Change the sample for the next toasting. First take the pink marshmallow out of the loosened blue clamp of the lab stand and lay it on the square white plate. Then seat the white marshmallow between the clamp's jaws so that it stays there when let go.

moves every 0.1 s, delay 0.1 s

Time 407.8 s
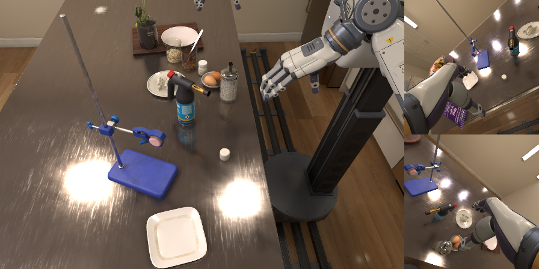C550 R511607465500600500400500499096t515488623i521606624m504606625r487607622l472604602e546573548 L549614379500600500600500500096t515512623i521394624m504394625r487393622l472396602e617618332

hold
B500503495
B500511483
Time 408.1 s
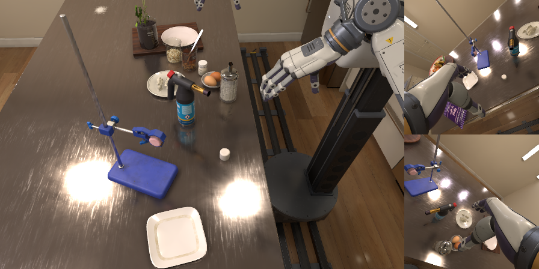C550 R511607466500600500400500500096t515488623i521606624m504606625r487607622l472604602e546573548 L548614379500600500600500500096t515512623i521394624m504394625r487393622l472396602e616618332

B499522466
B499533450
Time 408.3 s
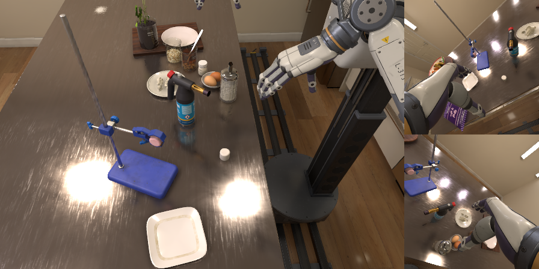C550 R511607468500600500400500502096t515488623i521606624m504606625r487607622l472604602e547573548 L546613380500600500600500497096t515512623i521394624m504394625r487393622l472396602e614618331

B498541439
B495546431
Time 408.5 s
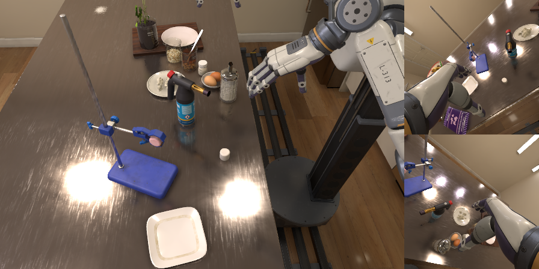C550 R511607470500600500400500510096t515488623i521606624m504606625r487607622l472604602e553573548 L539613380500600500599500490096t515512623i521394624m504394625r487393622l472396602e605617327

B492548428
B491546430
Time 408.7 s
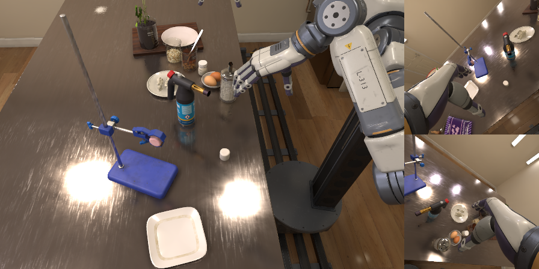C550 R513607473500600500403500523096t515488623i521606624m504606625r487607622l472604602e567573545 L530614380500600500597500477096t515512623i521394624m504394625r487393622l472396602e586617319

B490540437
B490532448
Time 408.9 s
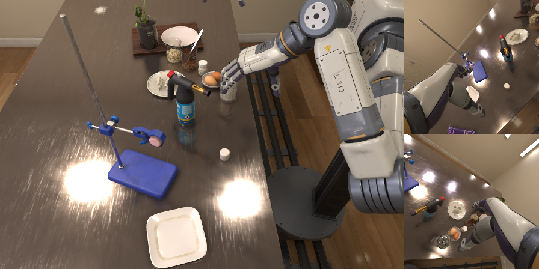C550 R516607476500600500405500532096t515488623i521606624m504606625r487607622l472604602e576573543 L524614382500600500595500468096t515512623i521394624m504394625r487393622l472396602e574617316

B492523462
B495511480
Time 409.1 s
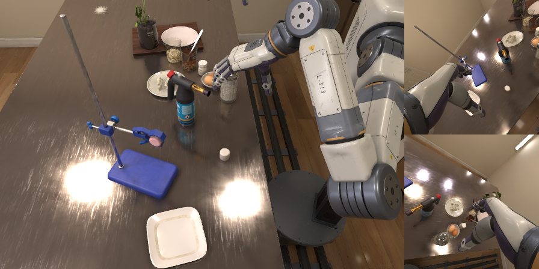C550 R519607478500600500407500537096t515488623i521606624m504606625r487607622l472604602e583573541 L521614383500600500593500463096t515512623i521394624m504394625r487393622l472396602e566617314

hold
hold
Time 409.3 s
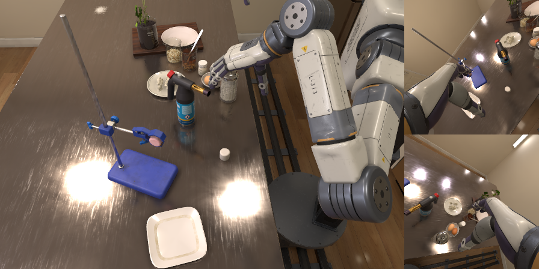C550 R519607478500600500408500539096t515488623i521606624m504606625r487607622l472604602e584573540 L520614383500600500592500461096t515512623i521394624m504394625r487393622l472396602e565617314

hold
hold
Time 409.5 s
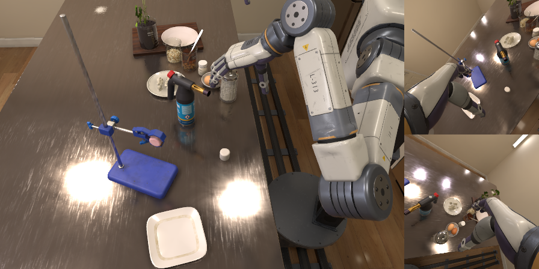C550 R519607479500600500408500538096t515488623i521606624m504606625r487607622l472604602e584573541 L521614385500600500592500461096t515512623i521394624m504394625r487393622l472396602e565618314

hold
hold
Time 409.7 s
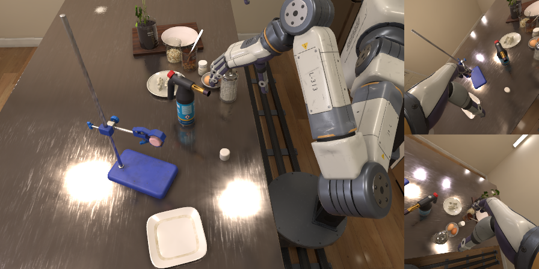C550 R519607479500600500408500538096t515488623i521606624m504606625r487607622l472604602e584573541 L520614384500600500592500462096t515512623i521394624m504394625r487393622l472396602e565618315

hold
hold
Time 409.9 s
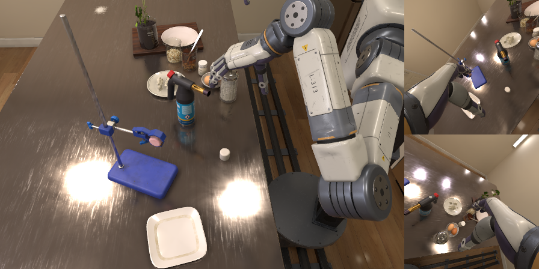C550 R519607479500600500408500538096t515488623i521606624m504606625r487607622l472604602e584573541 L520614384500600500592500462096t515512623i521394624m504394625r487393622l472396602e565618314

hold
hold
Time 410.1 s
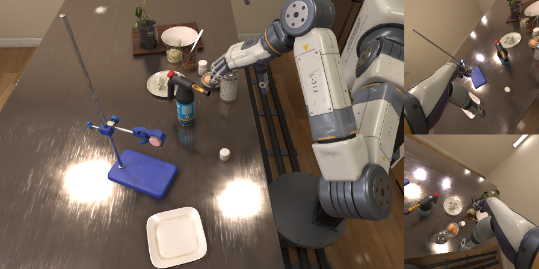C550 R519607479500600500408500538096t515488623i521606624m504606625r487607622l472604602e584573541 L520614384500600500592500461096t515512623i521394624m504394625r487393622l472396602e565618314

hold
Li499500500m500508500r500503501
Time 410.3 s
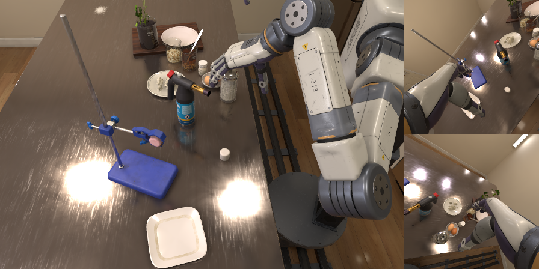C550 R519607479500600500408500538096t515488623i521606624m504606625r487607622l472604602e584573541 L520614384500600500592500461096t515512623i521394624m504394625r487393622l472396602e565618314

Li497500500m500530494r500525500l501510505
Li495500500m501553474r501555484l504540505
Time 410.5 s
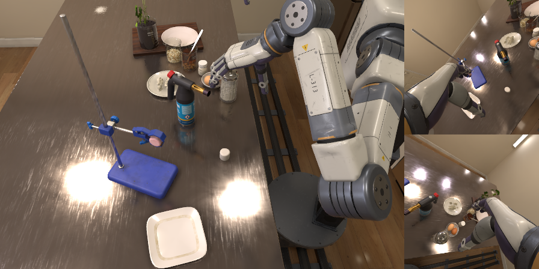C550 R519607479500600500408500538096t515488623i521606624m504606625r487607622l472604602e584573541 L520614384500600500592500461096t515512623i520394624m504406625r487401623l472398603e565618314

Li495500500m502551453r502559458l507562483
Lm502529457r502537446l506551456
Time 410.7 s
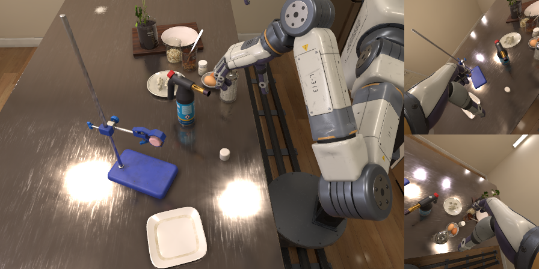C550 R519607479500600500408500538096t515488623i521606624m504606625r487607622l472604602e584573541 L520614384500600500592500462076t515512623i516395624m505448599r488448605l476438606e565618314

Lr501512463l503524456
Lr501501485l500502476
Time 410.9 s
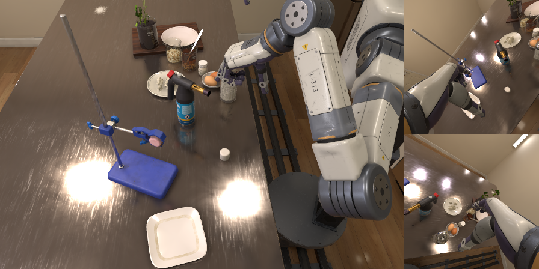C550 R519607479500600500408500538096t515488623i521606624m504606625r487607622l472604602e584573541 L520614384500600500592500462072t515512623i515395624m506456576r489460570l479462569e565618314

Lr501500496l500499492
Ll500499497
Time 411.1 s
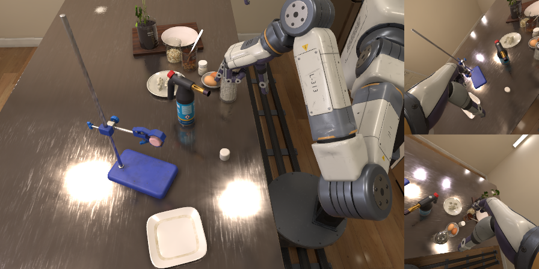C550 R519607479500600500408500538096t515488623i521606624m504606625r487607622l472604602e584573541 L520614384500600500592500461072t515512623i515395624m506456575r490460567l478461562e565618314

Lr500500499
Ll500500498
hold
Lt500499501i500502501
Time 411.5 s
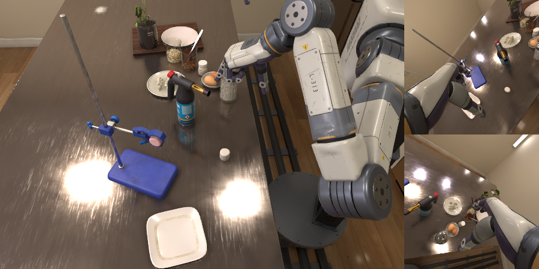C550 R519607479500600500408500538096t515488623i521606624m504606625r487607622l472604602e584573541 L520614384500600500592500461072t515512623i515395624m506456575r490460566l478461560e565618314

L497502499t500488502i500517502
L493505497501500500500t500488501
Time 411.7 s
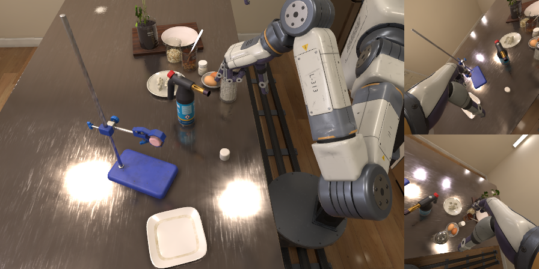C550 R519607479500600500408500538096t515488623i521606624m504606625r487607622l472604602e584573541 L520614384500600500592500461067t515510624i515400625m506456575r490460566l478461559e565618314

L486510493503500500500t500487501i500513500
L479514490506501499500i500509499
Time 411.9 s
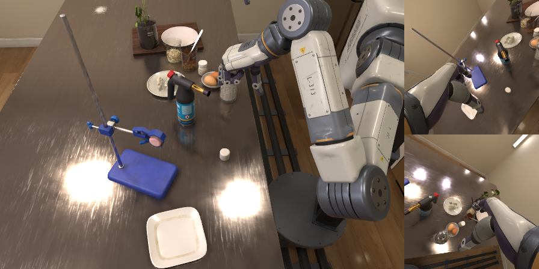C550 R519607479500600500408500538096t515488623i521606624m504606625r487607622l472604602e584573541 L518615383500600502592501461052t515500626i515412626m506456575r490460566l478461559e565622315

L473517487511501499500i500511500
L469520485516502498500t500497498i500511500
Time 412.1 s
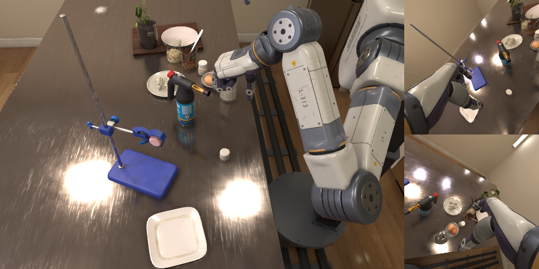C550 R519607479500600500408500538096t515488623i521606624m504606625r487607622l472604602e584573541 L512619381501600509592502461044t515496625i515418625m506456575r490460566l478461559e565630318

L467523484518502498500t500493499i500505500
L466523483519502498500t500490500i500503500
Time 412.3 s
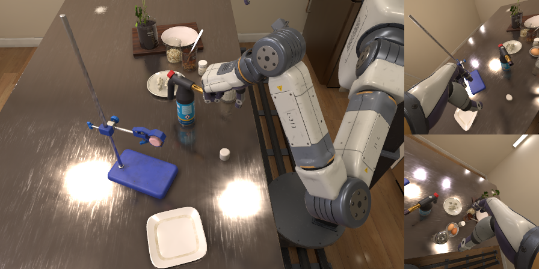C550 R519607479500600500408500538096t515488623i521606624m504606625r487607622l472604602e584573541 L506623378503598522591506460039t515493624i515423625m506456575r490460566l478461559e566640321

L465524482520501499500t500489500
L465525483520501499500t500496500i500506499
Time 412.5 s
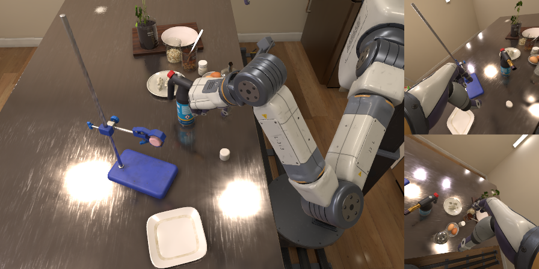C550 R519607479500600500408500538096t515488623i521606624m504606625r487607622l472604602e584573541 L499628375505593535591510460032t515487625i515424625m506456574r490460566l478461559e567647325

L465527484520502498500t501485498i502519496m500500497r500500498l501500498
L465526484520502498500t500497500i500504500m500501500r500500499l501500500
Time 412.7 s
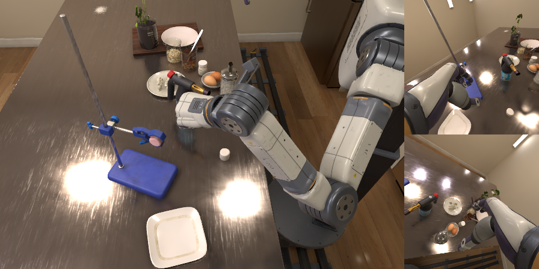C550 R519607479500600500408500538096t515488623i521606624m504606625r487607622l472604602e584573541 L492633372507587548591515460024t515483624i516431624m506456574r490460566l478461559e567652329

L465526485519502498500t501483497i501511498m500500498r500500498l501500499
L464527486519501499500t499504501i499489502m500500502r500500501l500500501
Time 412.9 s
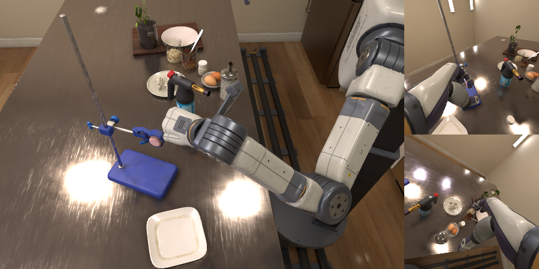C550 R519607479500600500408500538096t515488623i521606624m504606625r487607622l472604602e584573541 L485638369509580560590519461016t516477624i516435624m506457573r490460565l479461559e565655332

L464528488520501499500m500500501l500500501
L465529489520501498500
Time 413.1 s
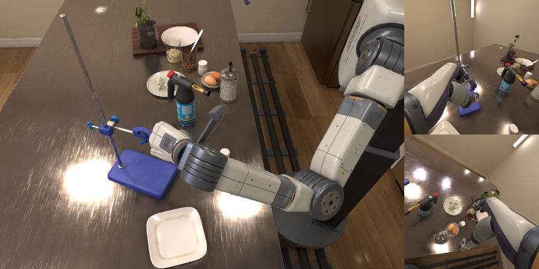C550 R519607479500600500408500538096t515488623i521606624m504606625r487607622l472604602e584573541 L477643367511570571590523463020t515478624i516429625m506456574r490460566l479461559e562657336

L467530492519502498500
L468531496519502498500
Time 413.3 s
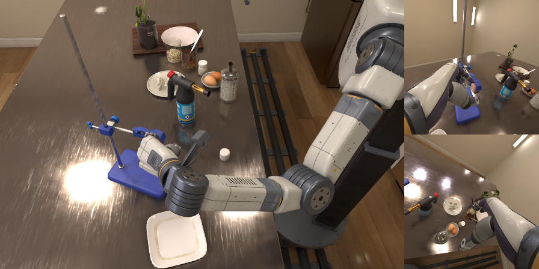C550 R519607479500600500408500538096t515488623i521606624m504606625r487607622l472604602e584573541 L472647366512562577590526465025t515481625i515426625m506457574r490460566l479461559e560657338

L473532503516501499500
L479529510511500499500
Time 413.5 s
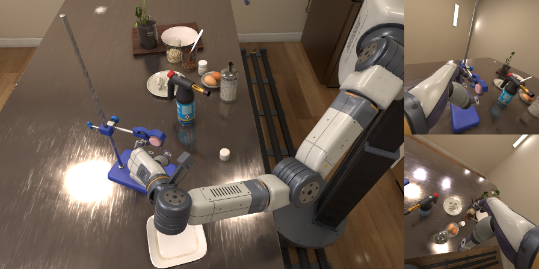C550 R519607479500600500408500538096t515488623i521606624m504606625r487607622l472604602e584573541 L466653366515551585590529467025t515482625i515426625m506457574r490460566l479461559e555656342

L487523513505500499500
L495514512
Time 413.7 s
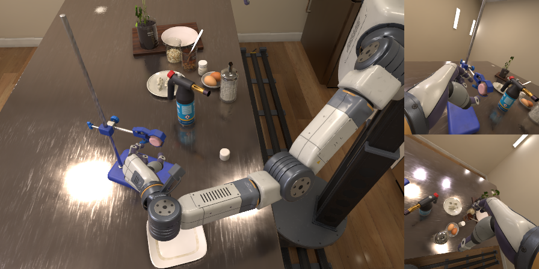C550 R519607479500600500408500538096t515488623i521606624m504606625r487607622l472604602e584573541 L461660369515544588590531469026t515482625i515425625m506457574r490460566l479461559e549656348

L499507507
L501503503
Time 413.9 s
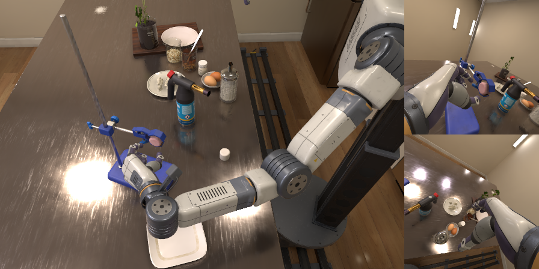C550 R519607479500600500408500538096t515488623i521606624m504606625r487607622l472604602e584573541 L461661371515544588590531469026t515482625i515425625m506457574r490460566l479461559e550657349

L500501501
hold
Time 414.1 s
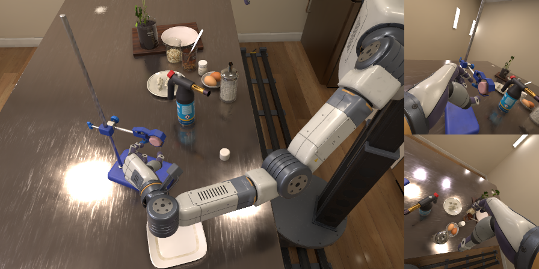C550 R519607479500600500408500538096t515488623i521606624m504606625r487607622l472604602e584573541 L461662371515545588590531469026t515482625i515425625m506457574r490460566l479461559e550657349

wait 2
L501500501
L503499503
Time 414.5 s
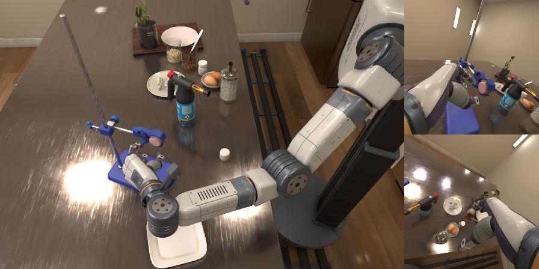C550 R519607479500600500408500538096t515488623i521606624m504606625r487607622l472604602e584573541 L461662371515545588590531469026t515482625i515425625m506457574r490460566l479461559e550657349

L504498506
L505498509
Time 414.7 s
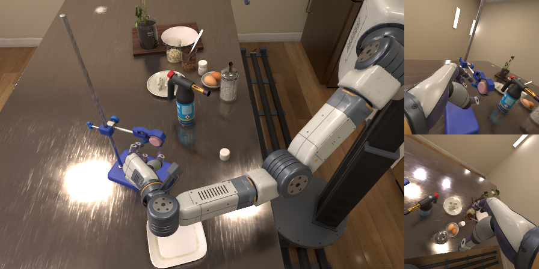C550 R519607479500600500408500538096t515488623i521606624m504606625r487607622l472604602e584573541 L462662372515545588590531469026t515482625i515425625m506457574r490460566l479461559e551659349

L505498510
L504499509
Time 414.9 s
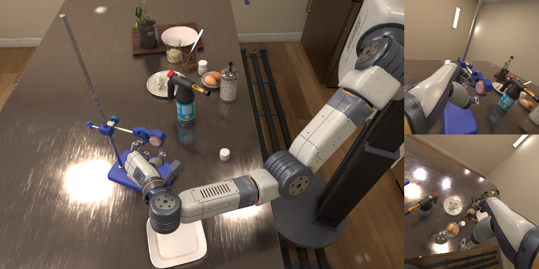C550 R519607479500600500408500538096t515488623i521606624m504606625r487607622l472604602e584573541 L462661373515545588590531469026t515482625i515425625m506457574r490460566l479461559e551659349

L503499508
L502500507
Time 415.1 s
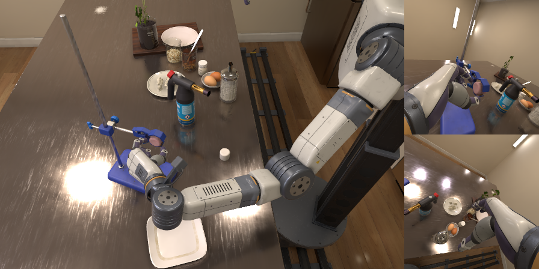C550 R519607479500600500408500538096t515488623i521606624m504606625r487607622l472604602e584573541 L464661376515545588590531469026t515482625i515425625m506457574r490460566l479461559e553661350

L502500506
L501500504
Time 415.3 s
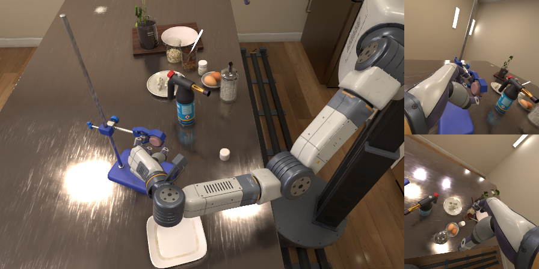C550 R519607479500600500408500538096t515488623i521606624m504606625r487607622l472604602e584573541 L464661377515545588590531469025t515482625i515426625m506457574r490460566l479461559e554662351

hold
Li499498500
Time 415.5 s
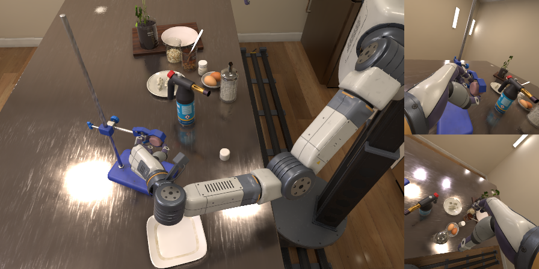C550 R519607479500600500408500538096t515488623i521606624m504606625r487607622l472604602e584573541 L464661378515545588590531469025t515482625i515427625m506457574r490460566l479461559e554662351

hold
Li499497500
Lt500493499i500504500
hold
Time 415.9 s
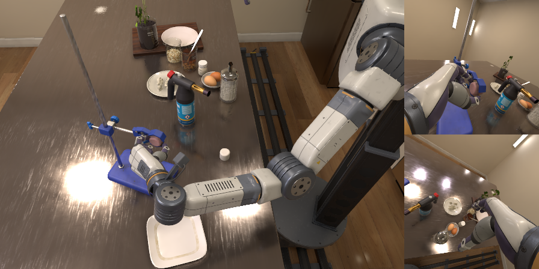C550 R519607479500600500408500538096t515488623i521606624m504606625r487607622l472604602e584573541 L464661378515545588590531469025t515482625i515427625m506457574r490460566l479461559e554662351

Lt500494500
Lt500499500
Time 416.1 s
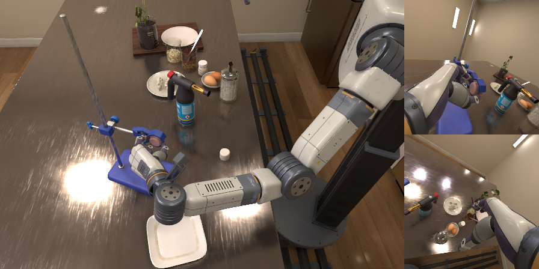C550 R519607479500600500408500538096t515488623i521606624m504606625r487607622l472604602e584573541 L464661378515545588590531469018t515476624i515429625m506457574r490460566l479461559e554662351

Lt500499500i500502500m500500498r500500498l500500499
Lt500498500i500503500m500500497l500500498
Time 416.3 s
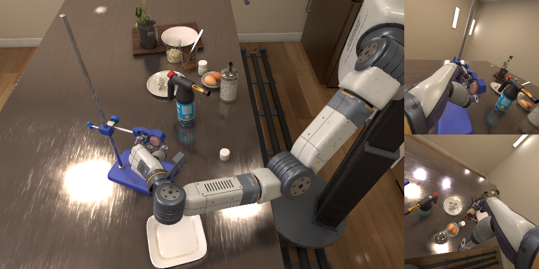C550 R519607479500600500408500538096t515488623i521606624m504606625r487607622l472604602e584573541 L464661378515545588590531469017t515476624i515430625m506457574r490460566l479461559e554662351

Lr500500497
Lt500497500m500500498r500499498l500499498
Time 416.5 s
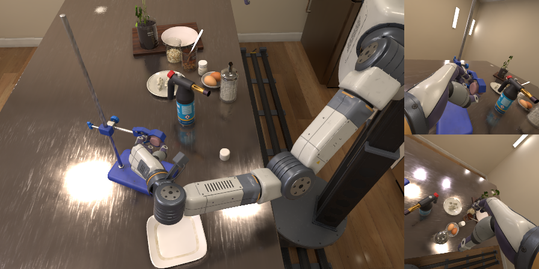C550 R519607479500600500408500538096t515488623i521606624m504606625r487607622l472604602e584573541 L464661378515545588590531469016t515475624i515431625m506457571r490460563l479461558e554662351

Lt500497499i500503499
hold
L499498498
L498497495t500498500i500502500
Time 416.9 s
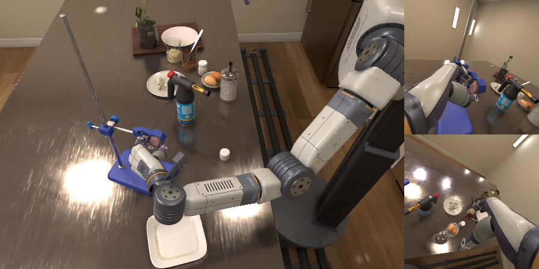C550 R519607479500600500408500538096t515488623i521606624m504606625r487607622l472604602e584573541 L464661378515545588590531469014t515474624i515433625m507457570r490459563l478460557e554662351

L497497492
L497499490
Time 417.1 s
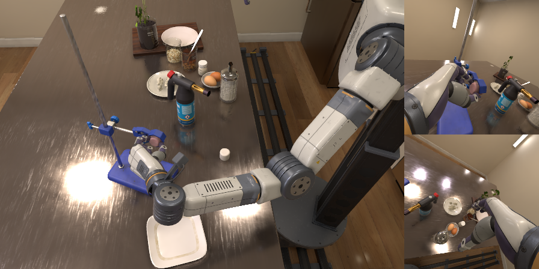C550 R519607479500600500408500538096t515488623i521606624m504606625r487607622l472604602e584573541 L464660377515545588590531469014t515473624i515433625m507457570r490459563l478460557e553661350

L495500485
L494500482
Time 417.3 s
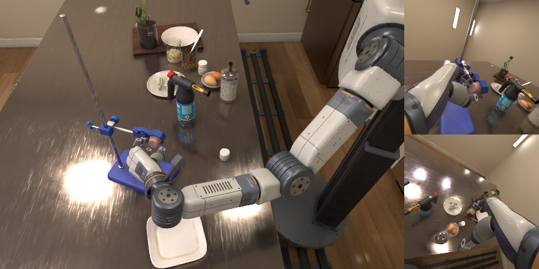C550 R519607479500600500408500538096t515488623i521606624m504606625r487607622l472604602e584573541 L463660374515545588590531469013t515473624i515433625m507457570r490459563l478460557e551659349

L494499482
L496500487t500499500i500501500m500500501r500500501l501501501
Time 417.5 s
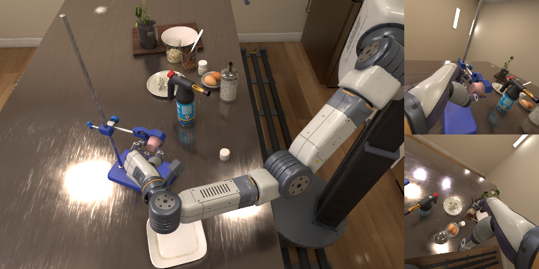C550 R519607479500600500408500538096t515488623i521606624m504606625r487607622l472604602e584573541 L462660370515545588590531469013t515473624i515433625m507457570r490459563l478460557e549656348

L498500493
hold
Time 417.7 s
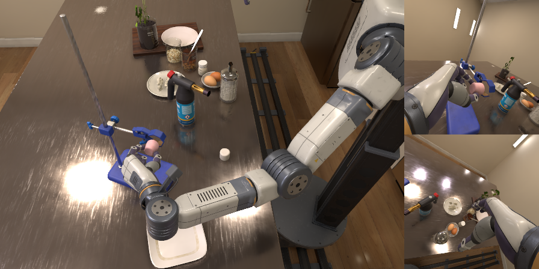C550 R519607479500600500408500538096t515488623i521606624m504606625r487607622l472604602e584573541 L461660368515545588590531469013t515473624i515433625m507457570r490459563l479460557e549655348

Lm500500501
L500500500500499500500r500500501
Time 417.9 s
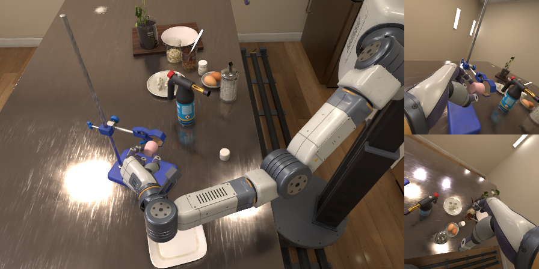C550 R519607479500600500408500538096t515488623i521606624m504606625r487607622l472604602e584573541 L461660368515545588590531469013t515473624i515433625m507457571r490459564l479461558e549655347

Lm500500501l500500501
hold
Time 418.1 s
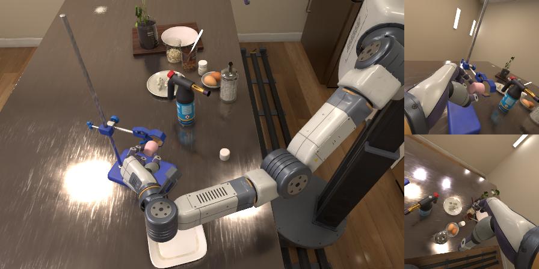C550 R519607479500600500408500538096t515488623i521606624m504606625r487607622l472604602e584573541 L461660368515545588590531470013t515473624i515433625m507457572r490459564l479461558e549655347

hold
L500500495m500499501
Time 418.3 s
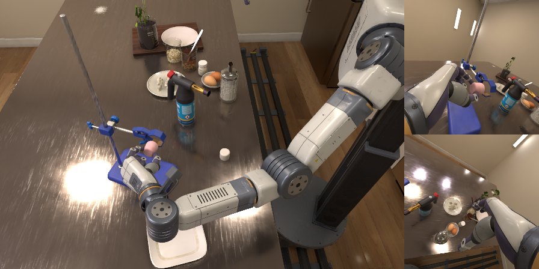C550 R519607479500600500408500538096t515488623i521606624m504606625r487607622l472604602e584573541 L461660368514545588590531470013t515473624i515433625m507457572r490459564l479461558e549655347

L501501489499501501500
L503502483496501503500
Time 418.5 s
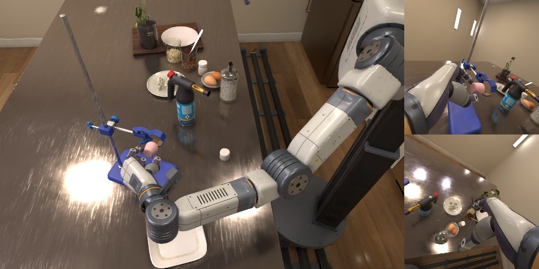C550 R519607479500600500408500538096t515488623i521606624m504606625r487607622l472604602e584573541 L461660366515545588590531469014t515473624i515433625m507456573r490459564l479461558e548654347

L505505481492502505500
L506506480488503507500
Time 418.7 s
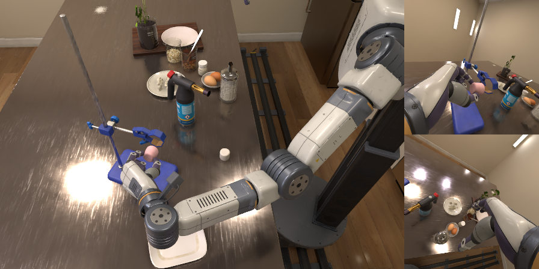C550 R519607479500600500408500538096t515488623i521606624m504606625r487607622l472604602e584573541 L462661362514550586589532467014t515473624i515433625m507456573r490459564l479461558e549652345

L507506482485504508500
L508506483484504509500
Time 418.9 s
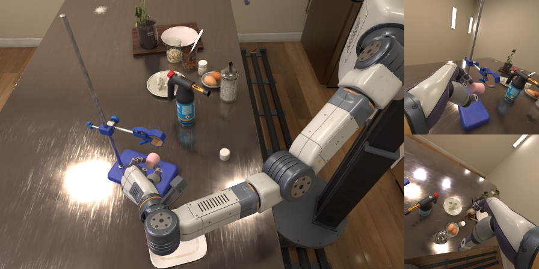C550 R519607479500600500408500538096t515488623i521606624m504606625r487607622l472604602e584573541 L463663358513559580586534461014t515473624i515433625m507456573r490459564l479461558e549650342

L509507484483503509500
L510507483483503510500
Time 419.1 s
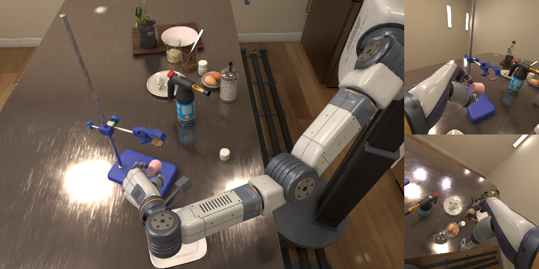C550 R519607479500600500408500538096t515488623i521606624m504606625r487607622l472604602e584573541 L465664354511569572582534455014t515473624i515433625m507456573r490459564l479461558e551650340

L510508484483504510500
L511509484483504510500
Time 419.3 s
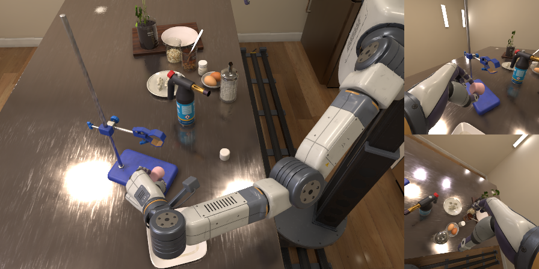C550 R519607479500600500408500538096t515488623i521606624m504606625r487607622l472604602e584573541 L466666351508576565580534450014t515473624i515433625m507456573r490459564l479461558e552650339

L511510485484504509500
L511510485483504510500
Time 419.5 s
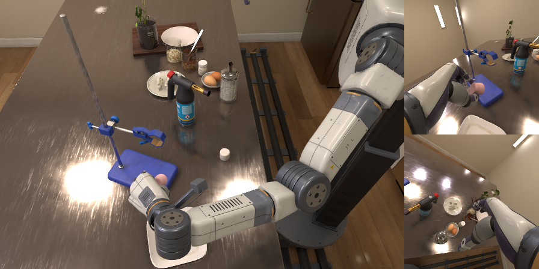C550 R519607479500600500408500538096t515488623i521606624m504606625r487607622l472604602e584573541 L469669347503585553575533443014t515473624i515433625m507456573r490459564l479461558e557651335

L511510486483504510500
L511512486483504510500
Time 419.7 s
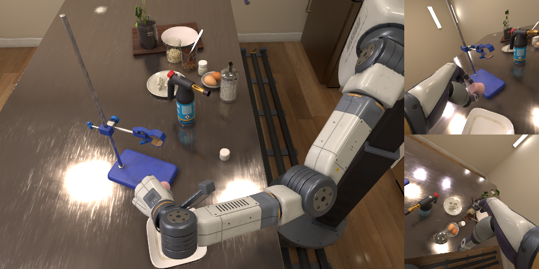C550 R519607479500600500408500538096t515488623i521606624m504606625r487607622l472604602e584573541 L471671343498591542571531437014t515473624i515433625m507456573r490459564l479461558e560652333

L511513486484504509500
L511514487483504509500
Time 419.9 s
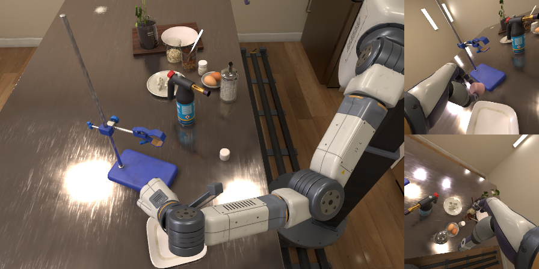C550 R519607479500600500408500538096t515488623i521606624m504606625r487607622l472604602e584573541 L473674340493595532567528431014t515473624i515433625m507456573r490459564l479461558e564654331

L510515489483504510500
L510516490483504510500
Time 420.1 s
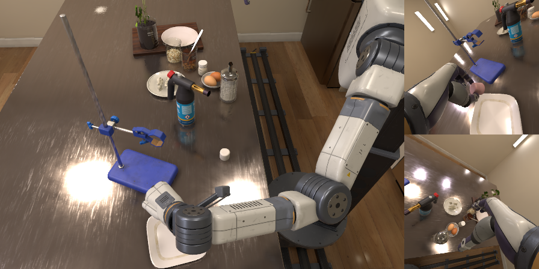C550 R519607479500600500408500538096t515488623i521606624m504606625r487607622l472604602e584573541 L475677337487597520563524426014t515473624i515433625m507456573r490459564l479461558e569655330

L509518490484504510500
L508519491483504510500
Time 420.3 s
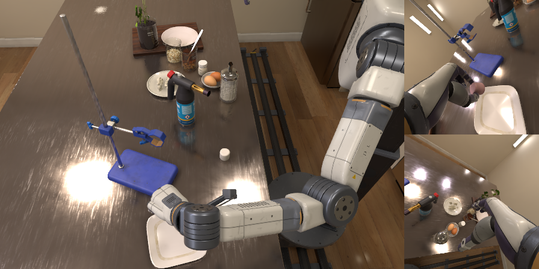C550 R519607479500600500408500538096t515488623i521606624m504606625r487607622l472604602e584573541 L476679335482598512560520423014t515473624i515433625m507456573r490459564l479461558e571656330

L507520492483504510500
L507521494483504510500
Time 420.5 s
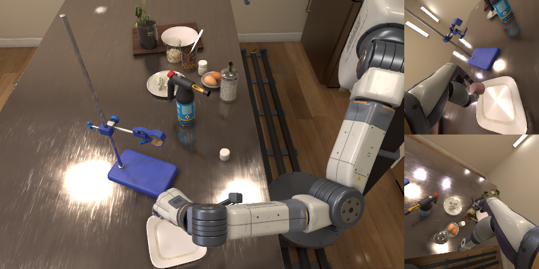C550 R519607479500600500408500538096t515488623i521606624m504606625r487607622l472604602e584573541 L477683333475597500557515419014t515473624i515433625m507456573r490459564l479461558e575659329

L506523496484504509500
L505526498484503509500
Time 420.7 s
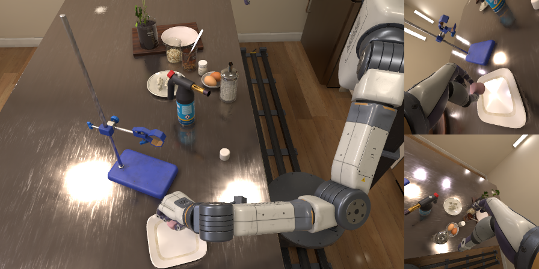C550 R519607479500600500408500538096t515488623i521606624m504606625r487607622l472604602e584573541 L479689331467594488553508416014t515473624i515433625m507456573r490459564l479461558e582662330

L503528499486503508500
L502529499491502505500
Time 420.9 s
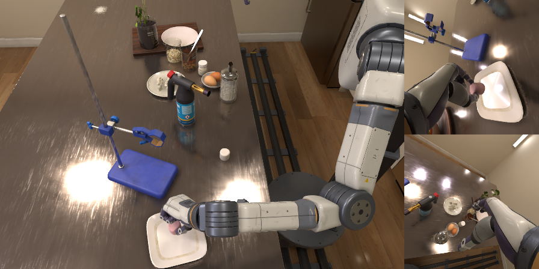C550 R519607479500600500408500538096t515488623i521606624m504606625r487607622l472604602e584573541 L479693331462591481551503414014t515473624i515433625m507456573r490459564l479461558e584664331

L500526499
L500522500
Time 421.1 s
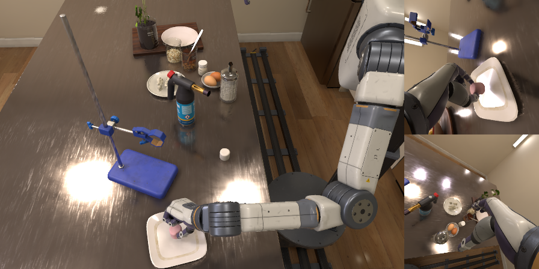C550 R519607479500600500408500538096t515488623i521606624m504606625r487607622l472604602e584573541 L479700330459588476550500414014t515473624i515433625m507456573r490459564l479461558e587667333

L500515501
hold
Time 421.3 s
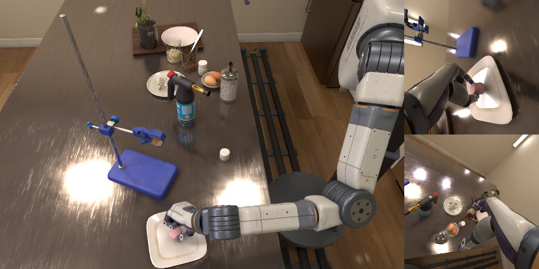C550 R519607479500600500408500538096t515488623i521606624m504606625r487607622l472604602e584573541 L479704330459588477550500414014t515473624i515433625m507456573r490459564l479461558e587668334

L500502500
hold
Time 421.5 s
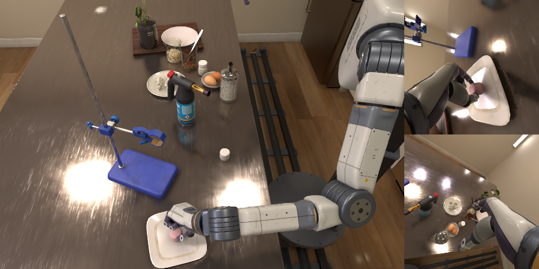C550 R519607479500600500408500538096t515488623i521606624m504606625r487607622l472604602e584573541 L479704330459588476550500414014t515473624i515433625m507456573r490459564l479461558e587668334

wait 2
L500500500
Lt500499500i500501500
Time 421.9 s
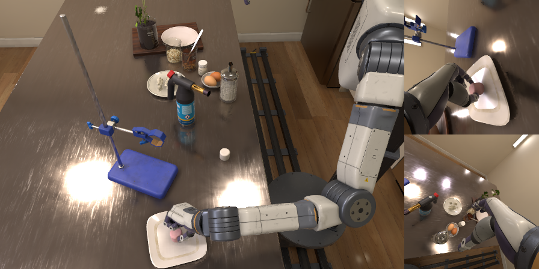C550 R519607479500600500408500538096t515488623i521606624m504606625r487607622l472604602e584573541 L479704330459588477550500414014t515473624i515433625m507456573r490459564l479461558e587668334

Lt500503500i500498500r500500501
Lt500508500i500492500m499500501l500500501
Lt500511500i500489500
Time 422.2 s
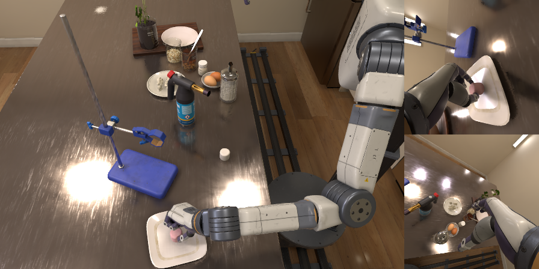C550 R519607479500600500408500538096t515488623i521606624m504606625r487607622l472604602e584573541 L479704331459588477550500414016t515475624i515431625m507456573r490459565l479461559e587668334

Lt501509500m500500501
hold
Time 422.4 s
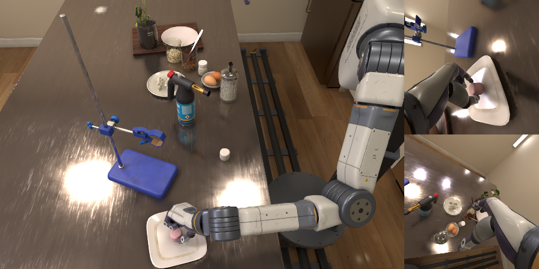C550 R519607479500600500408500538096t515488623i521606624m504606625r487607622l472604602e584573541 L479704330459588477550500414027t515482624i515424626m506456574r490459565l479461559e587668334

hold
Lt500501500
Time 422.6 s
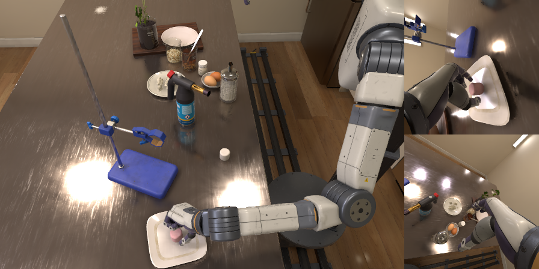C550 R519607479500600500408500538096t515488623i521606624m504606625r487607622l472604602e584573541 L479704330459588477550500414031t515485624i515421625m506456574r490459565l479461559e587668334

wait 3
L500495500
L500489500
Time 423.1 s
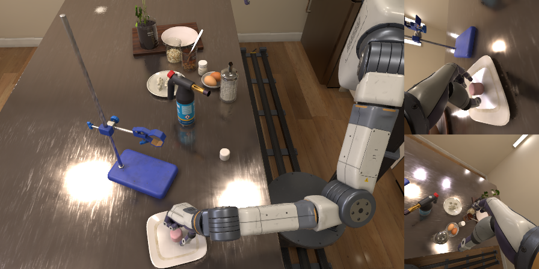C550 R519607479500600500408500538096t515488623i521606624m504606625r487607622l472604602e584573541 L479704330459588477550500414032t515485624i515421625m506456574r490459565l479461559e587668334

L501480502
L504475507500501500500
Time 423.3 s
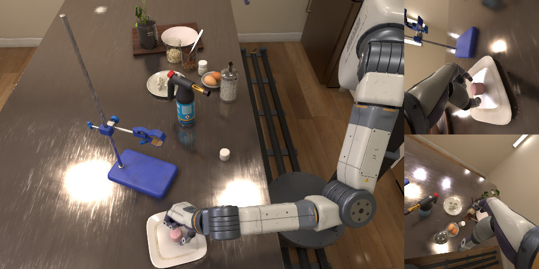C550 R519607479500600500408500538096t515488623i521606624m504606625r487607622l472604602e584573541 L479702330459588477550500414032t515485624i515421625m506456574r490459565l479461559e587667333

L510473518500502500500
L517477530500504500500
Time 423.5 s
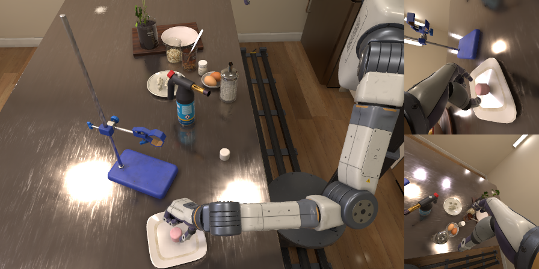C550 R519607479500600500408500538096t515488623i521606624m504606625r487607622l472604602e584573541 L480695332459588477550500413032t515485624i515421625m506456574r490459565l479461559e589666332

L522485540500506500500
L525494545500507500500
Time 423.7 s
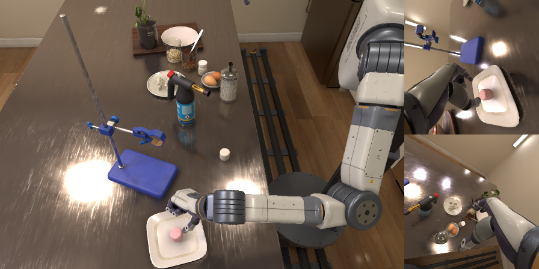C550 R519607479500600500408500538096t515488623i521606624m504606625r487607622l472604602e584573541 L484691339458588478547500412032t515485624i515421625m506456574r490459565l479461559e592667332

L526499547500507500500
L526501548501507500500
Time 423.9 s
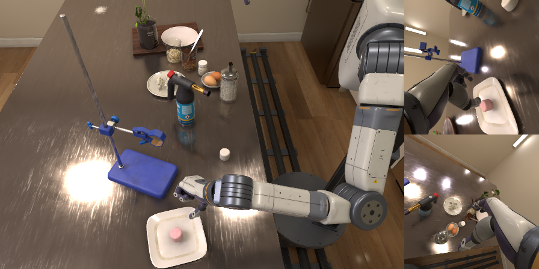C550 R519607479500600500408500538096t515488623i521606624m504606625r487607622l472604602e584573541 L489690349457588480543500409032t515485624i515421625m506456574r490459565l479461559e596669333

L527501549501507499500
L527501549500507499500
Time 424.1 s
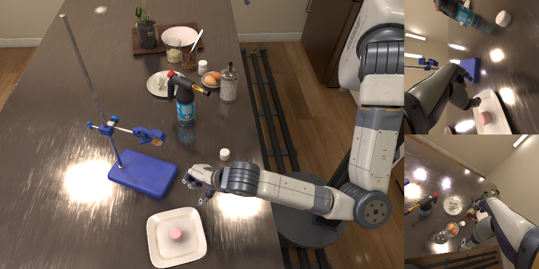C550 R519607479500600500408500538096t515488623i521606624m504606625r487607622l472604602e584573541 L493690356456588481539500408032t515485624i515421625m506456574r490459565l479461559e598669334

L526500548500507500500
L526500548500508500500e511509511
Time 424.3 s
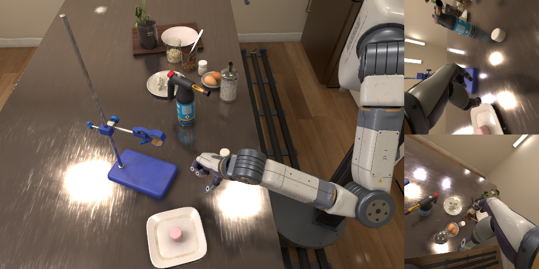C550 R519607479500600500408500538096t515488623i521606624m504606625r487607622l472604602e584573541 L500690369456588484534500406032t515485624i515421625m506456574r490459565l479461559e602671336

L526500547501507500500
L525501548501507500500
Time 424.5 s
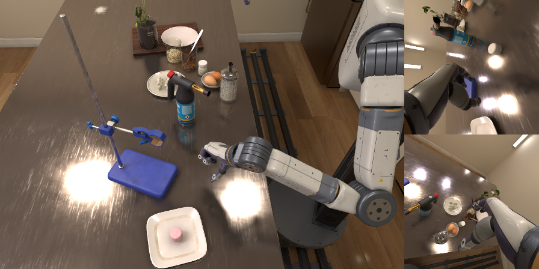C550 R519607479500600500408500538096t515488623i521606624m504606625r487607622l472604602e584573541 L506690379455588486528499404032t515485624i515421625m506456574r490459565l479461559e604673338

L525504546500507500500
L523507542500506500500
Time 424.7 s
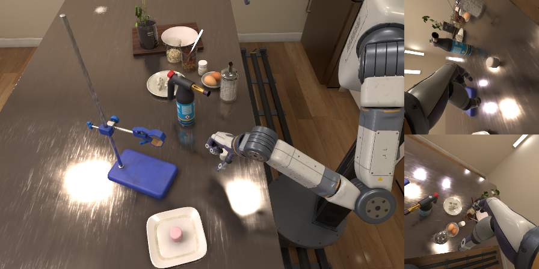C550 R519607479500600500408500538096t515488623i521606624m504606625r487607622l472604602e584573541 L511691388454588489524500403032t515485624i515421625m506456574r490459565l479461559e606675340

L519512533500505500500e508509513
L513516524e509508513
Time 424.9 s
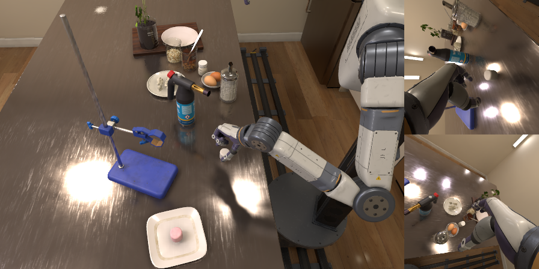C550 R519607479500600500408500538096t515488623i521606624m504606625r487607622l472604602e584573541 L515692397453588490520500402032t515485624i515421625m506456574r490459565l479461559e608676343

L507516514501502499500e508505509
L503513506
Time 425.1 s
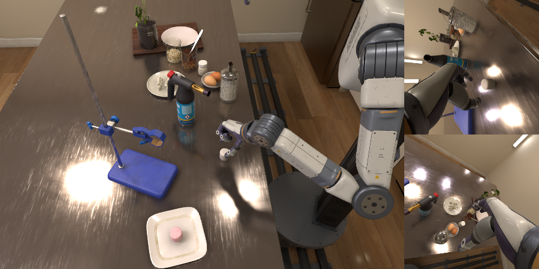C550 R519607479500600500408500538096t515488623i521606624m504606625r487607622l472604602e584573541 L518696401453588491518500402032t515485624i515421625m506456574r490459565l479461559e609678345

L501508501
hold
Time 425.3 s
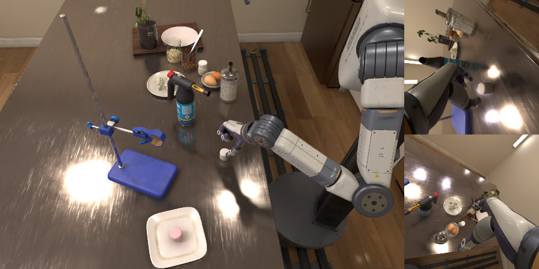C550 R519607479500600500408500538096t515488623i521606624m504606625r487607622l472604602e584573541 L518698402454588492518500402032t515485624i515421625m506456574r490459565l479461559e610678345

hold
hold
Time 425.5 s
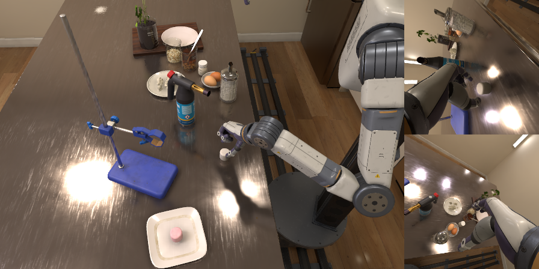C550 R519607479500600500408500538096t515488623i521606624m504606625r487607622l472604602e584573541 L518698402454588492518500402032t515485624i515421625m506456574r490459565l479461559e610678345

L500505500
L500510499
L500513499
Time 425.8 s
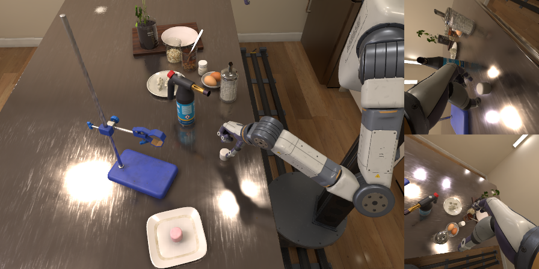C550 R519607479500600500408500538096t515488623i521606624m504606625r487607622l472604602e584573541 L518700402454588492518500402032t515485624i515421625m506456574r490459565l479461559e611678345

L500512500
L500511501
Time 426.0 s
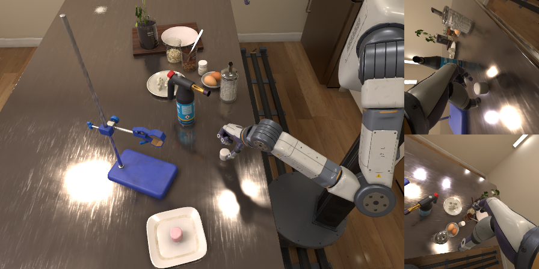C550 R519607479500600500408500538096t515488623i521606624m504606625r487607622l472604602e584573541 L518702402454588492518500402032t515485624i515421625m506456574r490459565l479461559e612678346

L500510500
L500506500
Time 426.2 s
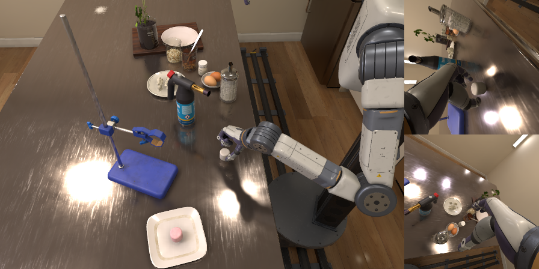C550 R519607479500600500408500538096t515488623i521606624m504606625r487607622l472604602e584573541 L518704402454588492518500402032t515485624i515421625m506456574r490459565l479461559e612678346

hold
hold
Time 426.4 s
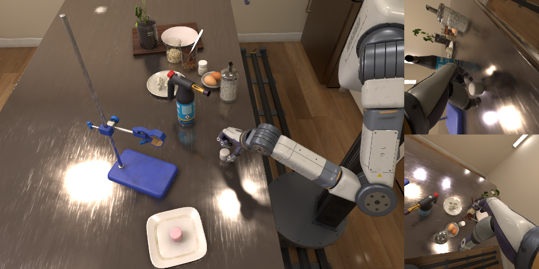C550 R519607479500600500408500538096t515488623i521606624m504606625r487607622l472604602e584573541 L518705402454588492518500402032t515485624i515421625m506456574r490459565l479461559e613678346

hold
Lt500489500i500511500
Lt500496500i500503500m500500499l500500499
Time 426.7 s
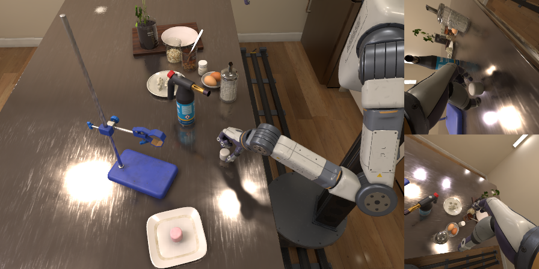C550 R519607479500600500408500538096t515488623i521606624m504606625r487607622l472604602e584573541 L518705402454588492518500402028t515483624i515424626m506456574r490459565l479461559e613678346

Lt500496500i500504500m500500501l500500501
Lt500496500i500505500m500500501
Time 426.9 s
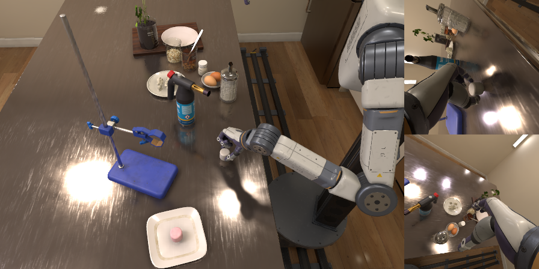C550 R519607479500600500408500538096t515488623i521606624m504606625r487607622l472604602e584573541 L518705402454588492518500402023t515480625i515427626m507456573r490459565l479461559e613678346

Lt500496500i500506500l500500501
Lt500496500
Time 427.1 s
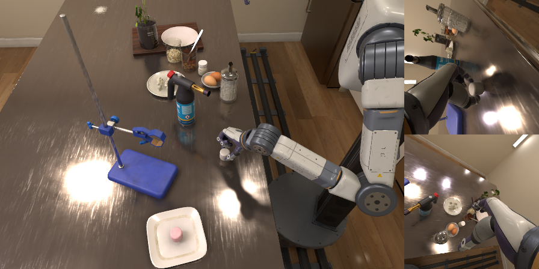C550 R519607479500600500408500538096t515488623i521606624m504606625r487607622l472604602e584573541 L518705402454588492518500402019t515477625i515431626m507456574r490459565l478461560e613678346

Lt500497499i500504499m500500499l500500499
Lt500497499i500504499m500500498r500500499l501500498
Lm500500497r500500498l501500497
Lt500498500
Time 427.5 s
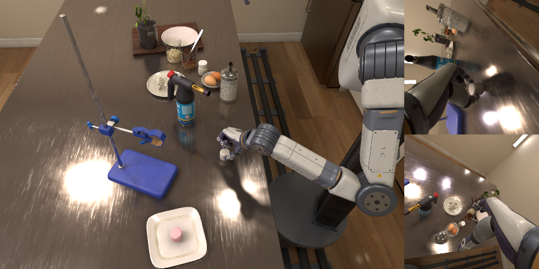C550 R519607479500600500408500538096t515488623i521606624m504606625r487607622l472604602e584573541 L518705402454588492518500402016t515475624i515433625m507456573r490459565l479461559e613678346

Lm500500498r500500498
hold
Lt500498500i500502500l500499499
hold
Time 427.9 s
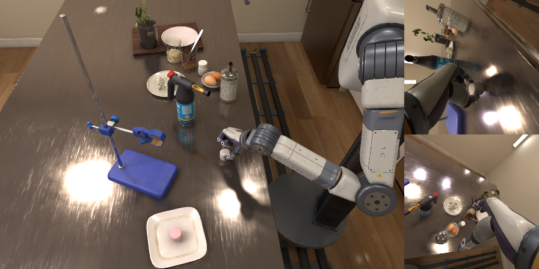C550 R519607479500600500408500538096t515488623i521606624m504606625r487607622l472604602e584573541 L518705402454588492518500402015t515475624i515434625m507456571r491459563l479461557e613678346

L500497500
L500493500
L500486500l500500501
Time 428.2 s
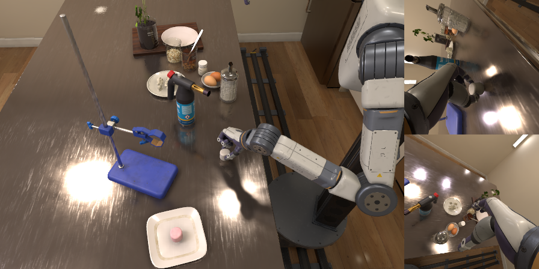C550 R519607479500600500408500538096t515488623i521606624m504606625r487607622l472604602e584573541 L518705402454588492518500402014t515475624i515434625m507456571r491459563l479460556e612678346

L500482500m500500501r499500501e495501500
L500482500e494501500
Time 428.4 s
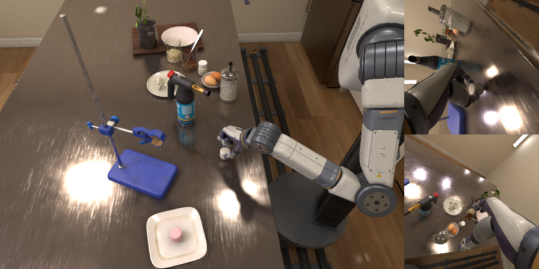C550 R519607479500600500408500538096t515488623i521606624m504606625r487607622l472604602e584573541 L518702402454588492518500402014t515475624i515434625m507456571r490459563l479460557e611678345

L500486500
L500492500i500501500r500500501l500501501
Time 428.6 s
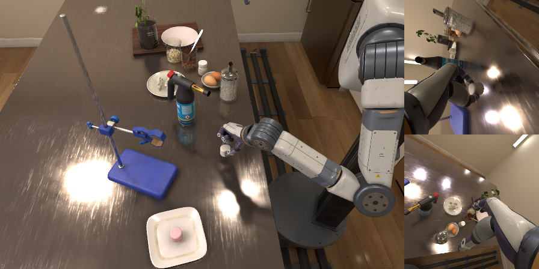C550 R519607479500600500408500538096t515488623i521606624m504606625r487607622l472604602e584573541 L518698402454588492518500402014t515475624i515434625m507456571r490459563l479460557e610678345

Lm499500501
hold
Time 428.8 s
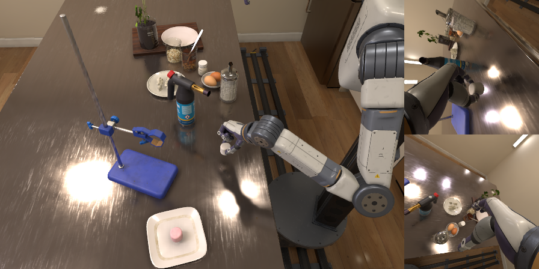C550 R519607479500600500408500538096t515488623i521606624m504606625r487607622l472604602e584573541 L518697402454588492518500402014t515474624i515434625m507456571r490459564l478461558e610678345

hold
L500494500m500500501
L499487499501499499500r500500501
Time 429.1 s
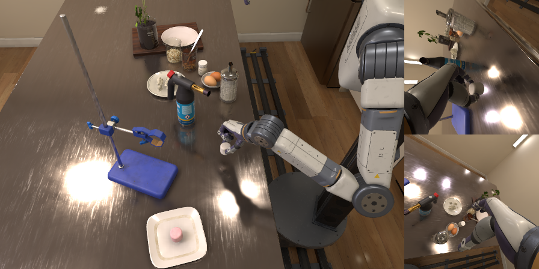C550 R519607479500600500408500538096t515488623i521606624m504606625r487607622l472604602e584573541 L518697402454588492518500402014t515474624i515434626m506457572r490459564l478461558e609678345

L496479496503497497500
L492476493506496494500
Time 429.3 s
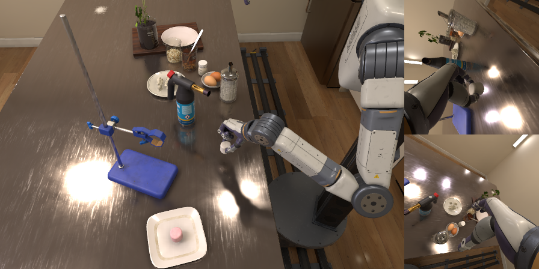C550 R519607479500600500408500538096t515488623i521606624m504606625r487607622l472604602e584573541 L518693402455589492519501402014t515474624i515434626m506457573r490460565l478461558e607677344

L488476488510495491500
L485477485512493488500
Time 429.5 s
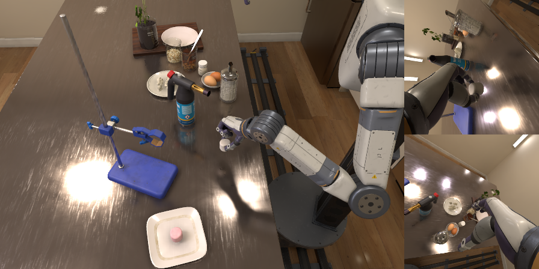C550 R519607479500600500408500538096t515488623i521606624m504606625r487607622l472604602e584573541 L516688400459591495522505403014t515474624i515434626m506457573r490460565l478461558e603677343

L483479483513492487500e476499500
L482480481513492487500e476498501
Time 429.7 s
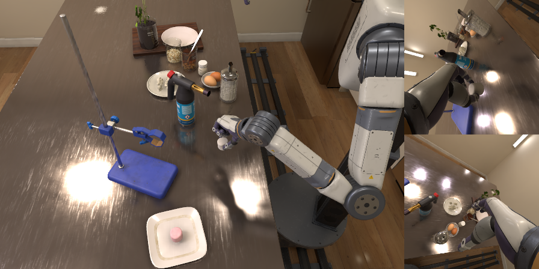C550 R519607479500600500408500538096t515488623i521606624m504606625r487607622l472604602e584573541 L513684397468595502528511405014t515474624i515434626m506457573r490460565l478461558e598676343

L481482480514492487500
L480484479514492487500
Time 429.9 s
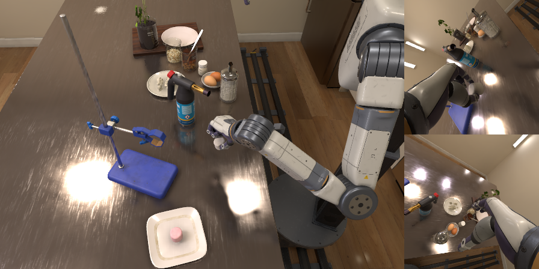C550 R519607479500600500408500538096t515488623i521606624m504606625r487607622l472604602e584573541 L510680393476597509534518408014t515474624i515434626m506457573r490460565l478461558e593676343

L479486479514492487500
L479488478513492487500
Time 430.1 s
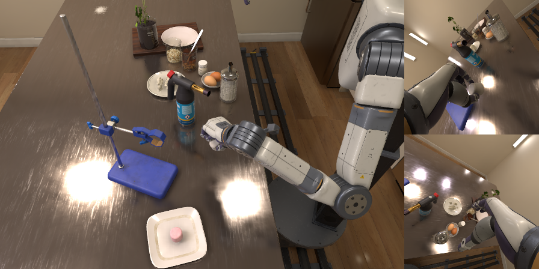C550 R519607479500600500408500538096t515488623i521606624m504606625r487607622l472604602e584573541 L506677389484597518541523412014t515474624i515434626m506457573r490460565l478461558e589675342

L478488477513492487500
L479490478513492487500
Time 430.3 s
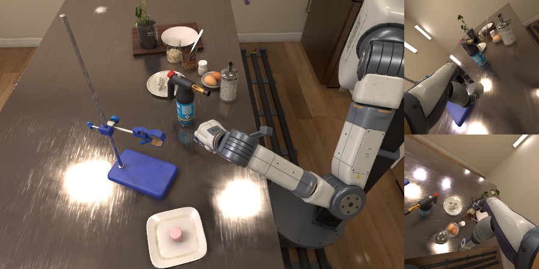C550 R519607479500600500408500538096t515488623i521606624m504606625r487607622l472604602e584573541 L502674385492596527549527417014t515474624i515434626m506457573r490460565l478461558e584673342

L478490478513492487500
L479491478513492487500
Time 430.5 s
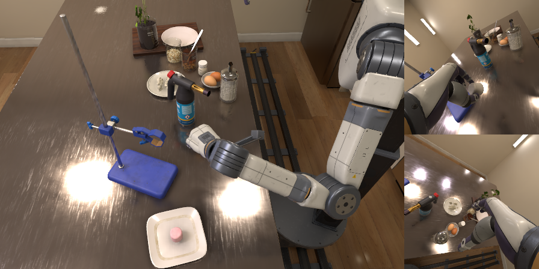C550 R519607479500600500408500538096t515488623i521606624m504606625r487607622l472604602e584573541 L499672382498594534554529421014t515474624i515434626m506457573r490460565l478461558e582672342

L478491477513491487500
L478492477514491487500
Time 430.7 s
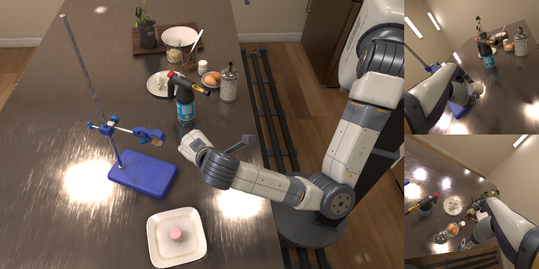C550 R519607479500600500408500538096t515488623i521606624m504606625r487607622l472604602e584573541 L494670377506589544563531429014t515474624i515434626m506457573r490460565l478461558e576669341

L477492479514492487500
L477492480513492487500
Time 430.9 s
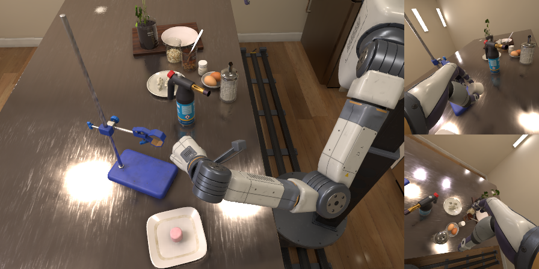C550 R519607479500600500408500538096t515488623i521606624m504606625r487607622l472604602e584573541 L491668373510585551568532434014t515474624i515434626m506457573r490460565l478461558e574668341

L476492481513492487500
L476492482513492488500
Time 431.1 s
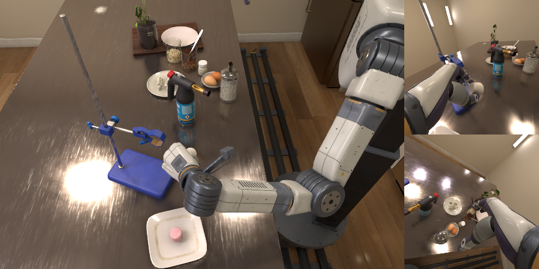C550 R519607479500600500408500538096t515488623i521606624m504606625r487607622l472604602e584573541 L485666369515577562576531443014t515474624i515434626m506457573r490460565l478461558e567665341

L475492484513492488500
L473492486513491487500
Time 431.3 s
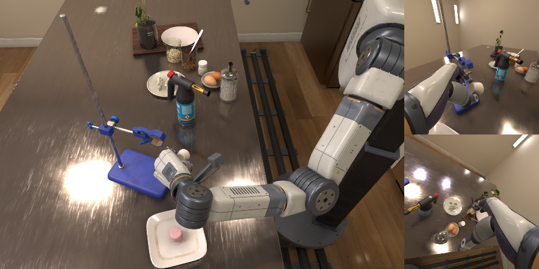C550 R519607479500600500408500538096t515488623i521606624m504606625r487607622l472604602e584573541 L480664365518569570582529450014t515474624i515434626m506457573r490460565l478461558e562662341

L472493490513492487500
L471494495512492488500
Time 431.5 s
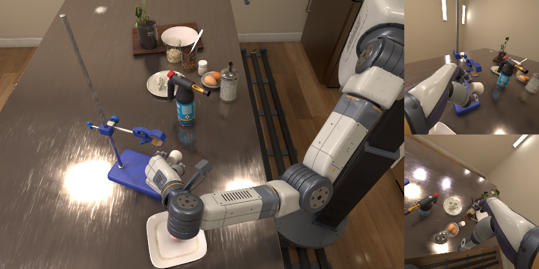C550 R519607479500600500408500538096t515488623i521606624m504606625r487607622l472604602e584573541 L474662363520560577587525458014t515474624i515434626m506457573r490460565l478461558e557658342

L470495504510494490500
L472496511507495493500
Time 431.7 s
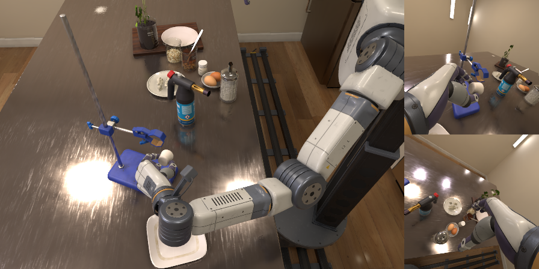C550 R519607479500600500408500538096t515488623i521606624m504606625r487607622l472604602e584573541 L468661362520552583591521465014t515474624i515434626m506457573r490460565l478461558e552655343

L479498513
L488499511
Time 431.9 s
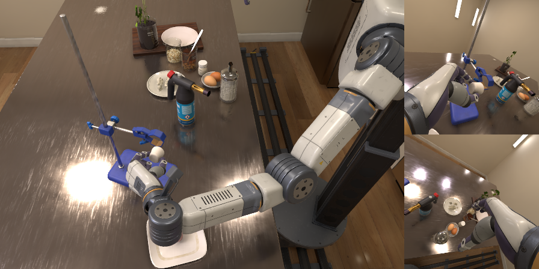C550 R519607479500600500408500538096t515488623i521606624m504606625r487607622l472604602e584573541 L463660365520547586593518468014t515474624i515434626m506457573r490460565l478461558e549653346

L494500507
hold
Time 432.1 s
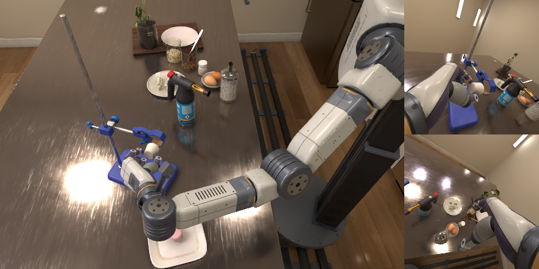C550 R519607479500600500408500538096t515488623i521606624m504606625r487607622l472604602e584573541 L461660367520547586593518468014t515474624i515434626m506457573r490460565l478461558e548653347

L499500501
L500500500
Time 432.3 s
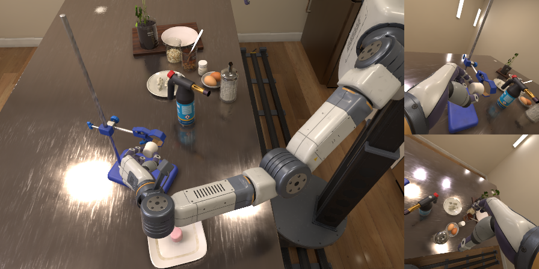C550 R519607479500600500408500538096t515488623i521606624m504606625r487607622l472604602e584573541 L461660368520547586593518468014t515474624i515434626m506457573r490460565l478461558e547653347

hold
hold
L502499504501500500500
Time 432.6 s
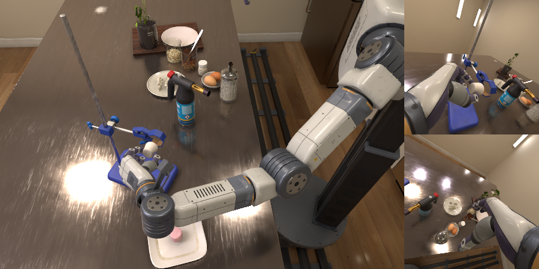C550 R519607479500600500408500538096t515488623i521606624m504606625r487607622l472604602e584573541 L460660368520547586593519468014t515474624i515434626m506457573r490460565l478461558e547653347

L503499508
L504500511
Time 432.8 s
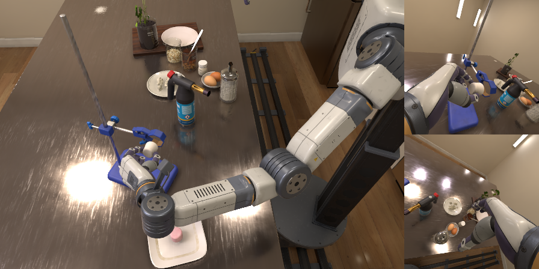C550 R519607479500600500408500538096t515488623i521606624m504606625r487607622l472604602e584573541 L461659369520546586593519468014t515474624i515434626m506457573r490460565l478461558e548654347

L504500511
L504501511
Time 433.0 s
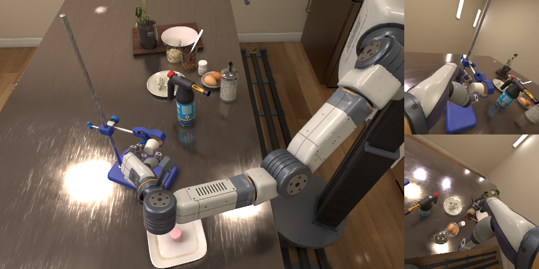C550 R519607479500600500408500538096t515488623i521606624m504606625r487607622l472604602e584573541 L462659371520546586593519468014t515474624i515434626m506457573r490460565l478461558e550656348

L503500510
L504500510
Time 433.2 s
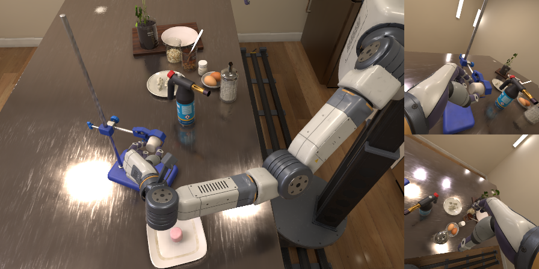C550 R519607479500600500408500538096t515488623i521606624m504606625r487607622l472604602e584573541 L462659373520546586593519468014t515474624i515434626m506457573r490460565l478461558e551658349

L504500510
L503503509
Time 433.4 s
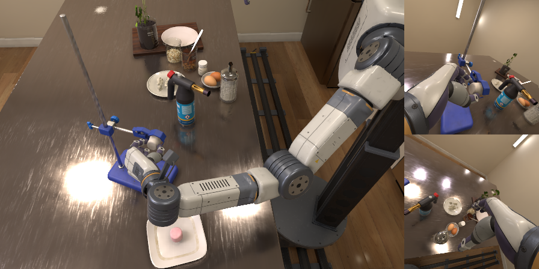C550 R519607479500600500408500538096t515488623i521606624m504606625r487607622l472604602e584573541 L463659375520546586593519468014t515474624i515434626m506457573r490460565l478461558e552659349

L502504507
L501503504
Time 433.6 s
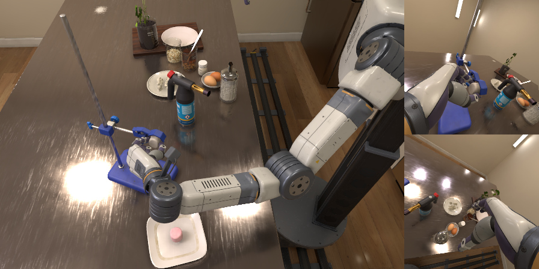C550 R519607479500600500408500538096t515488623i521606624m504606625r487607622l472604602e584573541 L464660377520546586593519468014t515474624i515434626m506457573r490460565l478461558e552660350

hold
hold
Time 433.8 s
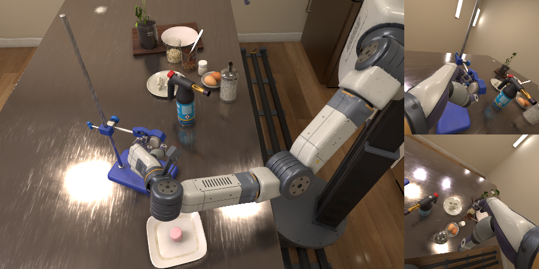C550 R519607479500600500408500538096t515488623i521606624m504606625r487607622l472604602e584573541 L464661378520546586593519468014t515474624i515434626m506457573r490460565l478461558e552661350

hold
L501500500t500501500i500499500m500500501l501500501
Lt500505500i500495500r500500501
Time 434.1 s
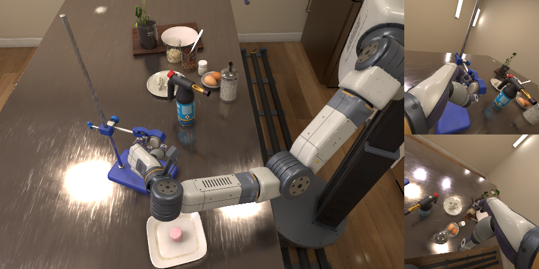C550 R519607479500600500408500538096t515488623i521606624m504606625r487607622l472604602e584573541 L464661378520546586593519468014t515474624i515433626m506457573r490460565l478461558e553661350

Lt500507500i500492500m500500501
Lm500500501l500500501
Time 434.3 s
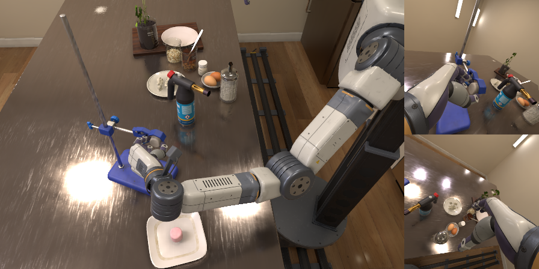C550 R519607479500600500408500538096t515488623i521606624m504606625r487607622l472604602e584573541 L464661378520546586593519468020t515478624i515429626m506457574r490460566l479461559e553661350

Li500496500
Li500496500
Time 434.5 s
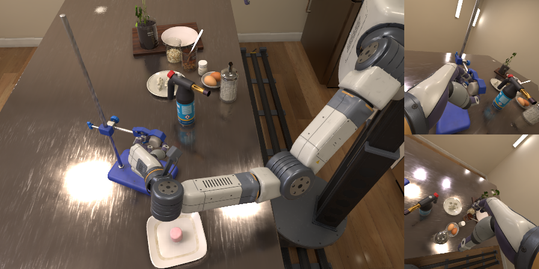C550 R519607479500600500408500538096t515488623i521606624m504606625r487607622l472604602e584573541 L464661378520546586593519468024t515481624i515428625m506457574r490460566l479461560e553661350

L499500498
L498500494
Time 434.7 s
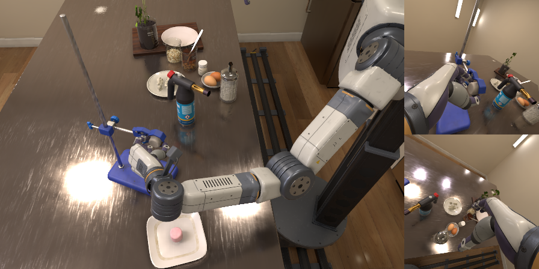C550 R519607479500600500408500538096t515488623i521606624m504606625r487607622l472604602e584573541 L464661377520546586593519468024t515481624i516427625m506457574r490460566l479461560e553661350

L496500490i499496500
L495501487500500499500
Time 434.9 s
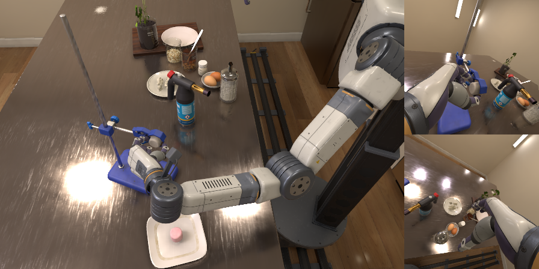C550 R519607479500600500408500538096t515488623i521606624m504606625r487607622l472604602e584573541 L464661375520546586593519468026t515481624i515424625m506457574r490460566l479461560e552660349

L495498481i500501500
L497494473
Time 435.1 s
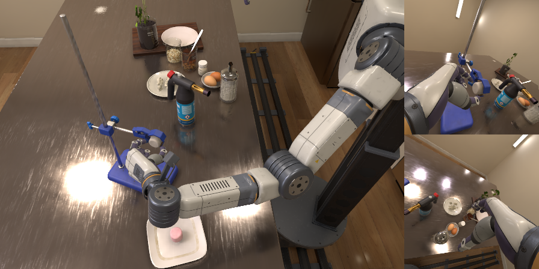C550 R519607479500600500408500538096t515488623i521606624m504606625r487607622l472604602e584573541 L463661372520546586593518468026t515481624i515424625m506457574r490460566l479461560e550657348

L500487467
L504481463
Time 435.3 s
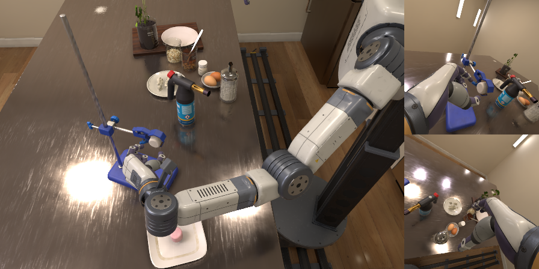C550 R519607479500600500408500538096t515488623i521606624m504606625r487607622l472604602e584573541 L462658365520546586593518468026t515481624i515425625m506457574r490460566l479461560e549653345

L506478464
L507478469
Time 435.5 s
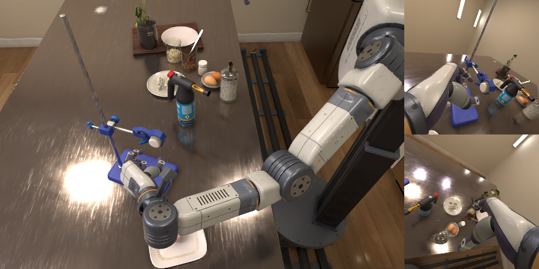C550 R519607479500600500408500538096t515488623i521606624m504606625r487607622l472604602e584573541 L463654358520546586593518469026t515481624i515425625m506457574r490460566l479461560e548649342

L507483478
L505488485
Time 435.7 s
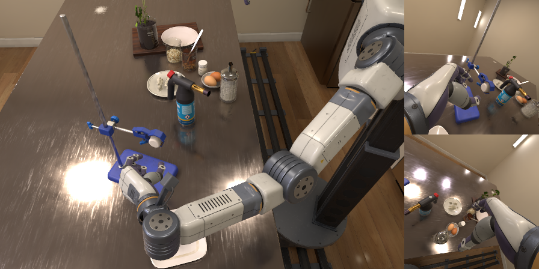C550 R519607479500600500408500538096t515488623i521606624m504606625r487607622l472604602e584573541 L465650353520546586593518469026t515481624i515425625m506457574r490460566l479461560e548646339

L502493491
hold
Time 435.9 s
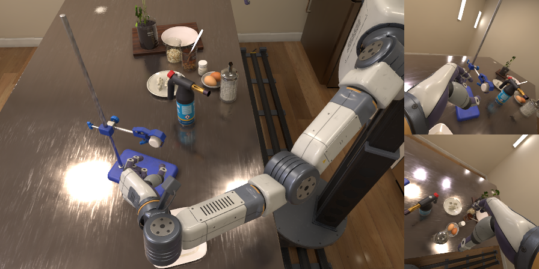C550 R519607479500600500408500538096t515488623i521606624m504606625r487607622l472604602e584573541 L466648351520546586593518469026t515481624i515425625m506457574r490460566l479461560e548644338

hold
hold
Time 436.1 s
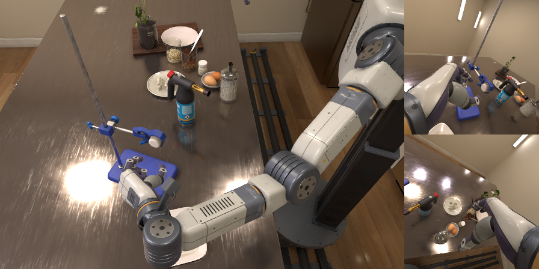C550 R519607479500600500408500538096t515488623i521606624m504606625r487607622l472604602e584573541 L466648350520546586593518468026t515481624i515425625m506457574r490460566l479461560e548644338

hold
hold
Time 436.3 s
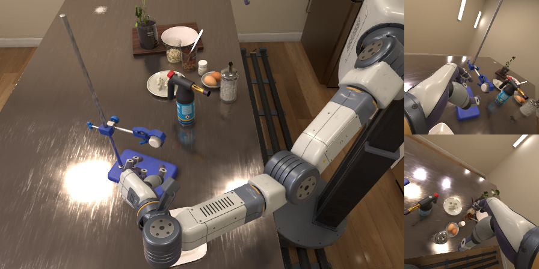C550 R519607479500600500408500538096t515488623i521606624m504606625r487607622l472604602e584573541 L465648350520546586593518468026t515481624i515425625m506457574r490460566l479461560e548644338

hold
hold
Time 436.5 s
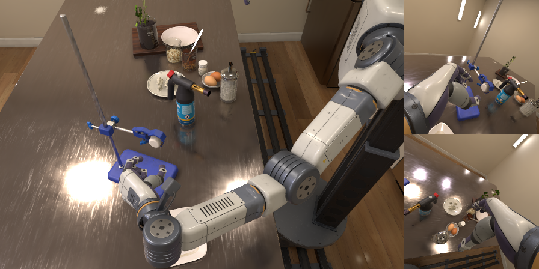C550 R519607479500600500408500538096t515488623i521606624m504606625r487607622l472604602e584573541 L466648351520546586593518468026t515481624i515425625m506457574r490460566l479461560e548644338

hold
hold
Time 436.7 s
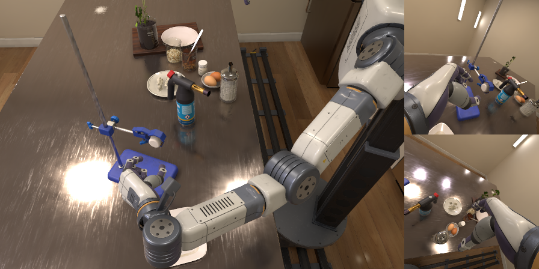C550 R519607479500600500408500538096t515488623i521606624m504606625r487607622l472604602e584573541 L465648351520546586593518468026t515481624i515425625m506457574r490460566l479461560e548644338

done
